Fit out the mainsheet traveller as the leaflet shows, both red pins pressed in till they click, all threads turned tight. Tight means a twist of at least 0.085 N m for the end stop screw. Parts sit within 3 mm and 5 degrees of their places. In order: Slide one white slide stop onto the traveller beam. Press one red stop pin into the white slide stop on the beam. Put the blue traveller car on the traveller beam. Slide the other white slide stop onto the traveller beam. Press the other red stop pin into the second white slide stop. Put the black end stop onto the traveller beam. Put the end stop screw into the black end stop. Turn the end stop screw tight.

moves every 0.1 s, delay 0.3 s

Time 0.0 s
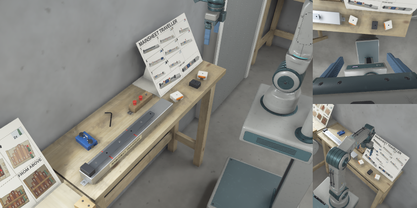C541 R558661542500600500545500589110e639591508

hold
B500500502
B500500508
B500500517
B500500528
B500500537
R500500499 B500500545
B500500552
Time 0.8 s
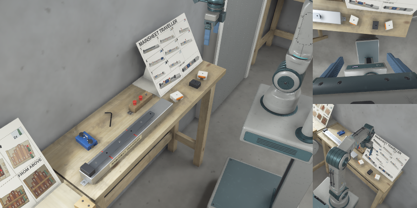C541 R558661541500600500544500590110e639591507

B500500559
B500500565
B500500571
B500500577
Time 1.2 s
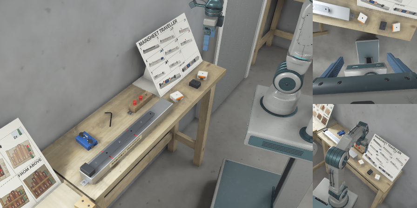C541 R554661531500600500535500594110e638591506

R500500499 B500500582
B500500585
B500500588
B500500590
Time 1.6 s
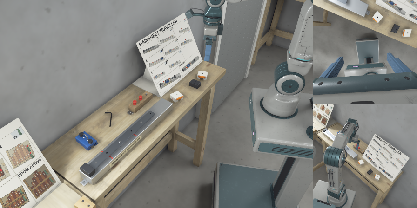C541 R551661512500600500517500599110e638591503

B500500591
B500500590
B500500589
B500500588
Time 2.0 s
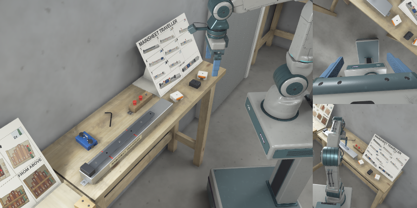C541 R552661484500600500490500599110e638591499

B500500585
B500500581
B500500576
B500500570
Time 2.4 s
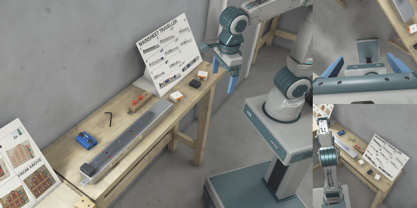C541 R558661462500600500468500595110e639591495

B500500564
B500500557
R499500501 B500500550
B500500542
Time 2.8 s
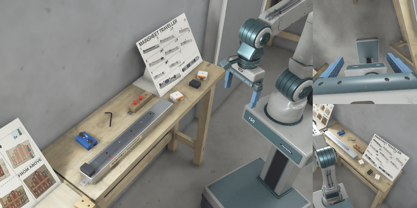C541 R571661440500600500446500584110e641591492

B500500533
B500500524
B500500515
R499500501
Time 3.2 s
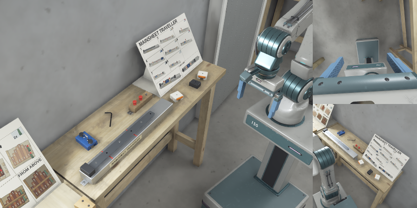C541 R580661429500600500435500576110e642591490

B502500496
B505500485
B510500472
B514499461
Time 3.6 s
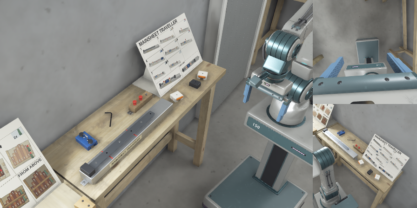C541 R584661425500600500431500572110e643591490

R499500500 B518499451
B521499443
B523499436
R499500500 B526498429
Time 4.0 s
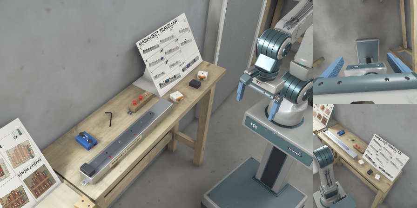C541 R577661428500600500435500576110e640591488

R499500501 B528498422
B531498418
B531497416
B532497413
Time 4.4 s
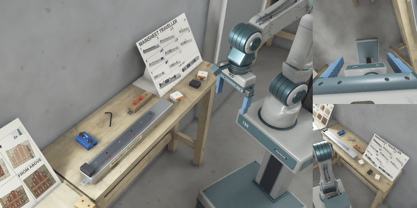C541 R558661437500600500450500586110e630591485

B532497413
B532497417
B530497420
B528498424
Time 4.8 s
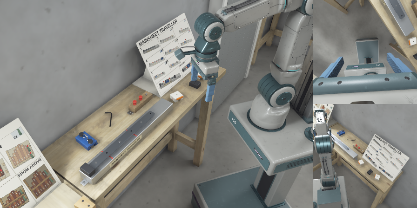C541 R538661451500600500469500595110e617591484

B526498430
B524498436
B521498443
B518499453
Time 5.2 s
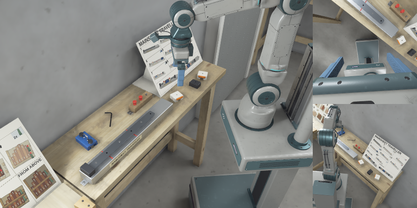C541 R517661475500600500494500600110e604591485

B514499464
B510499474
R500500499 B505499484
hold
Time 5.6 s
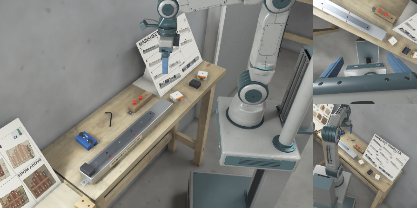C541 R508661492500600500511500599110e595591488

hold
R501499499
hold
R500500500
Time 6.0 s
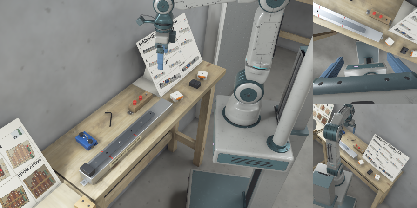C541 R505661497500600500516500599110e592591489

hold
hold
R502508505500503500500 B500500500
R505519511500506500500
R510535520500510500500
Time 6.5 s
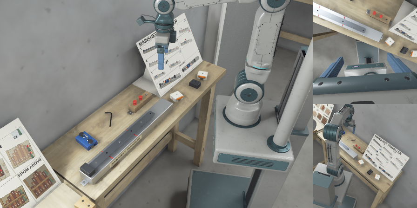C541 R506661497500600500516500599110e593591489

R513546526500513500500
R515553530500516500500
R514555531500516500500
R515556531501517500500
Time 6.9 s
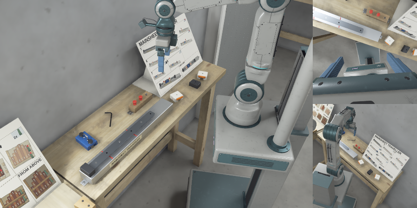C541 R507666500500600500521500598110e592591489

R515556531501517500500
R515556531500517500500
R515556532500516500500
R515556532500516500500
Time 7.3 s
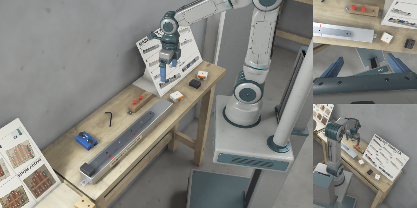C541 R513691513500600500544500590110e588591491

R515555531501516500500
R514554530501516501500
R513551529501515501460
R511541524500513500460
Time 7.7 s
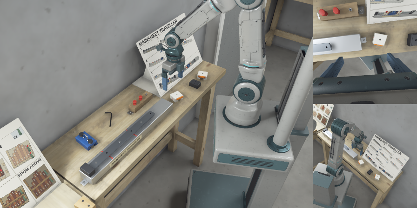C541 R519714526501600499564500577110e575593499

R508528516500509500462
R504514508
hold
hold
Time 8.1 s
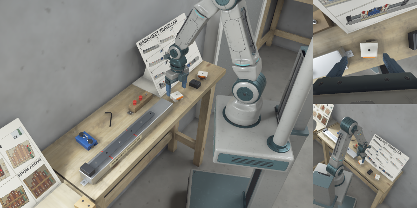C541 R524734538500600500579500562075e560600510

hold
hold
hold
R500505501
R500510502
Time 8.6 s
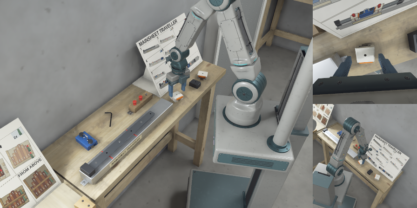C541 R525738540500600500581500559068e557601513

R500516503500501500500
R500518502
R500515500
R500509500500500500460
R500503500500500500460
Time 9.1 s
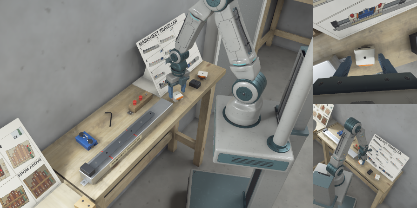C541 R525740541500600500581500559068e554603515

R500501500500500500460
R500500500500499500490
R500500500500499500490
R500499500500500500490
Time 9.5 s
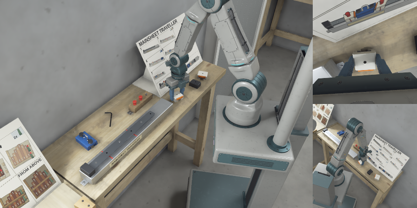C541 R525745541500600500581500558052e551606518

R500496500
R500491500
R500487499500499500500
R499484498500496500500
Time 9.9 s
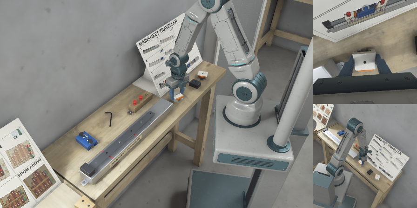C541 R525745541500600500581500559052e551606518

R496484495500492500500
R491484489500482500500
R487484483500473500500
R484485480500467500500
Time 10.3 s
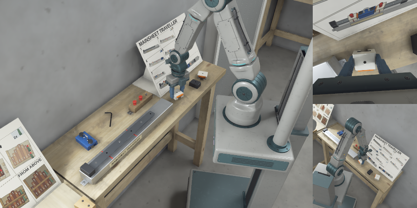C541 R525741540500600500580500560052e555603515

R484487479500465500500
R483491479500464500500
R483493479500464500500
R483495478500465500500
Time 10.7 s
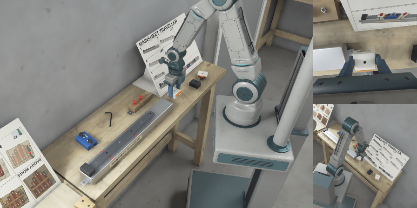C541 R520734535500600500556500583052e559600511

R484496478500465500500
R484497479499465500500
R483498479499465500500
R483498479500465500500
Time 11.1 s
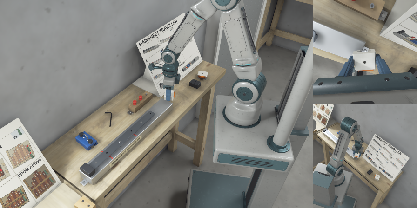C541 R513731526500600500509500600052e560599508

R483498479500464500500
R484497479500465500500
R485498481500467500500
R488498485500474500500
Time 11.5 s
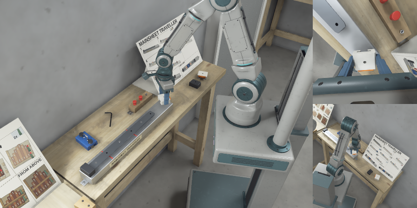C541 R507730517500600500460500592052e558600508

R492499489500482500500
R496499494
R499499498500497500500
hold
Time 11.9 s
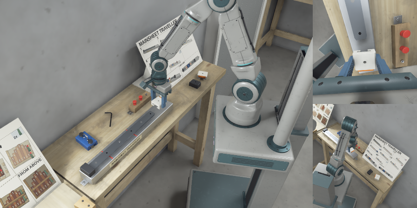C541 R501729509500600500424500565052e555601508

hold
R500505500
R499511499
R499514499
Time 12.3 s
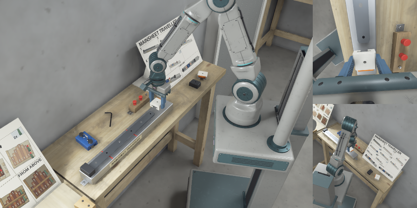C541 R500729508500600500419500559052e555601508

R499513499
R500510498
R498507497
R496503495
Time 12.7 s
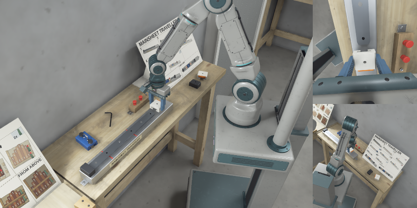C541 R500733507500600500419500559052e552603509

R494501492
R492501489
R490501486
R488501485
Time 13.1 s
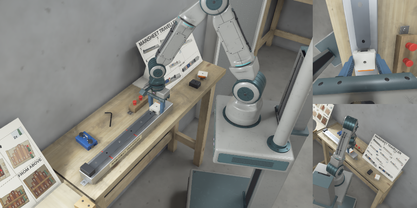C541 R499735506500600500419500559052e549604509

R486501482
R480501474
R474501465
R468501457
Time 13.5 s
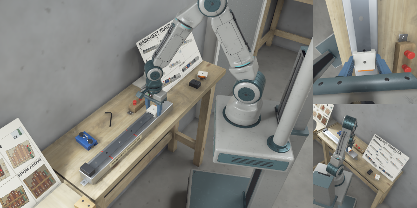C541 R496735501500600500419500559052e547605507

R466501455
R465501455
R465501455
R466501455
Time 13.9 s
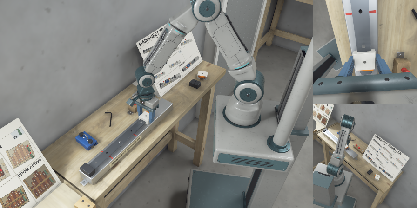C541 R486735488500600500419500559052e540608502

R466501455
R466501455
R465501455
R466501456
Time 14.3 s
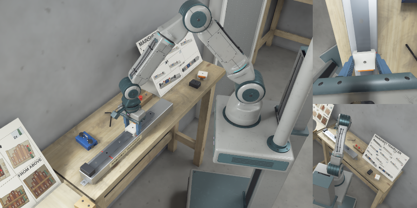C541 R473735470501600500419500559052e531615493

R469501459
R474501466
R480501474
R488501484
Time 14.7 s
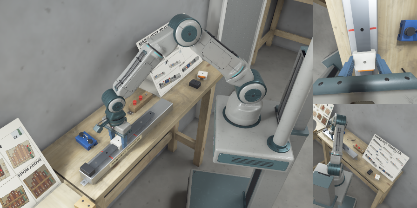C541 R459735452501600500419500559052e522624484

R494501492
R497501497
hold
hold
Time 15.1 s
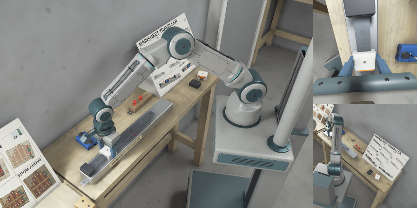C541 R451735441501600500419500559052e517631477

hold
R501501502
hold
R502501503
R502501503
hold
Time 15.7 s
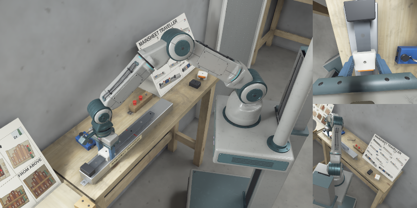C541 R450735440500600500419500559052e516632477

hold
hold
R501501502500500500516
hold
hold
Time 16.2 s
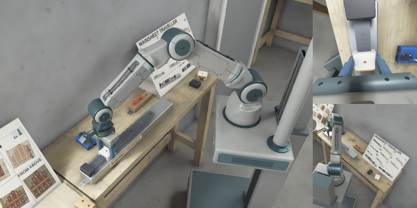C541 R451735440500600500419500559052e517631477

R500500500
R500499500
R500496500
R500489500
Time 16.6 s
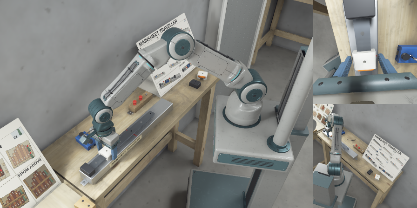C541 R451736441500600500419500559068e517631477

R500482500
R501481504500501500466
R503485509500503500500
R507491522500507500500
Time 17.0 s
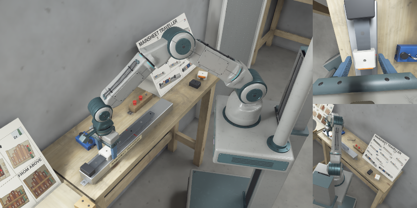C541 R451733440500600500419500559068e517630477

R512496539500511500500
R515499553500515500500e514481528
R518501559500516500500e515482529
R518502560500517500500
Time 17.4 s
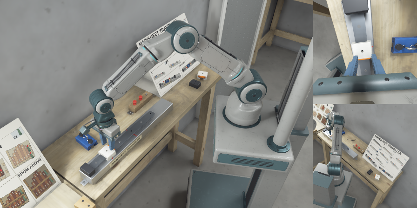C541 R453728446500600500423500564034e520626480

R519503560500517500500
R519504560500517500500
R519504560500517499500
R518504560500517499500
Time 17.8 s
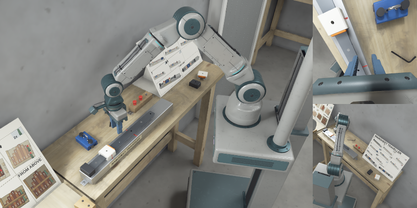C541 R459728470500600500440500580034e526619491

R518503560500517500500
R518504560500517500500
R518503558500517500500
R515503549501514500500
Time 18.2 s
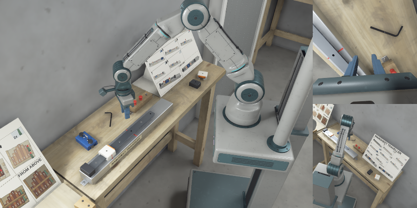C541 R466730494500600500460500592034e532614500

R511502536501510500500
R507502521500506500500
hold
hold
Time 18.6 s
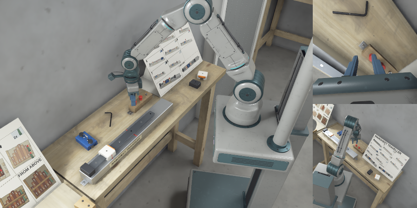C541 R472731516500600500481500598034e536612508

hold
R500500500
hold
R500503500
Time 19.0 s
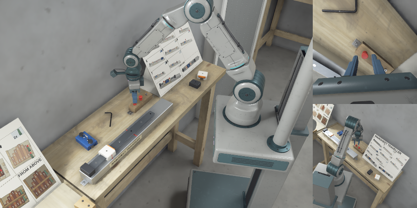C541 R473732519500600500484500599034e537612510

R499507499
R500512500
R500514500
R500512500
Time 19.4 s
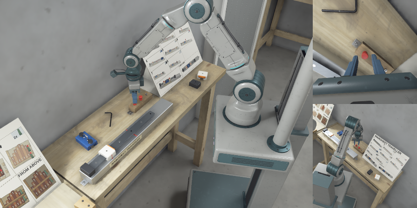C541 R473732519500600500484500599034e537612510

R500508500
R500505500
R500503500500500500466
R500501500
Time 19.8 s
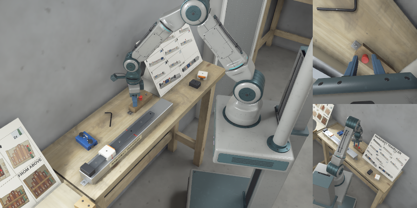C541 R473737519500600500484500599034e534615511

hold
hold
hold
hold
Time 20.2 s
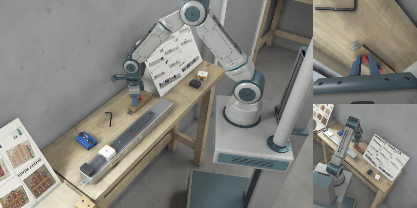C541 R473738519500600500484500599018e533616511

R500499500
R500496500
R500492500
R500487500
R500484500
R500482500
R500482498
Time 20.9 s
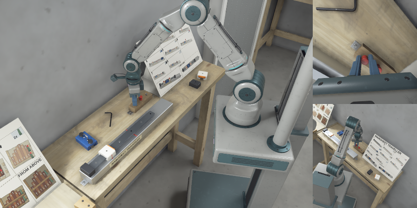C541 R473737519500600500484500599018e534615511

R497486490500501499500
R494492478500502499500
R488494461500504500500
R484492447500505500500
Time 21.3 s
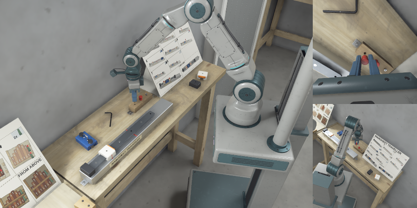C541 R473730519500600500484500599018e538612510

R481491439500506500500
R480491436500506500500
R480491436500506500500
R481491436500506501500
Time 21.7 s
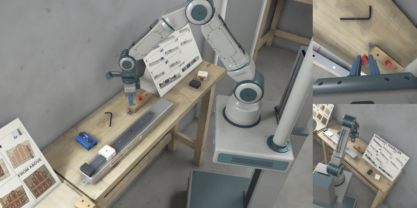C541 R469727505500600500489500599018e536611503

R481491437500506501500
R481491437500506500500
R480491436499506500500
R481492437499506500500
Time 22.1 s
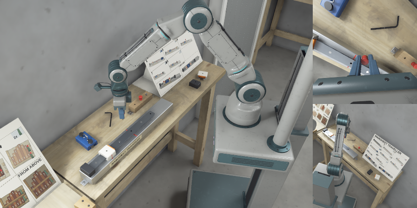C541 R462723479500600500498500600018e533613490

R482496442500505501500
R485501451500504501500
R491508469500503500500
R496512488
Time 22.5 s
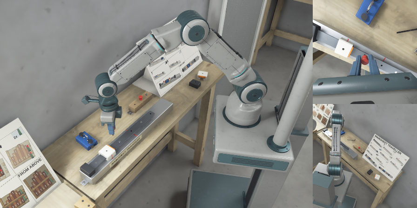C541 R455719453501600500506500600018e528618478

R499510500
hold
hold
hold
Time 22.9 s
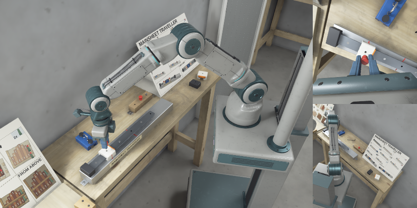C541 R451722439501600500511499599018e524624470

R500501501
R500503501
R500505501
R500506501
R500506501
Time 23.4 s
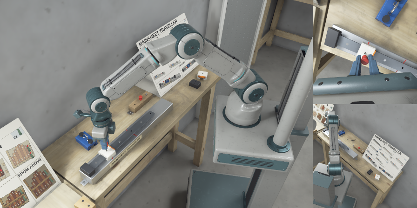C541 R451723440500600500511500599018e523625470

R500506500
R501505500
R501506500
R501506500
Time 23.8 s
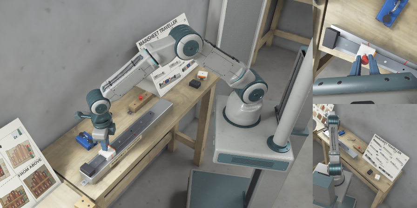C541 R451725440501600500511500599018e523626470

R502508500
R502509500
R501508500
R501509500
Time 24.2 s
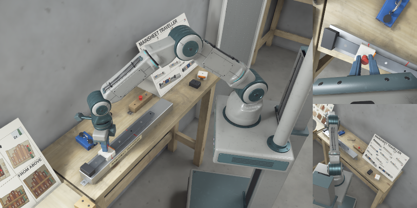C541 R451727440500600500511500599018e522626470

R501510500
R501512500
R501510500
R501504500
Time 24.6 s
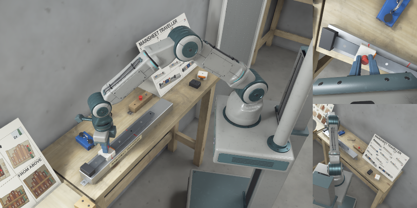C541 R451729440500600500511500599018e522627470

R501501500
R501499500
R501497500
hold
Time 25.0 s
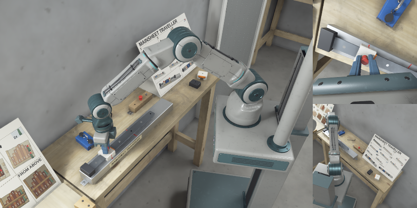C541 R451730440500600500511500599018e521627470

hold
R501499500
hold
hold
hold
R500500500
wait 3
R500500500500500500517
hold
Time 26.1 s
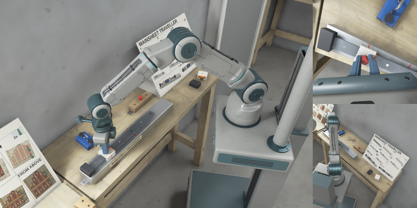C541 R451730440500600500511500599018e521628469

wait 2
R501499500
R501496500
R501491500
R500486500
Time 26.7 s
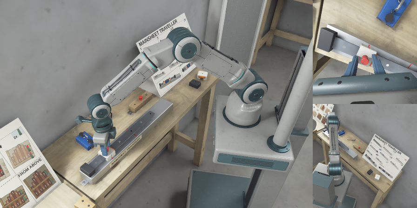C541 R451730440501600500511500599035e521628469

R499483502500501500534
R493485507500505500500
R485491516500511500500
R471501529500520500500
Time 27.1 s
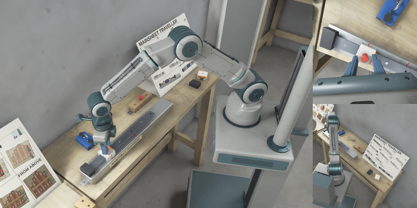C541 R451727440500600500511500599035e522626470

R459508539500527500500
R453516545500531500500
R456521543500529500500
R466520533500523501500
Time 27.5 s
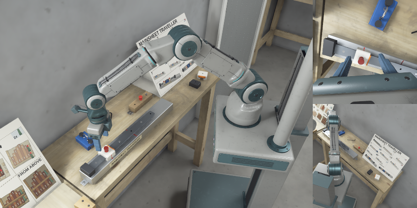C541 R445723446500600500525500597069e521628471

R477514522500516501500
R489506510
hold
R500500500
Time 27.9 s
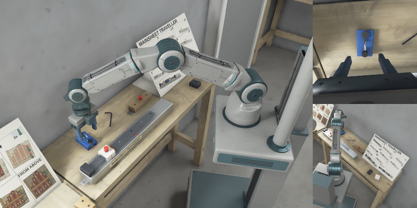C541 R427730462501600500560499580069e509643476

hold
R500500500500500500500
R500503500
R500508500
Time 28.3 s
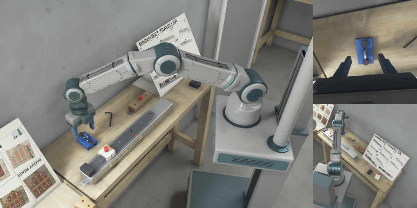C541 R425732464500600500565500576069e508647477

R500516500
R501523501
R501526501
R500524501
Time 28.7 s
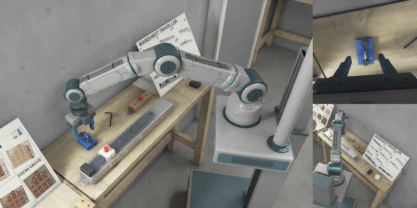C541 R425733464500600500565500576069e507647477

R500518500
R500511500500501500460
R500504500500501500460
R500501500500500500460
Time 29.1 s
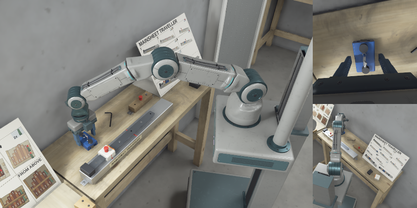C541 R425743465500600500565500576069e506652476

R500501500500500500490
R500501500500500500490
R500500500500500500490
R500498500
R500494500
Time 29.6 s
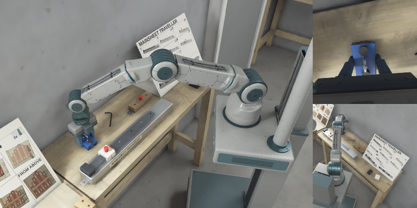C541 R425745465500600500566500575052e505653476

R500488500
R503484502500501501500
R508484505500504501500
R521484512500511500500
R536485520500519499500
R548485527500525500500
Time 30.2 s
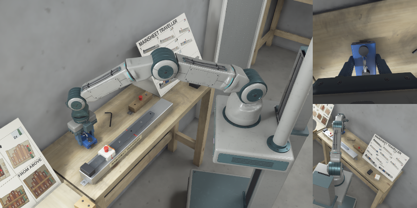C541 R425742465500600500566500575052e506651476

R553486530500528500500
R555486531500529500500
R555486532500529499500
R555486532500529499500
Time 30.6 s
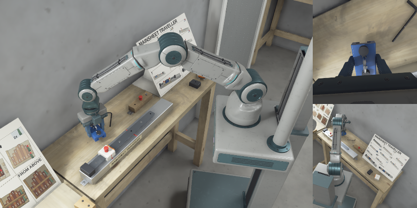C541 R437737472500600500582500558052e514635478

R555488532500530499500
R556492531500530500500
R556496532500530500500
R556498532500530499500
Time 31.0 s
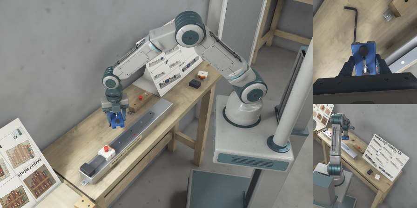C541 R456732483500600500597500526052e528618481

R555499532500529499500
R553499530500528499500
R551500529500527500500
R539503523501521500500
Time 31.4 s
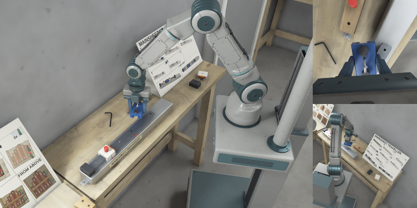C541 R478729497499600500599501484052e541607484

R524507514501513499500
R510507505
hold
R501500500500500500500
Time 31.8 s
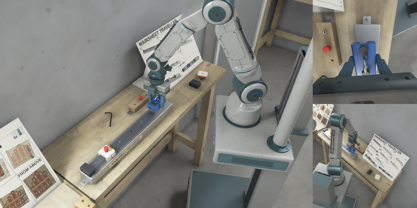C541 R501730510499600500584500445052e550602488

R500499500
hold
R499501500
R499506499
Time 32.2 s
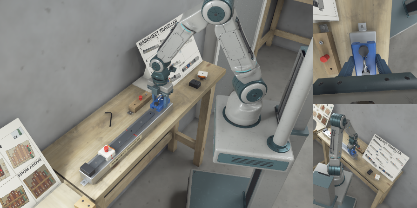C541 R503732512501600500581500441052e549602488

R498510499
R498510498
R497506497
R497502494
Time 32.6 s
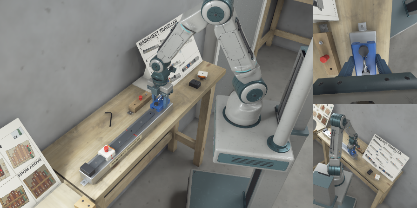C541 R503733511500600500581500441052e549602488

R494501492
R491501489
R490501487
R489501485
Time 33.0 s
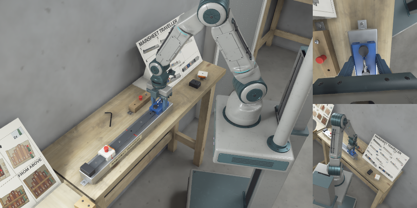C541 R502735510500600500581500441052e546604488

R487501482
R480501474
R473501465
R468501458
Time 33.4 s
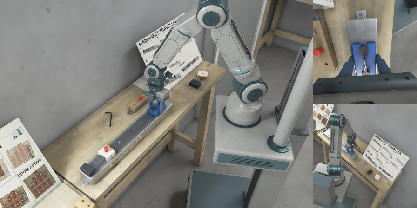C541 R498735505501600500581500441052e545605485

R467501456
R467501456500500501500
R466501456
R466501456
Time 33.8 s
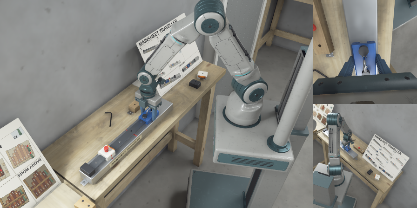C541 R489735492501600500581499441052e541608477

R466501456
R468501458
R470501461
R476501468
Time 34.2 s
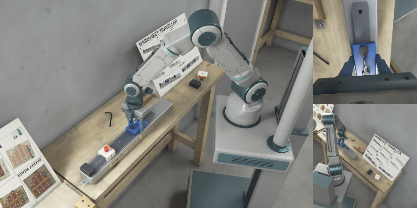C541 R476735475501600500581500441052e536613467

R482501476
R489501486
R494501492
hold
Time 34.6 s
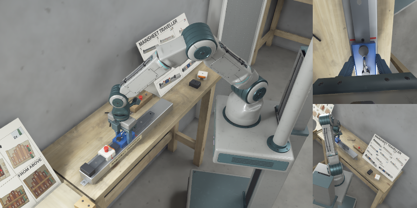C541 R465735459501600500581500441052e532620459

hold
R500499500500500500500
hold
hold
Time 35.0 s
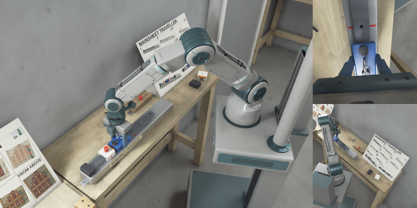C541 R462735455500600500581500441052e531622457

hold
hold
R500500501500500500516
hold
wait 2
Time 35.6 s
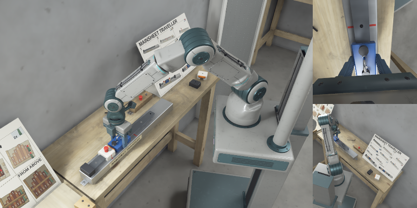C541 R461735455500600500581500441052e531622457

R501499500
R501497500
R500492500
R500484500
R500479500
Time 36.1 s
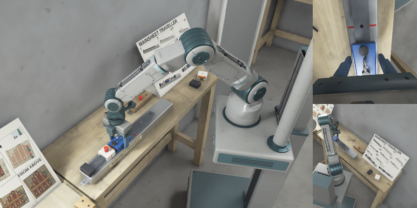C541 R462735455500600500581500441068e531622457

R500477500
R505478507500499500500
R516478521500498500500
R528482536500497500500
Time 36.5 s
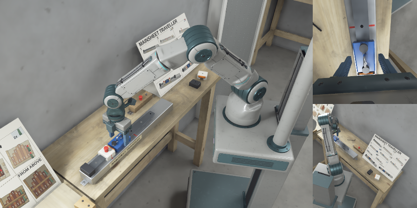C541 R462730455500600500581500441068e533620458

R537491547500497500500
R541501551500496500500
R543506553500495499500
R543507554500496499500
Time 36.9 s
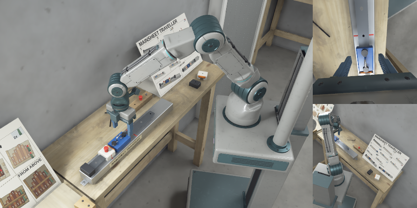C541 R465722460500600500582500443068e540613463

R542507554500496500500
R542508553500496500500
R543508553500496500500
R543508553500496499500
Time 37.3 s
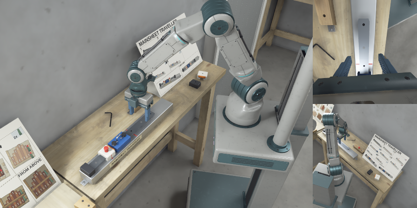C541 R483723484500600500585500448068e547604474

R542507553500496499500
R542507553501495499500
R542508553501495500500
R543508553500496500500
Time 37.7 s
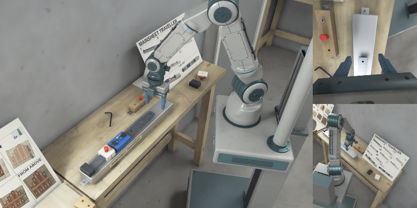C541 R500726505500600499588500453068e553600485

R543507554500496500500
R542507554500496499500
R542508553501496499500
R542508553501496500500
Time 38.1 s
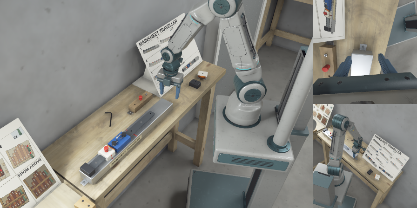C541 R517729527500600500591500459068e557599496

R543508553500496500500
R543507553500495500500
R542508553500495499500
R542508553501496499500
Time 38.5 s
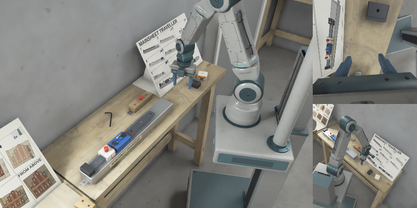C541 R533732549500600500593500464068e558600508

R541508553501496500500
R536506546500496500500
R528505535500497500500
R517503521
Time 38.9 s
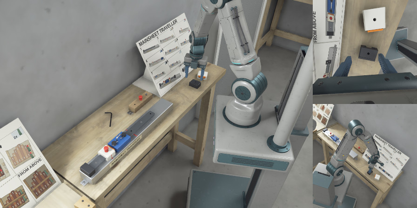C541 R550735571500600500595500470068e560604523

R508501509
hold
hold
hold
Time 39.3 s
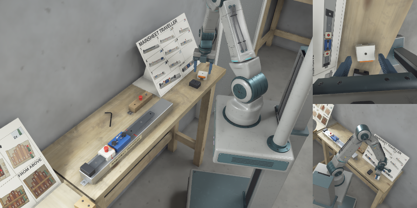C541 R562738586500600499596500474068e564608535

hold
R500505500
R500510501
R500516501
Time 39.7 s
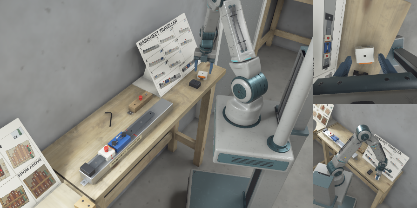C541 R562738587500600500596500474068e564608535

R501518501
R500515500
R500509500500500500460
R500503500500500500460
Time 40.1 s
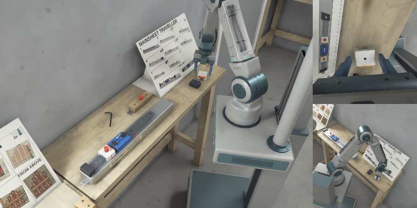C541 R562742587500600500596500474068e563610538

R500501500500500500460
R500501500500500500490
R500500500500500500490
R500499500500500500490
R500497500
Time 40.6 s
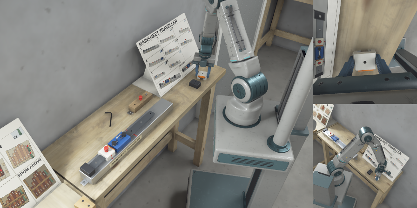C541 R562745587500600500596500474052e562612541

R500491500
R500486499
R496484495
R491485488500501500500
R478486474500504500500
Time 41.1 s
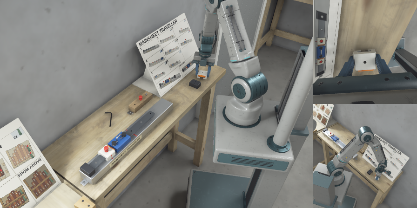C541 R562743587500600500596500474052e563611540

R467487460500506500500
R459490450500507500500
R458492447500507500500
R458494448500507500500
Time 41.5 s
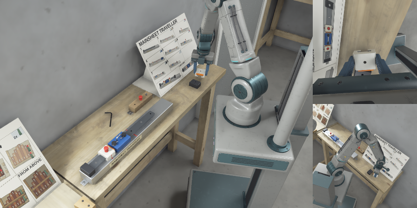C541 R558738582500600500596500471052e562607532

R457494448500507500500
R457495447499507500500
R457495447499507500500
R458495448500507500500
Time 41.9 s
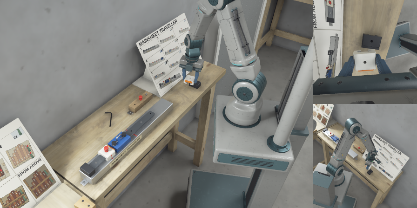C541 R540734559500600501592500461052e558602516

R457494448500507501500
R457494447500507501500
R457494448499507501500
R459495449499507500500
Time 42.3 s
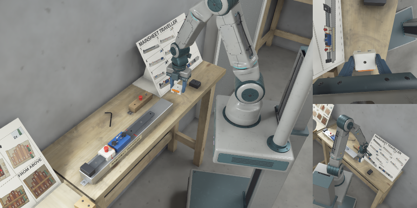C541 R525732540501600500588499453052e555600501

R462497454500507500500
R474502467
R485507482500502501500
R495506494499501501500
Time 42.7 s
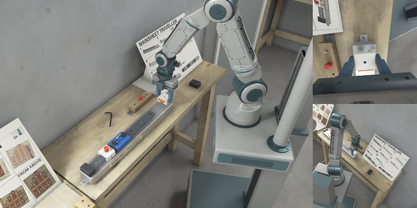C541 R507730516501600500583500444052e552601489

hold
hold
hold
hold
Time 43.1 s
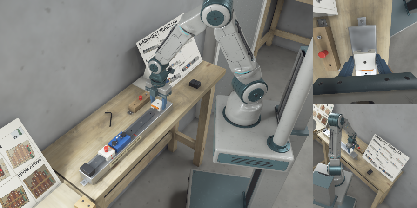C541 R501732509500600500581500441052e548603484

R499506500
R499511500
R498511499
R498507497
R497503495
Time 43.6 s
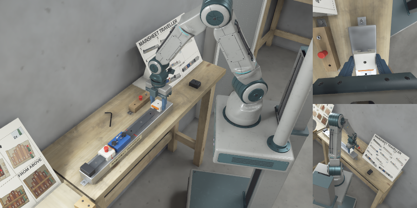C541 R501733509500600500581500441052e548603484

R495502492
R491502489
R489502486
R488502485
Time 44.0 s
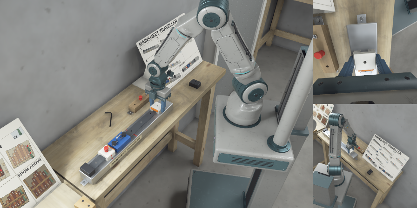C541 R500735508500600500581500441052e545605484

R487502483
R481502475
R474502466
R469502459
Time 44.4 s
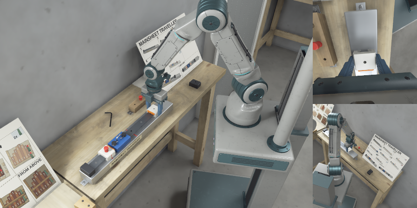C541 R496735502500600500581500441052e544606481

R467502457
R468502457
R470502460
R475502467
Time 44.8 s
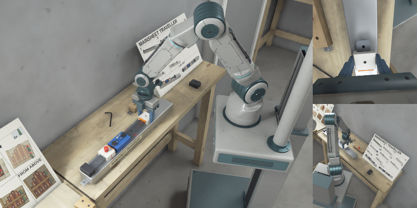C541 R486735488500600500581500441052e541609474

R481502475
R488502484
R494502491
R497502496
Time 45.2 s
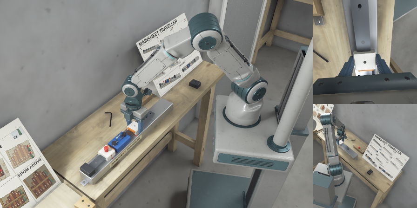C541 R475735474500600500581500441052e537614465

hold
hold
hold
hold
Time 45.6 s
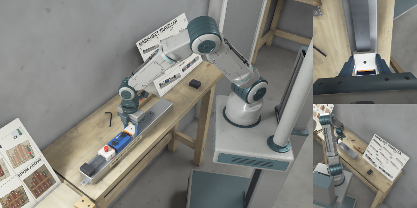C541 R473735471500600500581500441052e536615463

R499502499
hold
hold
hold
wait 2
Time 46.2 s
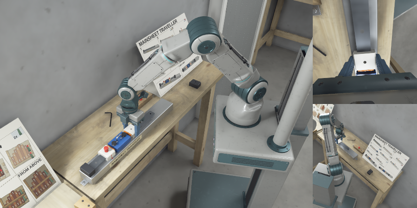C541 R473735470500600500581500441052e536616462

hold
R500502500501500500516
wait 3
R501499500
R500497500
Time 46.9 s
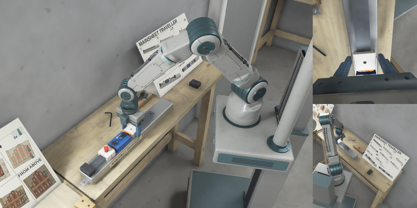C541 R473736470500600500581500441068e536616462

R500493500
R500486500
R501480501499500500466
R501478503
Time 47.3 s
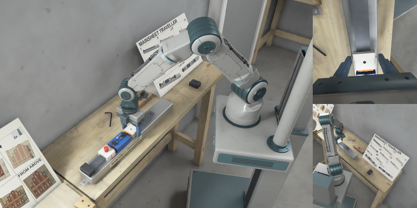C541 R473735470500600500581500441068e536616462

R501482510500500500500
R503491528
R506500548
R509505562
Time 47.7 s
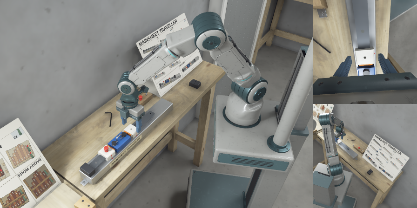C541 R473729471500600500581500441068e540612463

R509506566
R510507565
R509507565
R509507565
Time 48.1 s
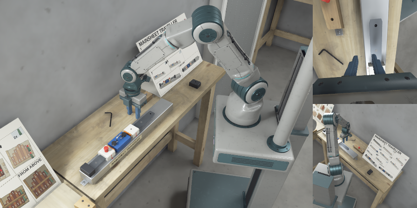C541 R475727490500600500581500441034e539610471

R509507562
R507505548
R505504533
R502501516
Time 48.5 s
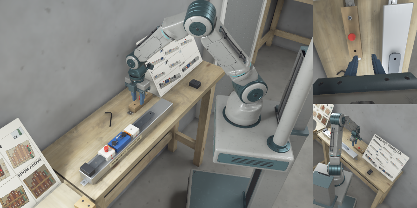C541 R478730517500600500581500441034e535611483

hold
R500500500
hold
hold
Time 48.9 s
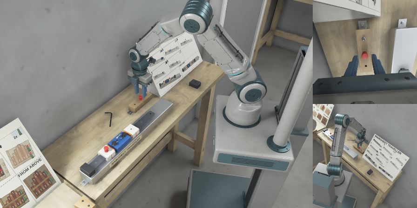C541 R480732529500600500581500441034e533613491

R500503500
R500507500
R500512499
R501514499
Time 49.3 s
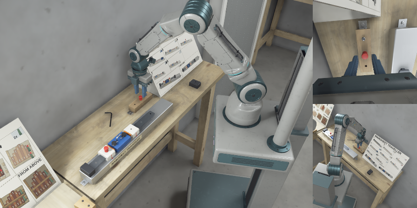C541 R480732529500600500581500441034e533613491

R501512500
R500508501
R500505501
R500503500500500500466
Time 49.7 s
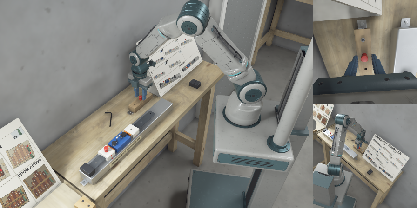C541 R480736528500600500581500441034e530615492

hold
hold
hold
hold
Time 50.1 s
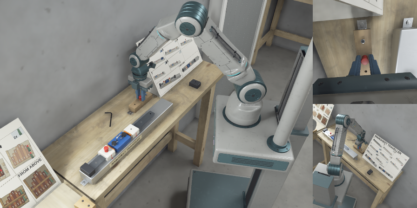C541 R480738529500600500581500441020e529616492

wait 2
R500497500
R500493500
R500487500
R500483500
R500481500
R500481498
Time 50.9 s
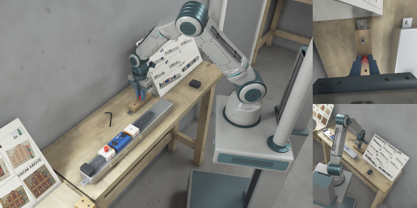C541 R480737528500600500581500441017e530615492

R499486489
R496490477
R494492458
R492489443
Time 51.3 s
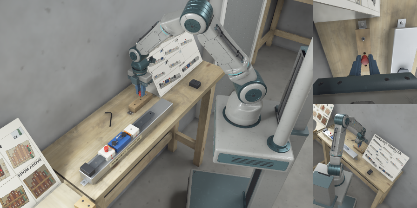C541 R480731528500600500581500441017e534612491

R491487433
R490486432
R490486432
R491487433
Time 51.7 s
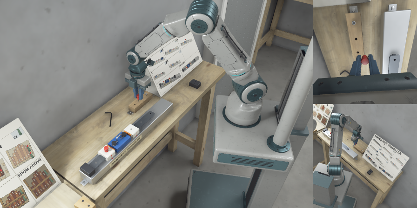C541 R478726513500600500581500441017e538609483

R491491437
R492497445
R495506465
R498512485
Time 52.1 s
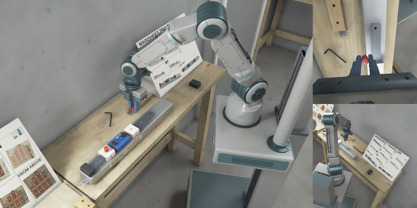C541 R475720486500600500581500441017e543608471

R500510498
R500505502
R500501501
hold
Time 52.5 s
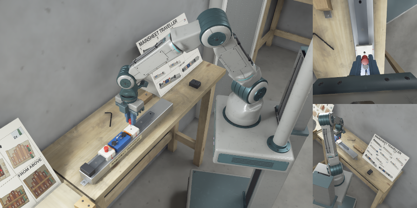C541 R473721470500600501581500441017e543610464

hold
R500501500
R500503500
R500505500
R500505501
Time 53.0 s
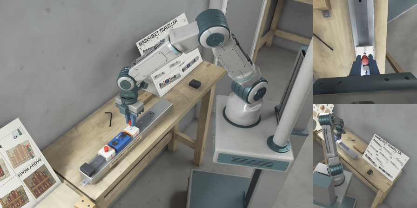C541 R473723470500600500581500441017e542610464

R500505501
R500506500
R500506500
R500506500
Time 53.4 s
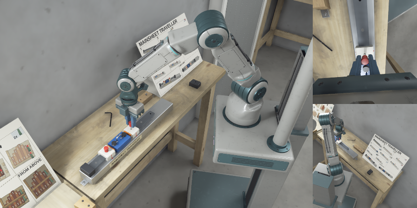C541 R473725470500600500581500441017e541611464

R500507500
R500508500
R500508500
R500507500
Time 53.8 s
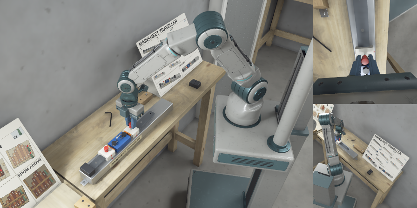C541 R473727470500600500581500441017e540612464

R500509500
R500510500
R500512500
R500507500
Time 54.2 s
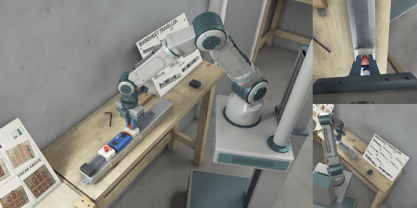C541 R473728470500600500581500441017e539612463

R501504500
R501501500
R501499500
R501498500
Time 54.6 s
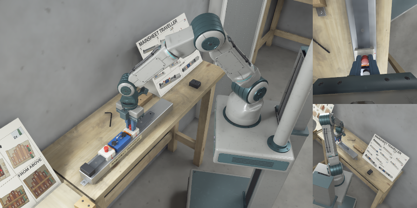C541 R473730470500600500581500441017e538613463

hold
hold
R500500500
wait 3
R501500500500500500517
hold
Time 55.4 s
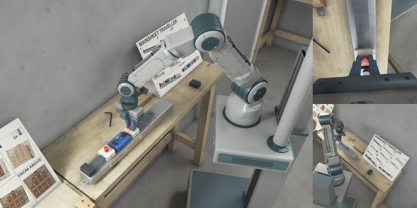C541 R473730470500600500581500441017e539613463

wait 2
R500498500
R500495500
R500491500
R500486500
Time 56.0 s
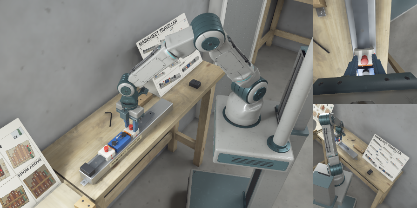C541 R473730470500600500581500441034e539613463

R501484502500500500534
R506486507
R514492517
R526498532
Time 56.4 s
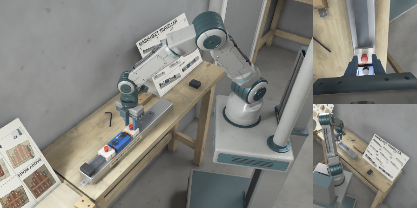C541 R473727470500600500581500441034e541612463

R535502543
R540505548
R541507549
R541508550
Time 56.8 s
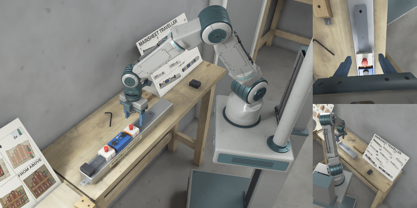C541 R477723475500600500581500442068e545607467

R542509550
R542509550
R541509549
R541508549500499499500
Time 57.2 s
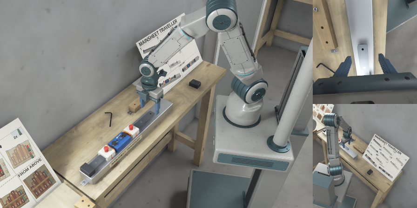C541 R494725497500600500581500441068e551602477

R541508549
R541508550
R542509550
R541509550
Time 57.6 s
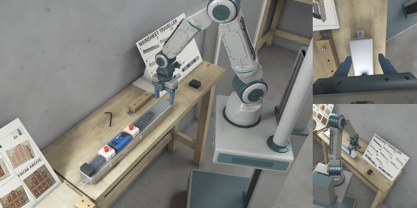C541 R508729515500600500581500441068e554600488

R541509549
R541509549
R541509549
R540508548500499500500
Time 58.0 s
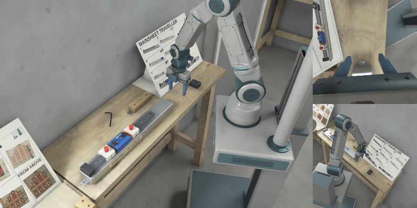C541 R526732538500600500582500442068e555600500

R536507543
R528506533
R517504521
R507502509
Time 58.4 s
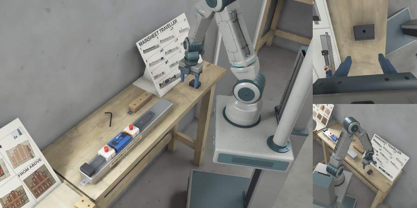C541 R542736558500600499582500442068e556602514

R502500502
hold
hold
R500505500
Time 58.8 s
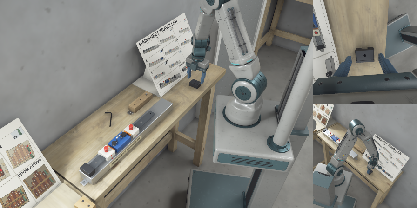C541 R550738568500600499582500443068e557604522

R500510500500501500500
R500516500
R500518500
R500514500
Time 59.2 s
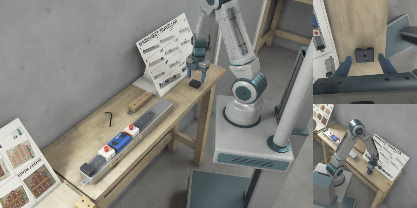C541 R550738568500600500582500443068e557604522

R500508500501500500460
R500503500501500500460
R500501500500500500460
R500501500500500500490
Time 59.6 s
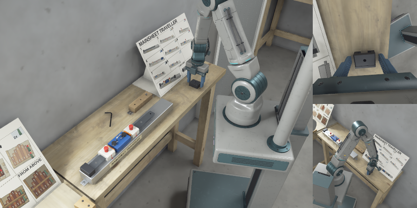C541 R551745568500600499581499442068e555608527

R500500500500500500490
R500499500500500500490
R500497500
R500491500
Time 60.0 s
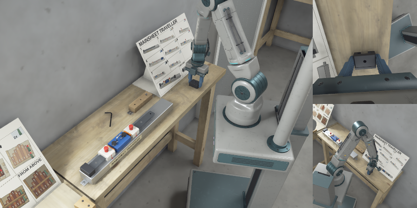C541 R550745568500600500582500442052e554608528

R500487500500499500500
R498486498500496500500
R495488494500492500500
R489491487500482500500
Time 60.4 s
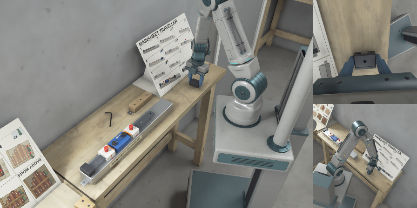C541 R550743568500600500582500442052e555607527

R484494481500472500500
R480495477500466500500
R479495477500464500500
R479495476499464500500
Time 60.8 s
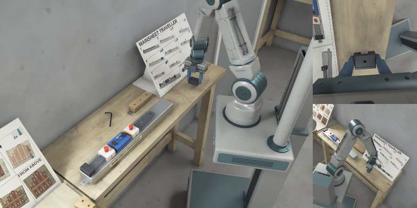C541 R548739565500600500588500453052e557604522

R479495476499464500500
R479495476500464500500
R479495476500464500500
R479495476500465500500
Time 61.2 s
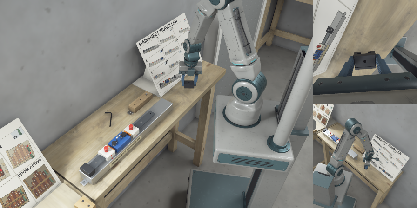C541 R539737554500600500600500506052e559602516

R479495476499465500500
R480495476499464500500
R479495477500464500500
R479495477500464500500
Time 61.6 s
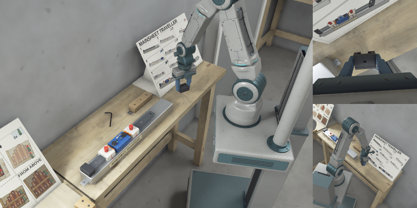C541 R531735545500600500585500553052e560600512

R479496476500465500500
R480496476499464500500
R479496476499464500500
R479496477500464501500
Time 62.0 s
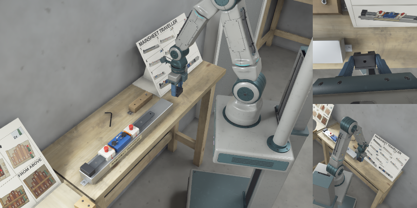C541 R523733535501600500548500588052e560599508

R479497476500465501500
R479497476500465500500
R479497476500464500500
R479497476500464500500
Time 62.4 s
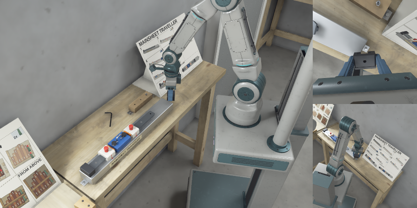C541 R515731525500600500499500600052e559599506

R480497476500465500500
R480498477500466500500
R481499479499468500500
R486503485499476500500
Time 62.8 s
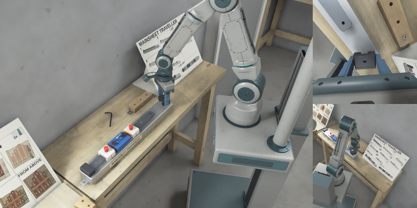C541 R507730515500600500451500587052e557600505

R492506491500486500500
R497506496500494501500
hold
R500500500500500500500
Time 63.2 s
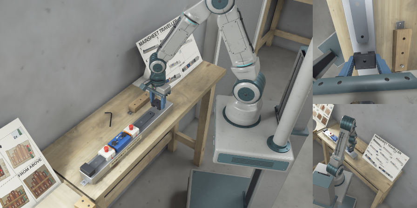C541 R501730508500600500423500563052e554601505

R500500500
hold
R500503500
R499508499
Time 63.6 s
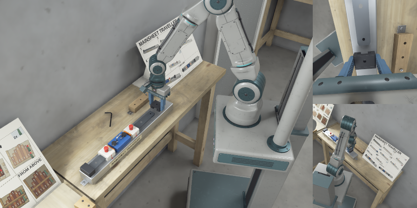C541 R500732507500600500419500559052e552602506

R498511498500499500500
R498509497
R497504496
R496502493
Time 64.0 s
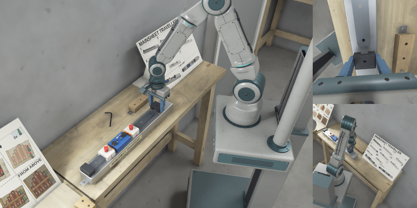C541 R499734507500600500419500559052e551603506

R493502490
R491502487
R490502487
R492502490
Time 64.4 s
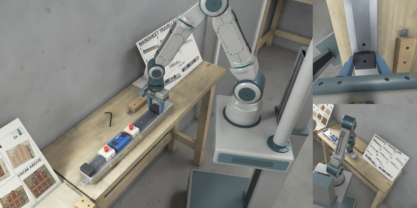C541 R498735505500600500419500558052e548604506

R494502491
R494502492
R495502492
R496502494
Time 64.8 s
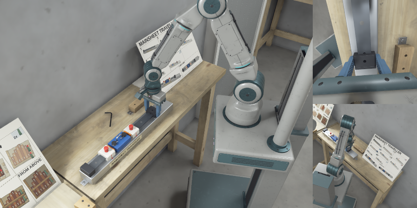C541 R495735501500600500419500558052e546605504

hold
hold
hold
R500500500
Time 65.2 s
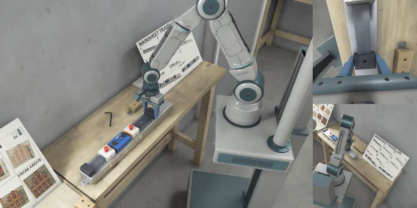C541 R493735498500600500419500558052e545605503

hold
hold
R500500500
R500500500500500500516
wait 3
R500499500
R500497500
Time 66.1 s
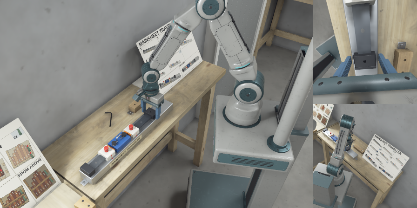C541 R493735498500600500419500558068e545605503

R500493500
R500486500
R500481502500500500460
R499483506500501500460
R498490517500500500466
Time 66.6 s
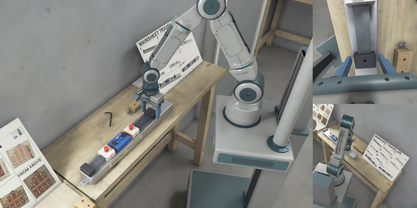C541 R493734498500600500419500558068e546605502

R495496534
R493501549
R492505557
R493510557
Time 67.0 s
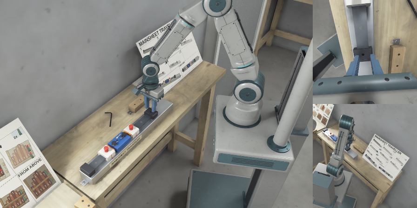C541 R492728500500600500419500559026e550602503

R493513555500501500500
R494514549
R495511537
R497507523
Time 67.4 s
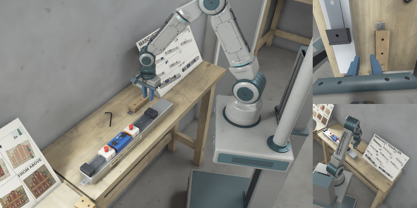C541 R489729521500600500419500558026e548606513

R499503510
hold
R500500500
hold
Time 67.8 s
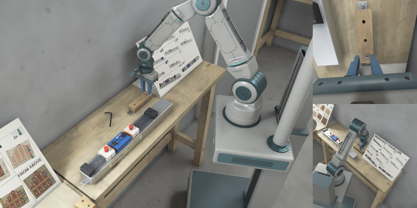C541 R487734537500600499419500559026e545611521

hold
R500503500
R500507499
R499511499
R499511500
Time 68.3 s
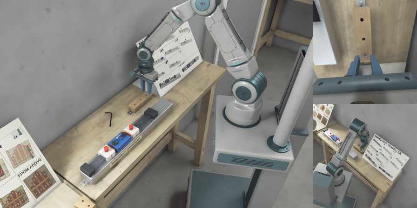C541 R487734538500600500419500559026e545611522

R500509500
R500505500500500500474
hold
hold
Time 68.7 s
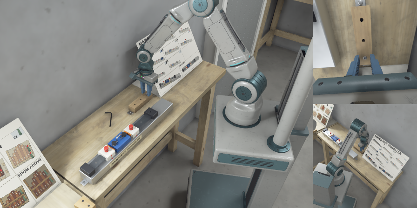C541 R486738538500600500419500559026e543613523

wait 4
R500498500
R500494500
R500488500
R500484500
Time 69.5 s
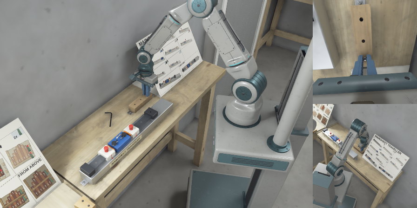C541 R486739538500600500419500559009e542613523

R500482500
R500481499
R501484492500495499500
R503489482500489499500
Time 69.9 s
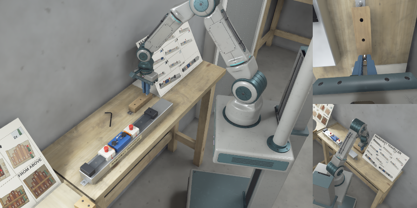C541 R486736538500600500419500559009e544611522

R505489465500480500500
R507486450500473500500
R509483440500467500500
R509483437500465500500
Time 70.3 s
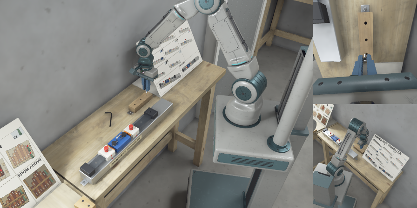C541 R487729534500600500415500553009e548608519

R508487442499467500500
R507492448499471499500
R504502465499481499500
R502511484500491500500
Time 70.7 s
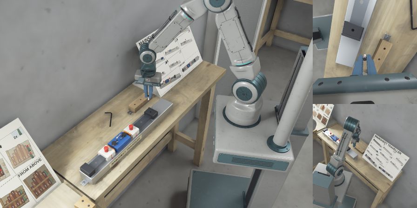C541 R490723512500600501401500514009e554602511

R501511497
R500505500
hold
R500500500500500500500
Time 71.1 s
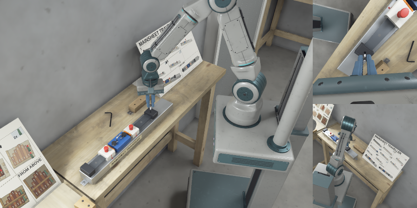C541 R493722497501600500401501485009e554601507

R500500501
hold
R500501500
R500502500
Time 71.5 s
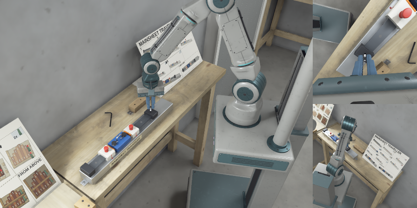C541 R493724497500600500401500485009e553602507

R500504501
R500505501
R500506500
R500506500
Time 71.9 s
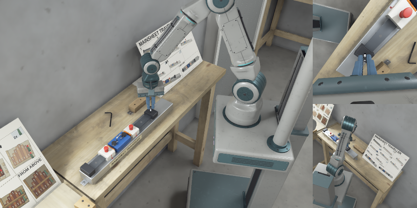C541 R493724497500600500401500485009e553602507

R500506500
R500506500
R500506500
R500506500
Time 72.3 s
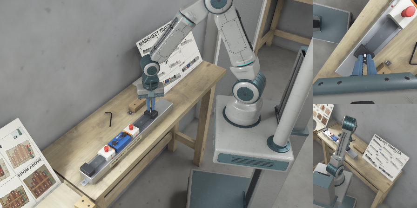C541 R493726497500600500401500485009e551603508

R500506500
hold
R500500500
hold
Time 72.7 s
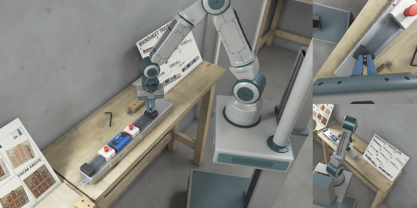C541 R493729497500600500401500485009e550604508

hold
hold
hold
hold
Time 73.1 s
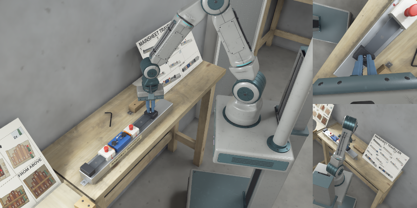C541 R493729497500600500401500485009e549604508

R501500500500512500500
R501501500500526500500
R501501500500543500500
R501501500500554500500
R501500500500561500500
R501500500500562500500
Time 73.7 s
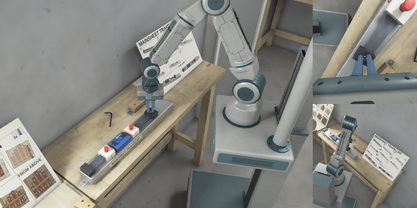C541 R493729497500600500400500495009e549604507

R501500500500562500500
R502500500500562500500
R502500500500563500500
R502500499500563500500
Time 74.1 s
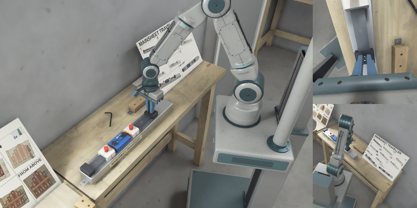C541 R493729497500600500431500572009e549603500

R502500499500562499500
R502500499499562499500
R502500499499562500500
R502500499500562500500
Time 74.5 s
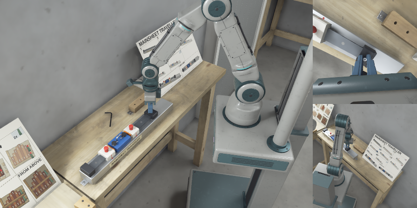C541 R492729497499600500511500599009e549602494

R502500499500562500500
R502500499500563499500
R502500499500563500500
R501500499500562500500
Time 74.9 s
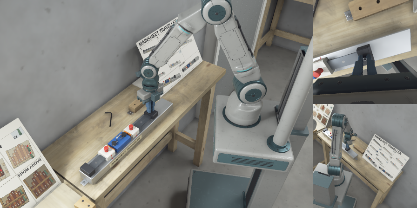C541 R493729498500600500582500557009e548603488

R501500499500562500500
R501500499499562500500
R501500499500562500500
R501499499500560500500
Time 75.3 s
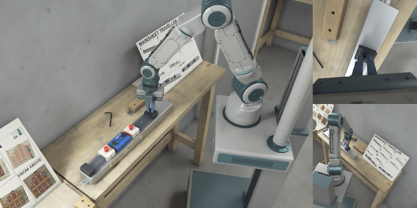C541 R493729498500600500596500474009e547603481

R501499499500550500500
R501499499500535500510
R501499499500509500509
R500498500500483500500
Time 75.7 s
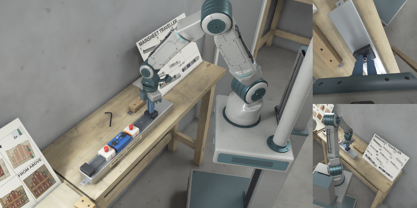C541 R493729497500600500543500410009e547605474

R500499501500459500500
R500499501500445500500
R500500500500439500500
R500500500500438499500
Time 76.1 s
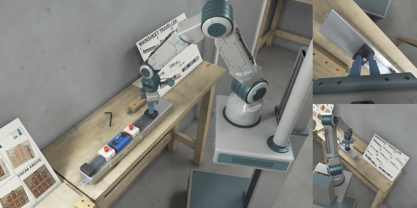C541 R493729497500600500525500403018e547605472

R500500500500438499500
R500500500500438500500
R500500500499438500500
R500499500499437499500
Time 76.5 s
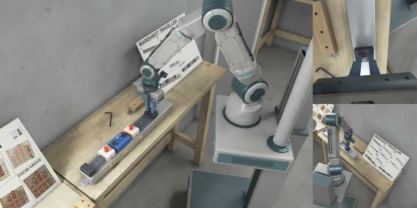C541 R493729497500600500587500451018e548604479

R500499500500437499500
R500500500500438500500
R501501500500438500500
R500500500500438500500
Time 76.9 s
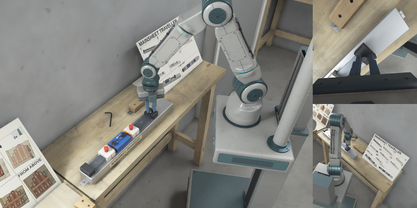C541 R493729497500600500594500535018e548603486

R500500500500438500500
R500500500500438500500
R500500500500438499500
R500500500500437499500
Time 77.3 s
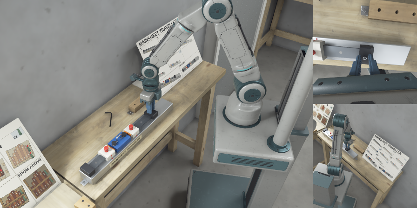C541 R493729497500600500533500594018e549602492

R500500500500437500500
R500500500500438500500
R500500500500438500500
R500500500500438499500
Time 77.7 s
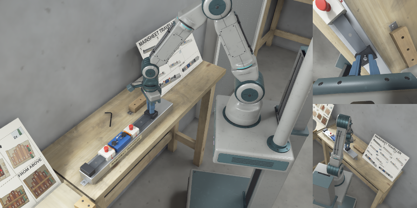C541 R493729497500600500449500586018e549602498

R500500500500438499500
R500500500500438500500
R500500500499438500500
R501500500499438500500
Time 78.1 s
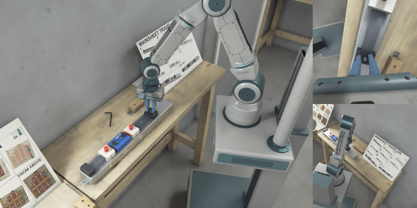C541 R493729497500600500401500517018e550603505

R500500501500438500500
R500501500500439500500
R500501500500450500500
R500501500500463500500
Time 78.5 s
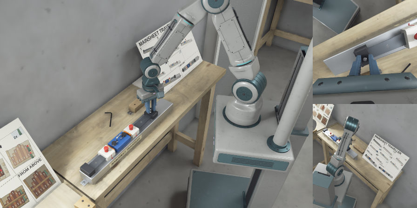C541 R493729497500600500423500436018e550605512

R500501500500480500500
R500500500500492500500
R500500500
hold
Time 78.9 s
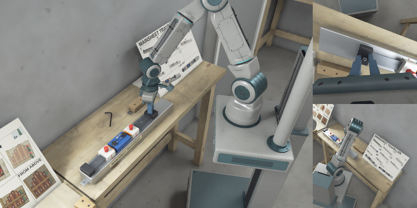C541 R493729497500600500484500401018e550607519

hold
R500500500500512500482
R500500500500526500500
R500500500500543500500
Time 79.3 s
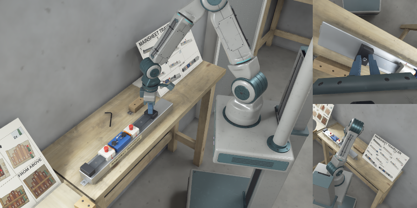C541 R493729497500600500491500400018e550607520

R500500499500555500500
R500500500500561500500
R500500500500561500500
R500500500500562500500
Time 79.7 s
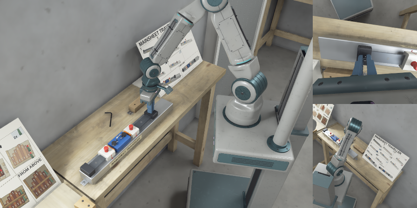C541 R493729497500600500451500413009e550606517

R500500500500562500500
R501500500501562500500
R501500501501562500500
R501500501500562500500
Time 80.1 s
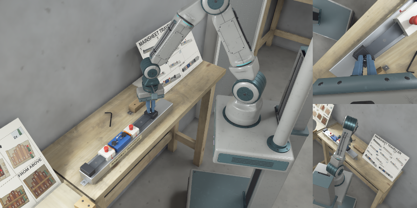C541 R493729497500600500402500481009e549604509

R502500500500562500500
R502500500500561499500
R502500500500561499500
R502500500500562499500
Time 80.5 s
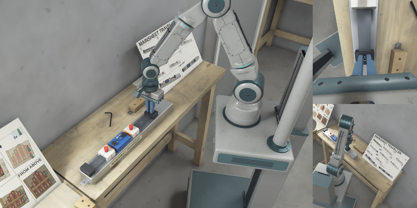C541 R492729497499600500422500562009e549603502

R503500500500562500500
R503500499500562500500
R503500499500562500500
R503500499499562499500
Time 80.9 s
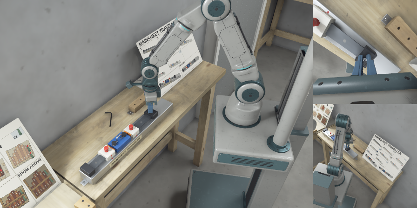C541 R492730497500600500497500600009e548603495

R502500499499561499500
R502500499499561499500
R502500498500562500500
R502500498500562500500
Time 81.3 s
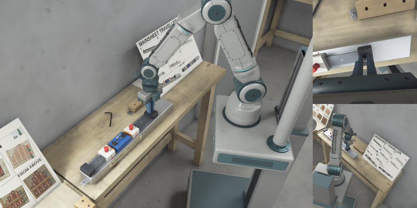C541 R492730498500600500574500567009e548603489

R502500498500562500500
R501500498499562500500
R501500498500562500500
R501500498500561500500
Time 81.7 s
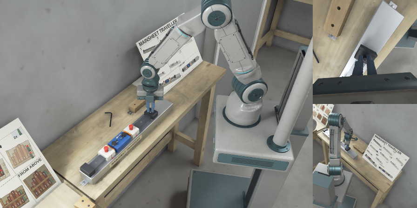C541 R493730498500600500599500488009e547603483

R501500499500559500500
R501500499499550500500
R500500499500535500510
R500499499500508500500
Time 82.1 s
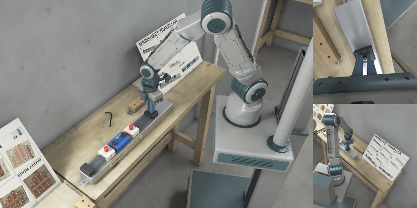C541 R493730498500600500555500417009e547605475

R500498499500482500500
R501499501500459500500
R500500501500445500500
R500500500500439499500
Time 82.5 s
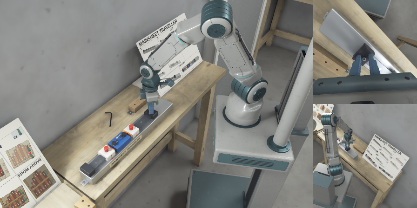C541 R493729497500600500524500403019e546606471

R500499500500438499500
R500499500500438500500
R500500500499437500500
R500500500499437500500
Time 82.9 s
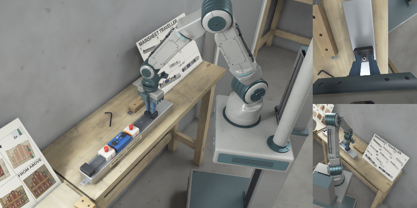C541 R493729497500600500577500437019e547604477

R500500500500438500500
R500500500500438500500
R500500500500438499500
R500500500500438499500
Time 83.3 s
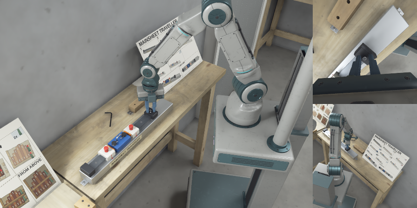C541 R493729497500600500596500529019e548603484

R500500500500438500500
R501500500500438500500
R500500500500438500500
R500500500500437500500
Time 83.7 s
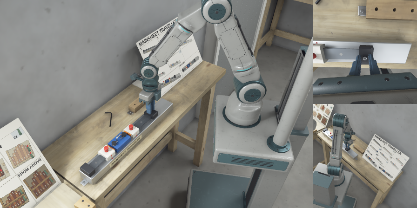C541 R493729497500600500540500592019e548602491

R500500500500437500500
R500500500500438499500
R500500500500438499500
R500500500500438500500
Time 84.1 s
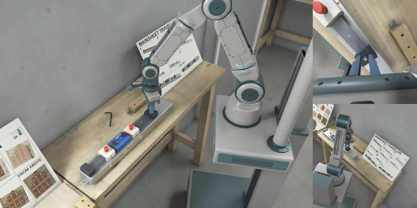C541 R493729497500600500465500594019e549602497

R500500500500438500500
R500500500500438500500
R500500500500438500500
R500500500499438500500
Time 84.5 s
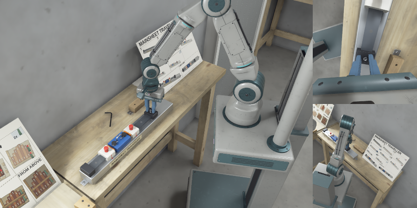C541 R493729497500600500403500523019e549603503

R500500500500438499500
R500501501500437500500
R500501500500439500500
R500501500500450500500
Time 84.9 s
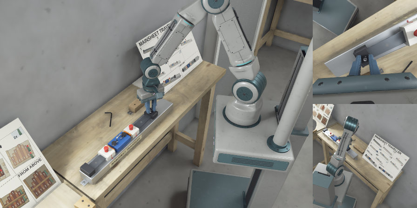C541 R493729497500600500419500441019e550604510

R500501500500463500500
R500501500500480500500
hold
hold
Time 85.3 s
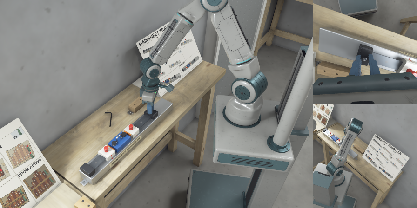C541 R493729497500600500477500403019e550607518

hold
R500500500500512500482
R500500500500526500500
R500500499500543500500
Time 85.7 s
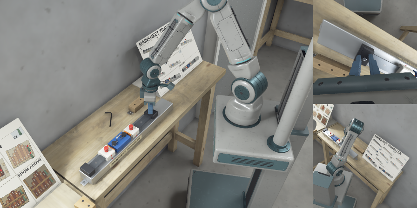C541 R493730497500600500495500400019e550607520

R500500499500554500500
R500500500500561500500
R500500500500562500500
R500500500500562500500
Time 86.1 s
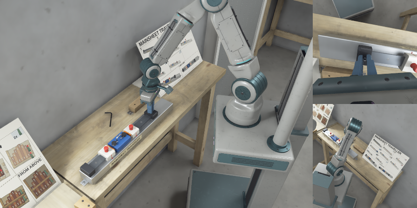C541 R493730497500600500463500407009e549606517

R501500500500562500500
R501500500500562500500
R501500500500562500500
R501499500500562500500
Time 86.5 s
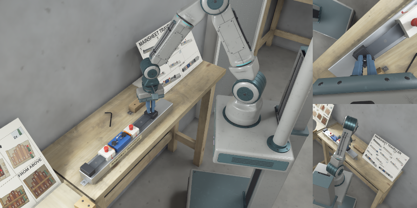C541 R493730497500600500403500477009e549604509

R501499500500562500500
R502500500500562499500
R502500500500562499500
R502499500500563499500
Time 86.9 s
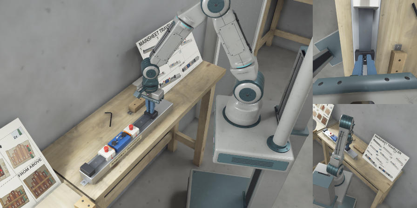C541 R492730497500600500414500550009e549603502

R502499500500563500500
R502499499500562500500
R502499499500562499500
R502499499500562499500
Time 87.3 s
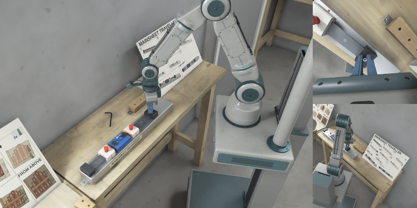C541 R492730497500600500494500600009e548603496

R502499499500562500500
R502499499500562500500
R502499499499562500500
R502499499499562500500
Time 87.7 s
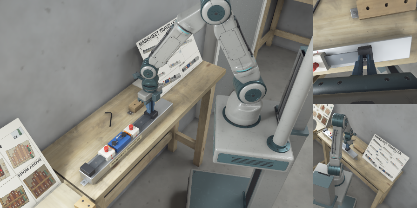C541 R492730498500600500565500576009e548603489

R502499499500562500500
R501499499500562499500
R501500499500562500500
R501499499500562500500
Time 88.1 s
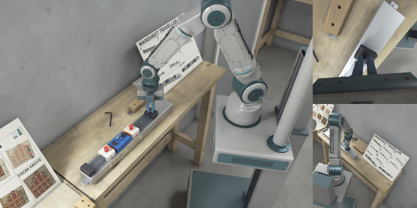C541 R493730498500600500599500489009e547603483

R501499499500560500500
R501499499500550500500
R501499499500535500510
R501499499500508500509
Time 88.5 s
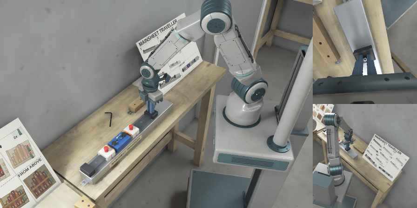C541 R493730498500600500556500417009e546605475

R500498499500482500500
R500499501500459500500
R500499501500446500500
R500500500500439500500
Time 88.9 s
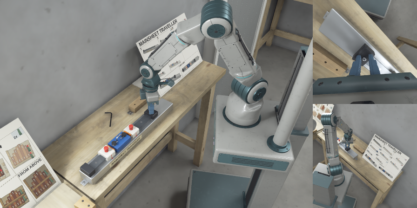C541 R493730497500600500525500403018e546606471

R500500500500437499500
R500500500500437499500
R500500500500438500500
R500500500499438500500
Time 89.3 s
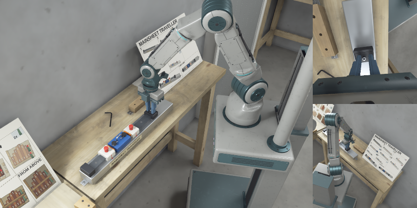C541 R493730497500600500584500446018e547604477

R500500500499438500500
R500500500500438500500
R500500500500438500500
R500500500500438500500
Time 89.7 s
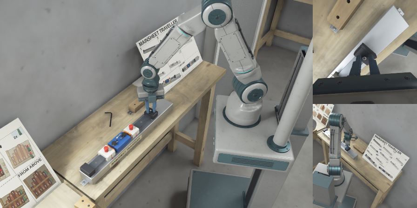C541 R493729497500600500595500530018e548603484

R500500501500438499500
R500500500500437499500
R500500500500437500500
R500500500500438500500
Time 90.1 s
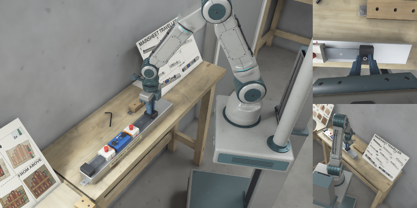C541 R493730497500600500539500592018e548602491

R501500500500438500500
R500500500500438500500
R500500500500438500500
R500500500500438500500
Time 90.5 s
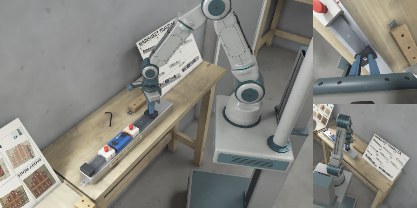C541 R493729497500600500454500589018e549603497

R500500500500438500500
R500500500500438499500
R500500500500438499500
R500500500500437500500
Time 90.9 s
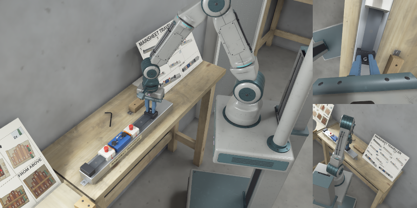C541 R493730497500600500403500522018e549603503

R500500500499437500500
R501500500500438500500
R500501500500440500500
R500501500500450500500
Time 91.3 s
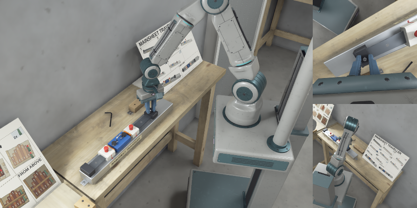C541 R493730497500600500414500449018e549605511

R500501500499463500500
R500500500500480500500
R500500500
R500500500500499500500
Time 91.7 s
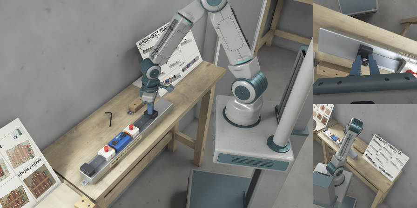C541 R493730497500600500484500401018e549607519

hold
hold
R500500499500512500482
R500500499500526500500
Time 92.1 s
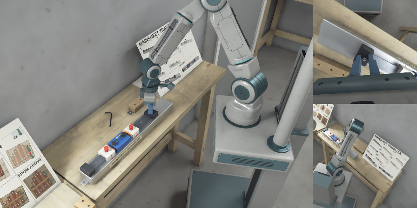C541 R493730497500600500496500400018e549608521

R500500500500543500500
R500500499500555500500
R500500500500561500500
R500500500500562500500
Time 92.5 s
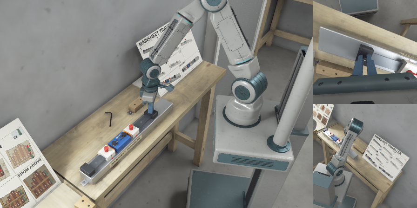C541 R493730497500600500480500402009e549607519

R500500500500562500500
R500500500500563500500
R501500500500563500500
R501500500500562500500
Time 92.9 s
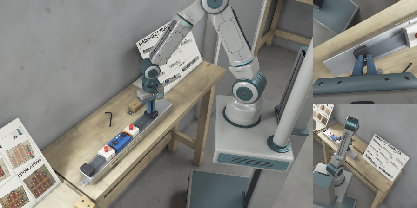C541 R493730497500600500410500456009e549605511

R501500500500562500500
R502500500500562500500
R502500500500562499500
R502500500500562499500
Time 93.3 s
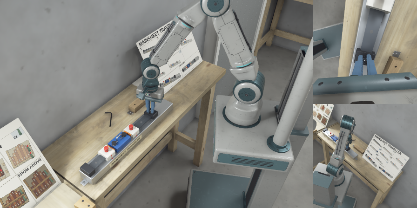C541 R493730497500600500408500540009e549603504

R502500500500562499500
R502500500500562499500
R502500499500563499500
R502500499500563500500
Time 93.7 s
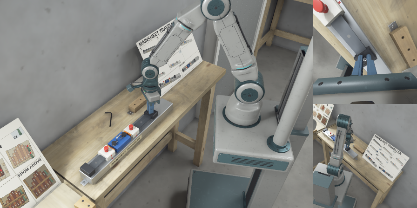C541 R492730497499600500472500596009e548603497

R502500499500562500500
R502500499500562500500
R502500499499562499500
R502500499499562500500
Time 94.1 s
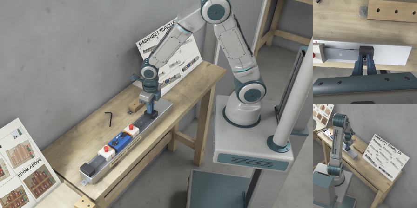C541 R492730498500600500546500589009e548603491

R502500499500562500500
R501500499500562500500
R501500499500562499500
R501500499500562500500
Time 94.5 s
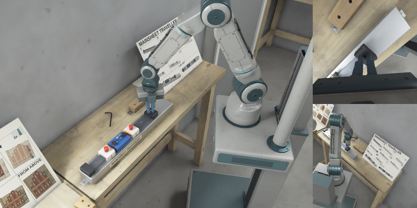C541 R493730498499600500599501511009e547603484

R501500499500562500500
R501500499500560500500
R501500499500550500500
R501500499500535500510
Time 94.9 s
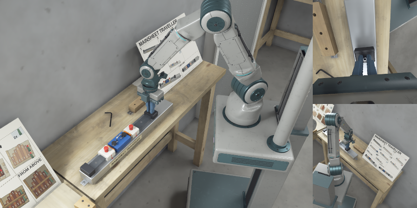C541 R493730497500600500573500431009e546605477

R501499499500509500500
R501498500500483500500
R500499501500459500500
R500500501500445499500
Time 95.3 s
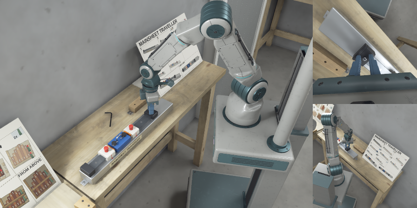C541 R493730497500600500520500402019e546606470

R500500500500439499500
R500500500500438500500
R500500500499437500500
R500499500499437500500
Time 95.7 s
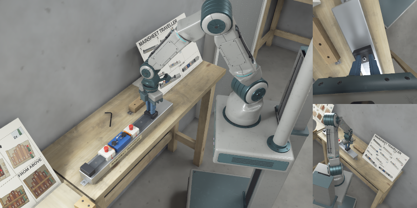C541 R493730497500600500571500429019e547605475

R500500500500438499500
R500500500500438500500
R500500500500438500500
R500499501500438500500
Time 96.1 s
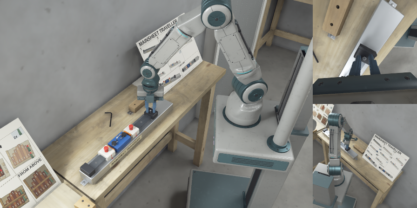C541 R493730497500600500600500509019e547603482

R500500500500438500500
R500500500500438500500
R500500500500437499500
R500500500500437499500
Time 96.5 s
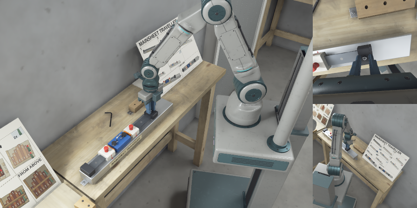C541 R493730497500600500558500582019e548603489

R500500500500438500500
R500500500500438500500
R500500500500438500500
R500500500500438499500
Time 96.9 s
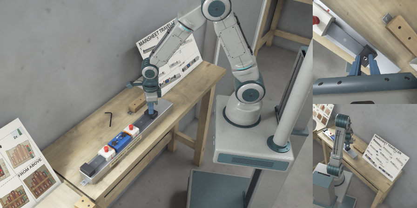C541 R493730497500600500474500597019e548603495

R500500500500438499500
R500500500500438500500
R500500500499438500500
R501500500499438500500
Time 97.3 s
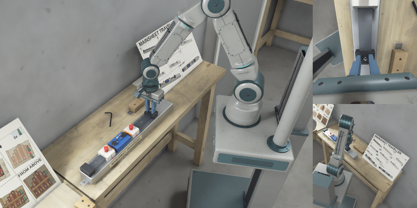C541 R493730497500600500410500543019e549603502

R500500500500437500500
R500500500500437500500
R500501500500438500500
R500501500500440500500
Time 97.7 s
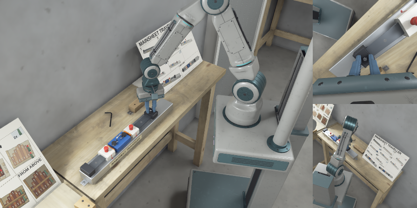C541 R493730497500600500409500459019e549604509

R500501500500450500500
R500501500500463500500
R500501500500480500500
hold
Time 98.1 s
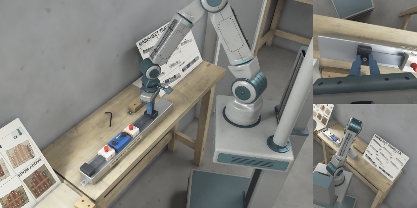C541 R493730497500600500462500407019e549606517

R500500500500499500500
hold
hold
R500500500500512500481
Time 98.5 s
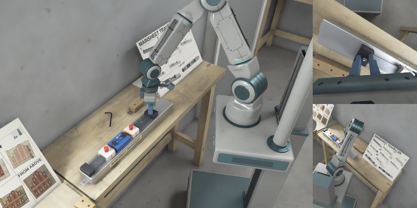C541 R493730497500600500496500400019e549608521

R500500500500526500500
R500499499500543500500
R500500499500555500500
R500499499500561500500
R500499500500562500500
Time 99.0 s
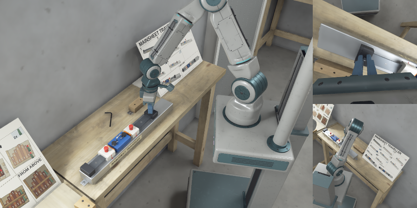C541 R493730497500600500480500402009e549607519

R501499500500562500500
R501499500500562500500
R501499500500562500500
R501499500500563500500
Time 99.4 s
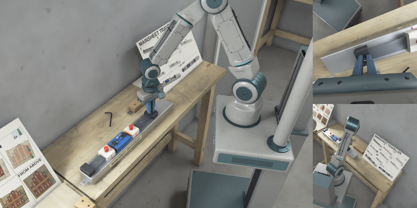C541 R493730497500600500416500446009e549605511

R501499500501563500500
R501499500501562500500
R502499500500562500500
R502499500499562500500
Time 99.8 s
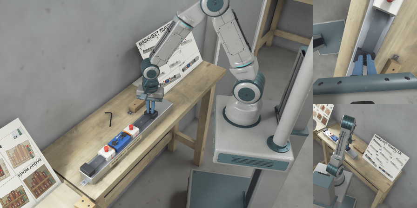C541 R493730497500600499405500530009e549604504

R502499500500562499500
R502499500500562499500
R502499499500562499500
R502499499500562500500
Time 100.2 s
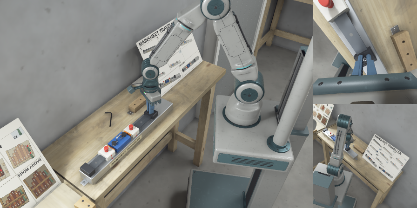C541 R492730497499600500452500588009e548603497

R502499499500562500500
R502499499500562500500
R502499499499563500500
R502499499499563500500
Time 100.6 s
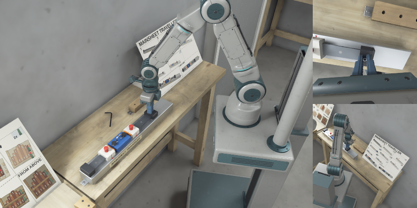C541 R492730498500600500535500594009e548603491

R502499499500562500500
R502499499500562499500
R501499499500562500500
R501499499500562500500e498504478
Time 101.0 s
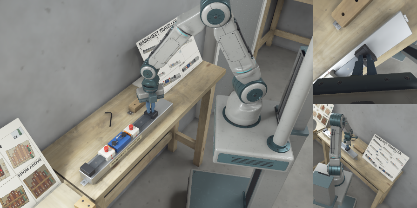C541 R493730498500600500598500522009e547603484

R501499499500562500500
R501499499500560500500
R501499499500550500500
R501499499500535500510
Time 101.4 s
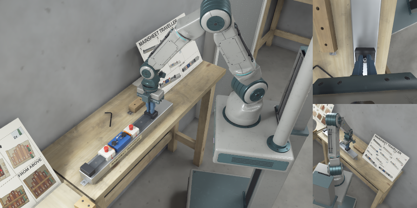C541 R493730498500600500586500449009e546605477

R501498499500508500500
R501498499500482500500
R500499500500458500500
R500500501500445500500
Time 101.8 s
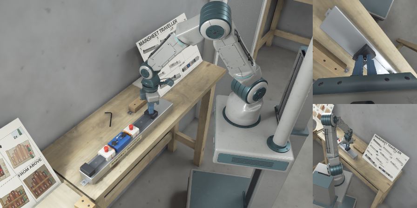C541 R493730497500600500523500403010e545607470

R500500501500438500500
R500500501500437499500
R500500500500436499500
R500499500500437500500
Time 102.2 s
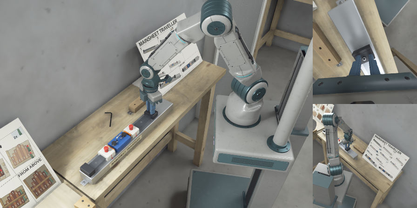C541 R493730497500600500555500417019e546605474

R500499500499437500500
R500500500499437500500
R499500500500436500500
R500500500500437500500
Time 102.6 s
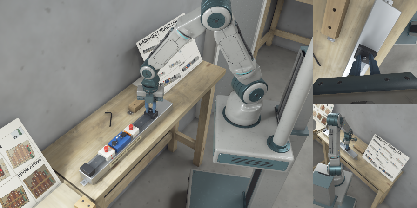C541 R493730497500600500600500501019e547603482

R501500500500437499500
R500500500500437499500
R500500500500437500500
R500500500500437500500
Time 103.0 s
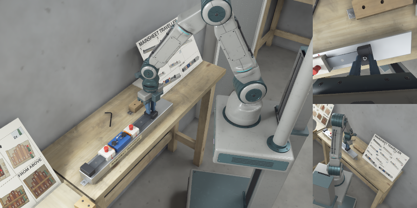C541 R493730497500600500563500578019e548603489

R501500500500437500500
R500500500500436500500
R500500500500437500500
R500500500500437499500
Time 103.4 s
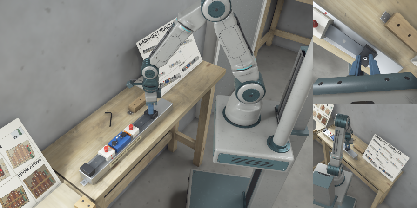C541 R493730497500600500491500600019e548603495

R500500500500437499500
R500500500500437500500
R500500500499437500500
R500500500500437500500
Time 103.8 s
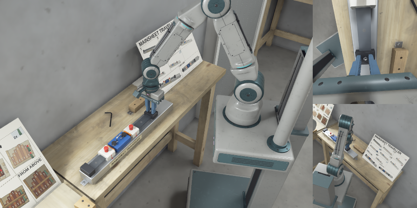C541 R493730497500600500412500547019e549603502

R500501501500436500500
R500501500500438500500
R500501500500449500500
R500501500500463500500
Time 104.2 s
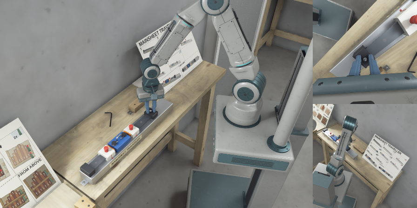C541 R493730497500600500404500472019e549604509

R500500500500480500500
hold
R500500500500499500500
hold
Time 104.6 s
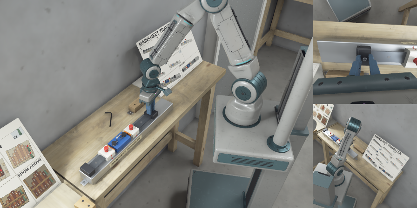C541 R493730497500600500456500410019e549606516

hold
R500500500499513500481
R500500500500527500500
R500500500500544500500
R500500500500555500500
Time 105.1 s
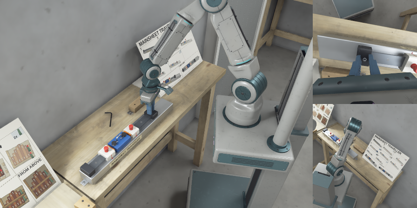C541 R493730497500600500463500407019e549606516

R500500500500562500500
R500500500500563500500
R500500501500564500500
R501499501500564500500
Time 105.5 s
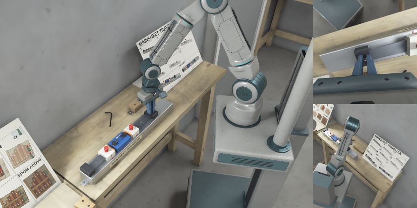C541 R493730497500600500420500440009e549605511

R501499501500564500500
R502499501500563499500
R502499500500563499500
R502499500500564499500
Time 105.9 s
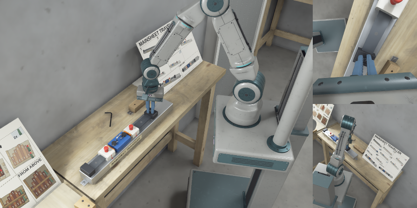C541 R493730497500600499403500524009e549604504

R502499500500564499500
R503499500500561499500
R503499500500547499500
R503499499500533499500
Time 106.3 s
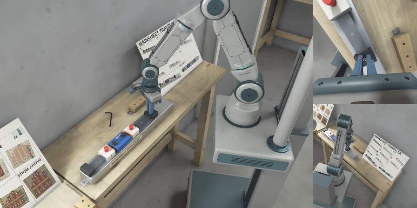C541 R492730497499600500457500590009e548603497

R503499499500527499500
R503499499500528499500
R502499499500529499500
R502499499500529499500
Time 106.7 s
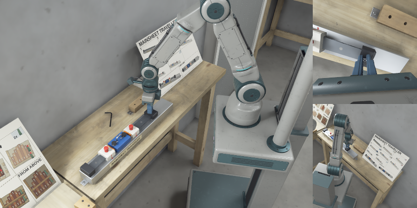C541 R492730498499600500524500597009e548603492

R502499499500529500500
R502499499500530500500
R502499499499530500500
R502499499499530499500
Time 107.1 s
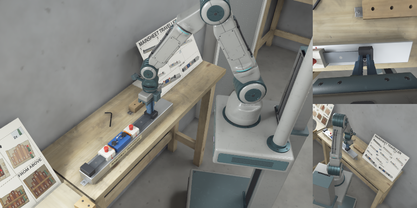C541 R492730498500600500560500580009e547603489

R502499499500530500500
R502499499500528500500
R501499499500522500500
R501499499500515499500
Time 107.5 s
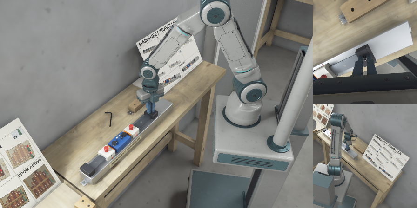C541 R493730498500600500588500548009e547603486

R501499500500511499500
R501499500500510500500
R501499500500510500500
R501499500500510500500
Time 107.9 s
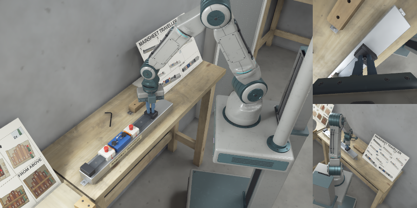C541 R493730497500600500598500520009e547604483

R501499500500510500500
R501499500500510500500
R501499500500509500500
R501499500500509500500
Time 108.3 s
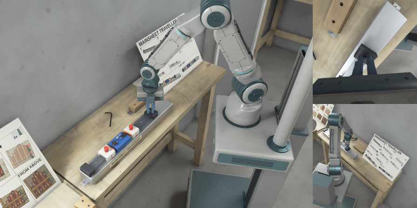C541 R493730497500600500600500504009e547604482

R501499500500510500500
R501499500500512499500
R502499500500518499500
R502499501500525500500
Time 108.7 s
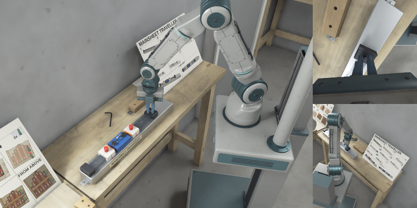C541 R493730497500600500600500491009e547604481

R502499500500529500500
R502499500500528500500
R502499500500522499500
R502500500500515500500
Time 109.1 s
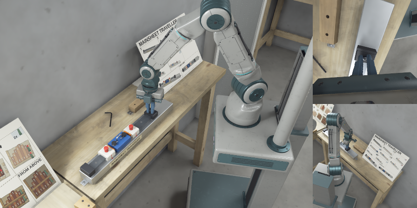C541 R492730497500600500594500467009e547604479

R502500500500511499500
R502500500500511500500
R501500500500511499500
R501500499500510500500
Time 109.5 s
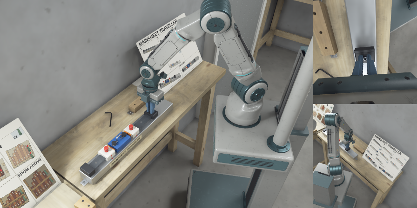C541 R493730497500600500580500439009e546605477

R501500499500510500500
R501500499500510500500
R501500500500510499500
R501500499500510499500
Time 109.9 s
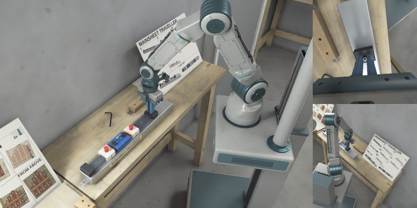C541 R493730497500600500570500429009e546605475

R501500499499510500500
R501500499499510500500
R501500499500510500500
R501500499500510500500
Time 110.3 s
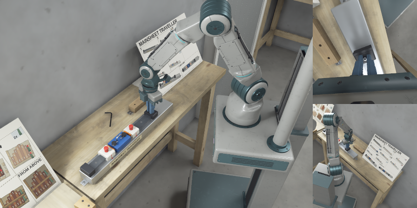C541 R493730497500600500561500421009e546606474

R501500499500510500500
R501500499500510500500
R501500499500510499500
R501500499500511500500
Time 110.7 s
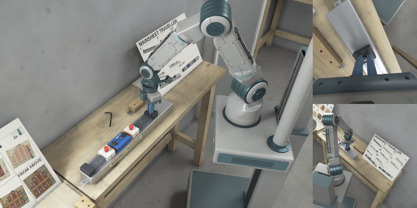C541 R493730497500600500548500412009e546606472

R501500499499518500500
R501500499500523500500
R501500499500517499500
R501500499500507500500
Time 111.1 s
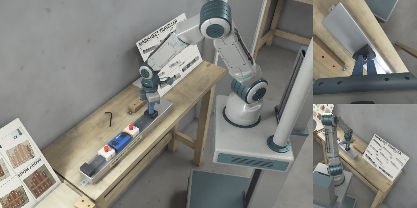C541 R493730497500600500536500407009e546606471

hold
hold
R501500499500500499510
R501499499
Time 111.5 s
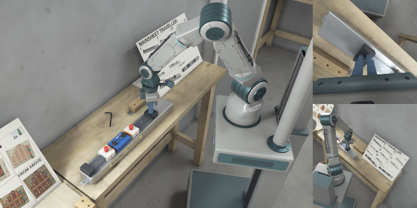C541 R493730497500600500513500401009e545607469

hold
hold
R500500501500498500500
R500499500500488500500
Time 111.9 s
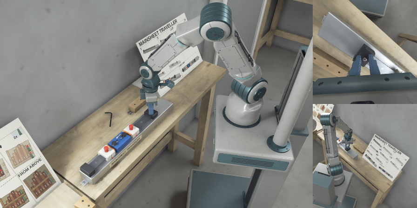C541 R493730497500600500512500401019e545607468

R500499500499475500500
R500499501499460500500
R500500501500448500500
R500500500500441500500
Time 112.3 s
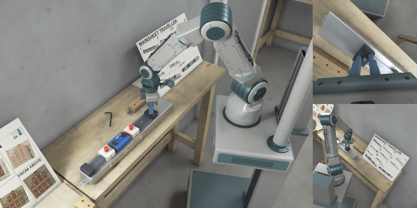C541 R493730497500600501518500402019e546607469

R500500499500440500500
R499500500500440500500
R499500500500440500500
R500499500499440500500
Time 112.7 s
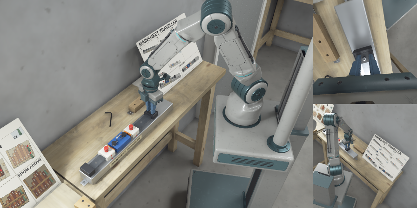C541 R493730497500600500568500426019e547605476

R501500500499440499500
R500500501500440500500
R500500500500440500500
R500499500500440500500
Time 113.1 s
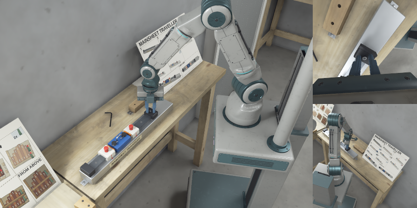C541 R493730497500600500599500512019e547603483

R500500500500440499500
R500500500500440500500
R500500500500440500500
R500500500500440500500
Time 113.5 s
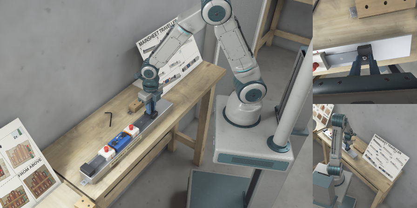C541 R493730497500600500558500582019e548603489

R500500500500440499500
R500501500500440499500
R500501500500442500500
R500501500500451500500
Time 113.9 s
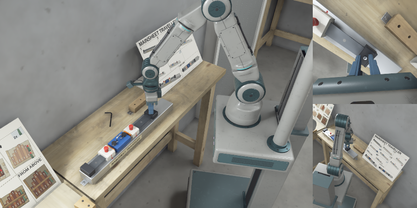C541 R493730497500600500488500599019e548603495

R500501500500464500500
R500500500500480500500
hold
hold
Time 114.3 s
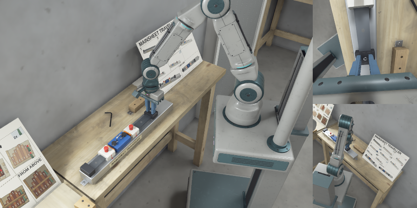C541 R493730497500600500415500553019e548603501

hold
R500500500500512500482
R500500500500524500500
R501500499500530500500
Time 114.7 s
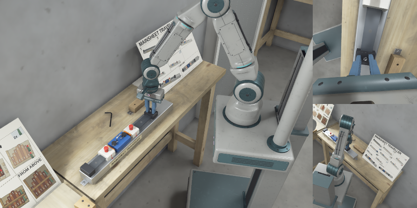C541 R493730497500600500407500537019e549603503

R501500500500530500500
R502500500499531500500
R502500500499530500500
R500500500500494500500
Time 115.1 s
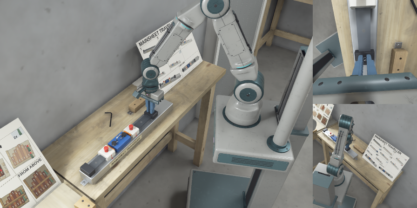C541 R493730497500600500417500555009e548603501

hold
hold
hold
hold
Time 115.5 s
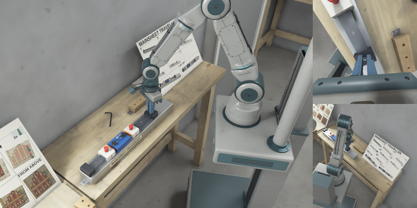C541 R493730497499600500438499578009e548603499

R500500500500502500500
R500500500500504500500
R500500500500506500500
R500500500500506500500
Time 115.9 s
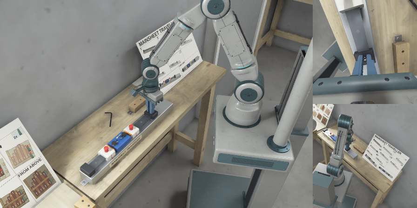C541 R493730497500600500430500571009e548603500

R500500500500504500500
R500500500500503500500
hold
R500500500500502500500
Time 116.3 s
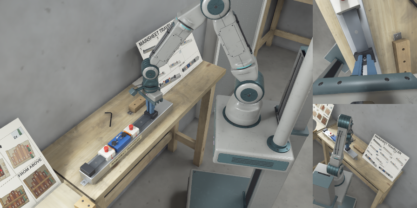C541 R493730497500600500435500576009e548603499

R500500500500502500500
R500500500500503500500
hold
R500500500500502500500
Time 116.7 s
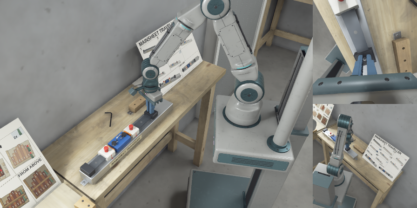C541 R493730497500600500437500578009e548603499

R500500500500502500500
R500500500500503500500
hold
R500500500500502500500
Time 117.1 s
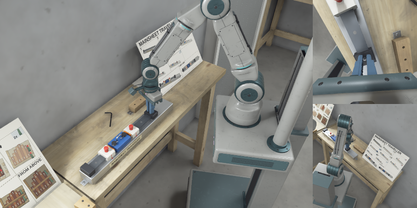C541 R493730497500600500439500579009e548603499

R500500500500502500500
R500500500500502500500
R500500500500502500500
R500500500500503500500
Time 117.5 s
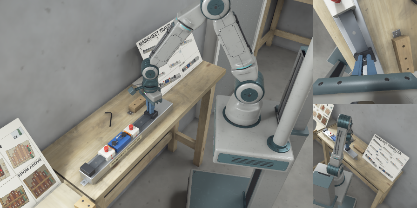C541 R493730497500600500441500581009e548603498

hold
R500500500500502500500
R500500500500504500500
R500500500500505500500
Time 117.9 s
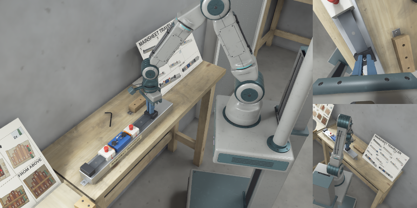C541 R492730497500600500444500583009e548603498

R501500500500506500500
R501500500500506500500
R501500500500506500500
R501500500500505499500
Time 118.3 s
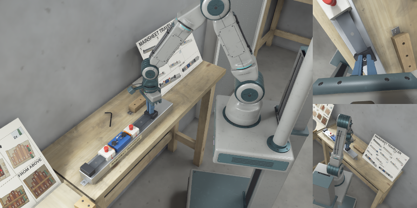C541 R492730497500600500448500585009e548603498

R500500500500504499500
hold
hold
hold
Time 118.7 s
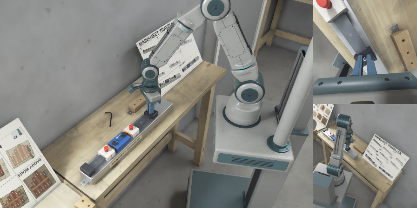C541 R493730497500600501455500589009e548603497

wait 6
R500500500500503501500
R500500500500509501500
R500500500500513500500
R500500500500515500500
R500500500500515500500
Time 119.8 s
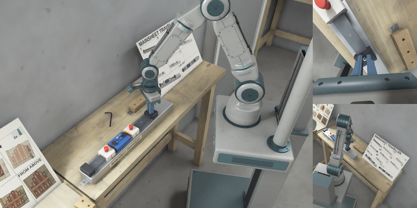C541 R493730497500600500457500590009e548603497

R500500500500515500500
R500500500500515500500
R500500500500515500500
R501500500500515500500
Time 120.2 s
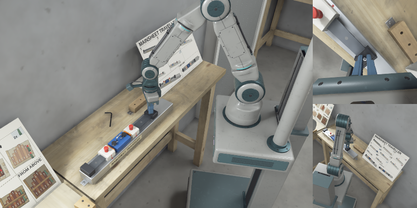C541 R492730497500600501472499596009e548603495

R501500500500516500500
R500500500500516500500
R500500500500515500500
R500500500500513500500
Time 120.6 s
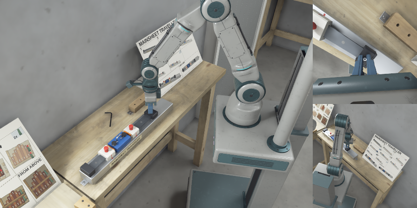C541 R492730497500600501493499600009e548603494

R500500500500509500500
R500500500500507500500
R500500500500505500500
R500500500500505500500
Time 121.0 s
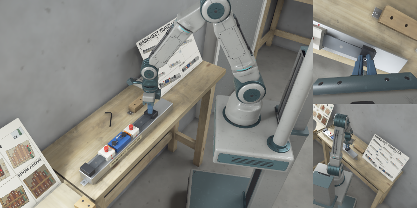C541 R493730497500600501516499599009e548603492

R500500500500505500500
R500500500500506500500
R500500500500505500500
R500500500500505500500
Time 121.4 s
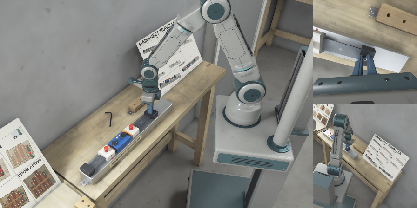C541 R493730497500600501524499597009e548603492

R500500500500504500500
hold
hold
R500500500500501500510
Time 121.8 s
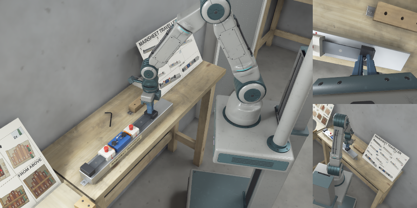C541 R493730497500600501531499595009e547603491

R500500499500500500508
hold
hold
hold
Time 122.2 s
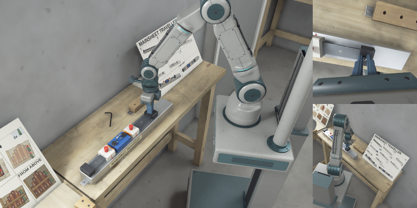C541 R493730497500600501533499594010e547603491

hold
hold
R501500501499500501483
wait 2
R501500500500501500500
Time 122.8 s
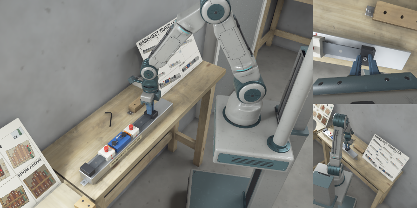C541 R493730497500600501533499595017e547603491

R501500500500505500500
R501500500500510500500
R501500500500515499500
R501500500500519499500
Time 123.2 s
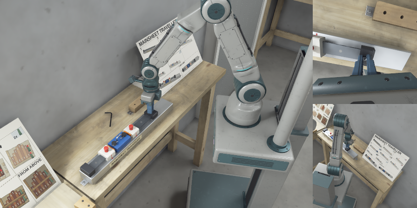C541 R493730497499600500533501594009e548603492

R500500500500521500500
R500500500500522500500
R500500501500522500500
R500500501500521500500
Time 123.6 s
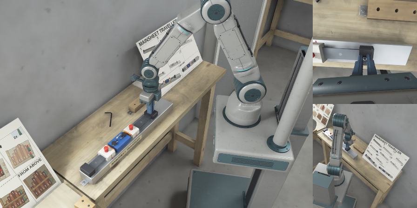C541 R493730497500600500550500587009e548603490

R500500501500521500500
R500500501500521500500
R500500501500522500500
R501500500500522500500
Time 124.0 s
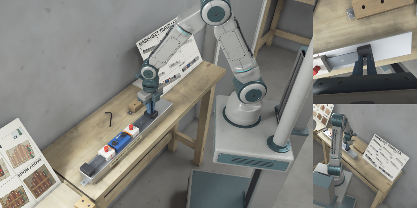C541 R493730497500600500573500568009e547603488

R501500500500521500500
R501500500500521500500
R501500500500521500500
R501500501500522500500
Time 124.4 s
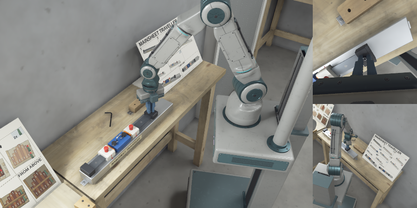C541 R493730497500600499590501543009e547603486

R501500501500522500500
R501500501500520499500
R501500500500513499500
hold
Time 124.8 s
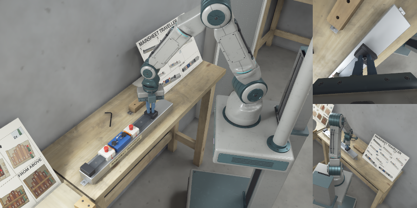C541 R493730497499600499599501515009e547603484

hold
R501499500500500500510
R501499500500498500507
R501499500500486500500
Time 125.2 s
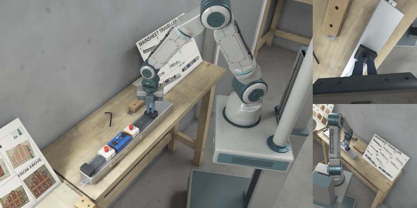C541 R493730497500600499600500495009e547604482

R500499500500473500500
R499500500500465500500
R499500500500466500500
R500500500500478500500
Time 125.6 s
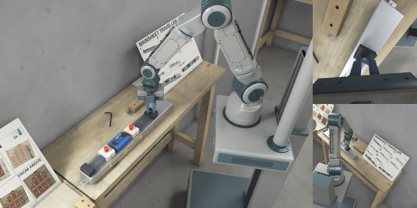C541 R493730497500600499600500497016e547603483

hold
hold
hold
R500500501500500500484
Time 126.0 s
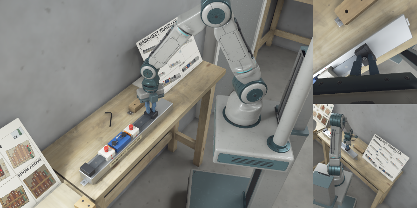C541 R493730497500600499590500543016e547603486

hold
hold
hold
hold
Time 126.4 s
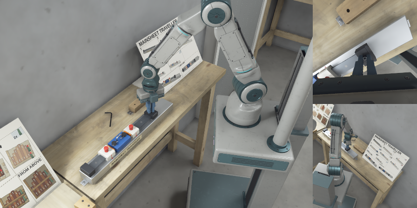C541 R493730497500600499590501544008e548603486

hold
R501500501500501500500
R501500501500506500500
R501500501500512500500
R501500501500520500500
R500500500500498500500
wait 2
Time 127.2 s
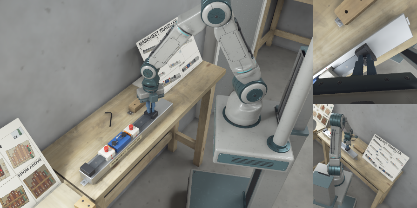C541 R493730497499600499593501538008e548603486

hold
hold
R500500501501503500500
R500500501501505500500
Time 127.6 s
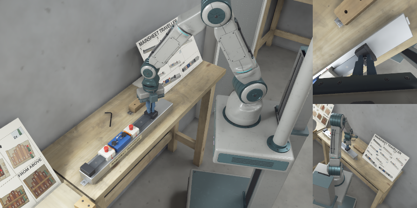C541 R493730497499600499592501539008e547603486

R500500501501507500500
R501500501500508500500
R501500500500508500500
R501500500500507500500
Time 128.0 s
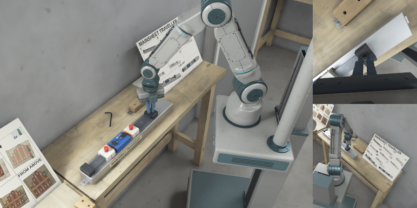C541 R493730497499600500593501535008e547603485

R501500500500505499500
R501500500500504499500
R501500500500503500500
hold
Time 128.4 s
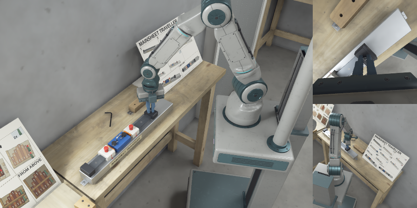C541 R493730497499600500596501526008e547603484

R501500500500502500500
R501500500500503500500
hold
hold
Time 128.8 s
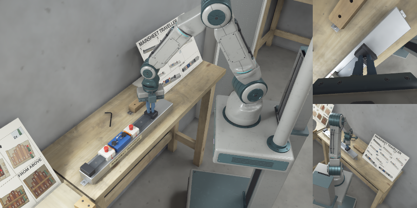C541 R493730497499600500597500524008e547603484

R501500501500500499522
hold
R501500501500500500500
hold
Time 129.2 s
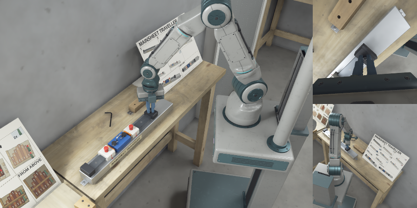C541 R493730497499600500598501521008e547603484

R500499499
R499496500
R499491500
R500483500
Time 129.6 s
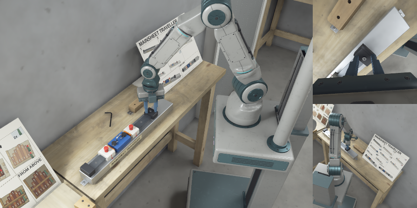C541 R493730498500600500598500521030e547603484

R501477499
R505475496
R510474493
R517465488
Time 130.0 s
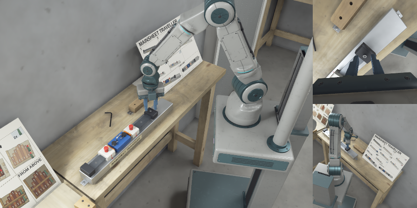C541 R493727497500600500598500521030e550602484

R522457484500500500540
R521460485
R515471489
R507486494
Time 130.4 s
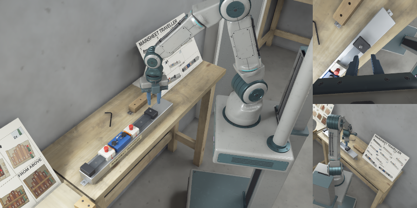C541 R498713494499600500598501521030e561597484

hold
hold
hold
hold
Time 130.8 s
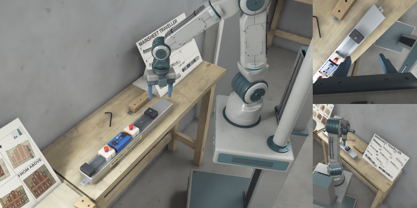C541 R503702490499600500598501521070e575593487

hold
hold
hold
hold
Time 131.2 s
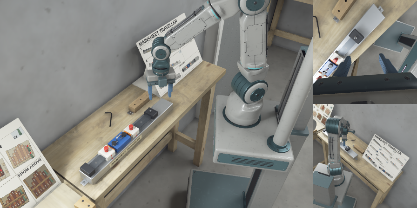C541 R503703490499600500598500521070e575593487

hold
hold
hold
hold
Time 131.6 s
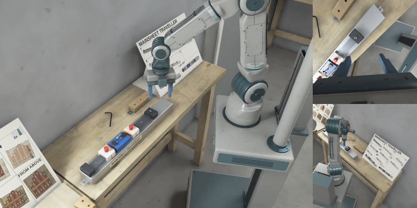C541 R503703490499600500598500521070e575593487

done
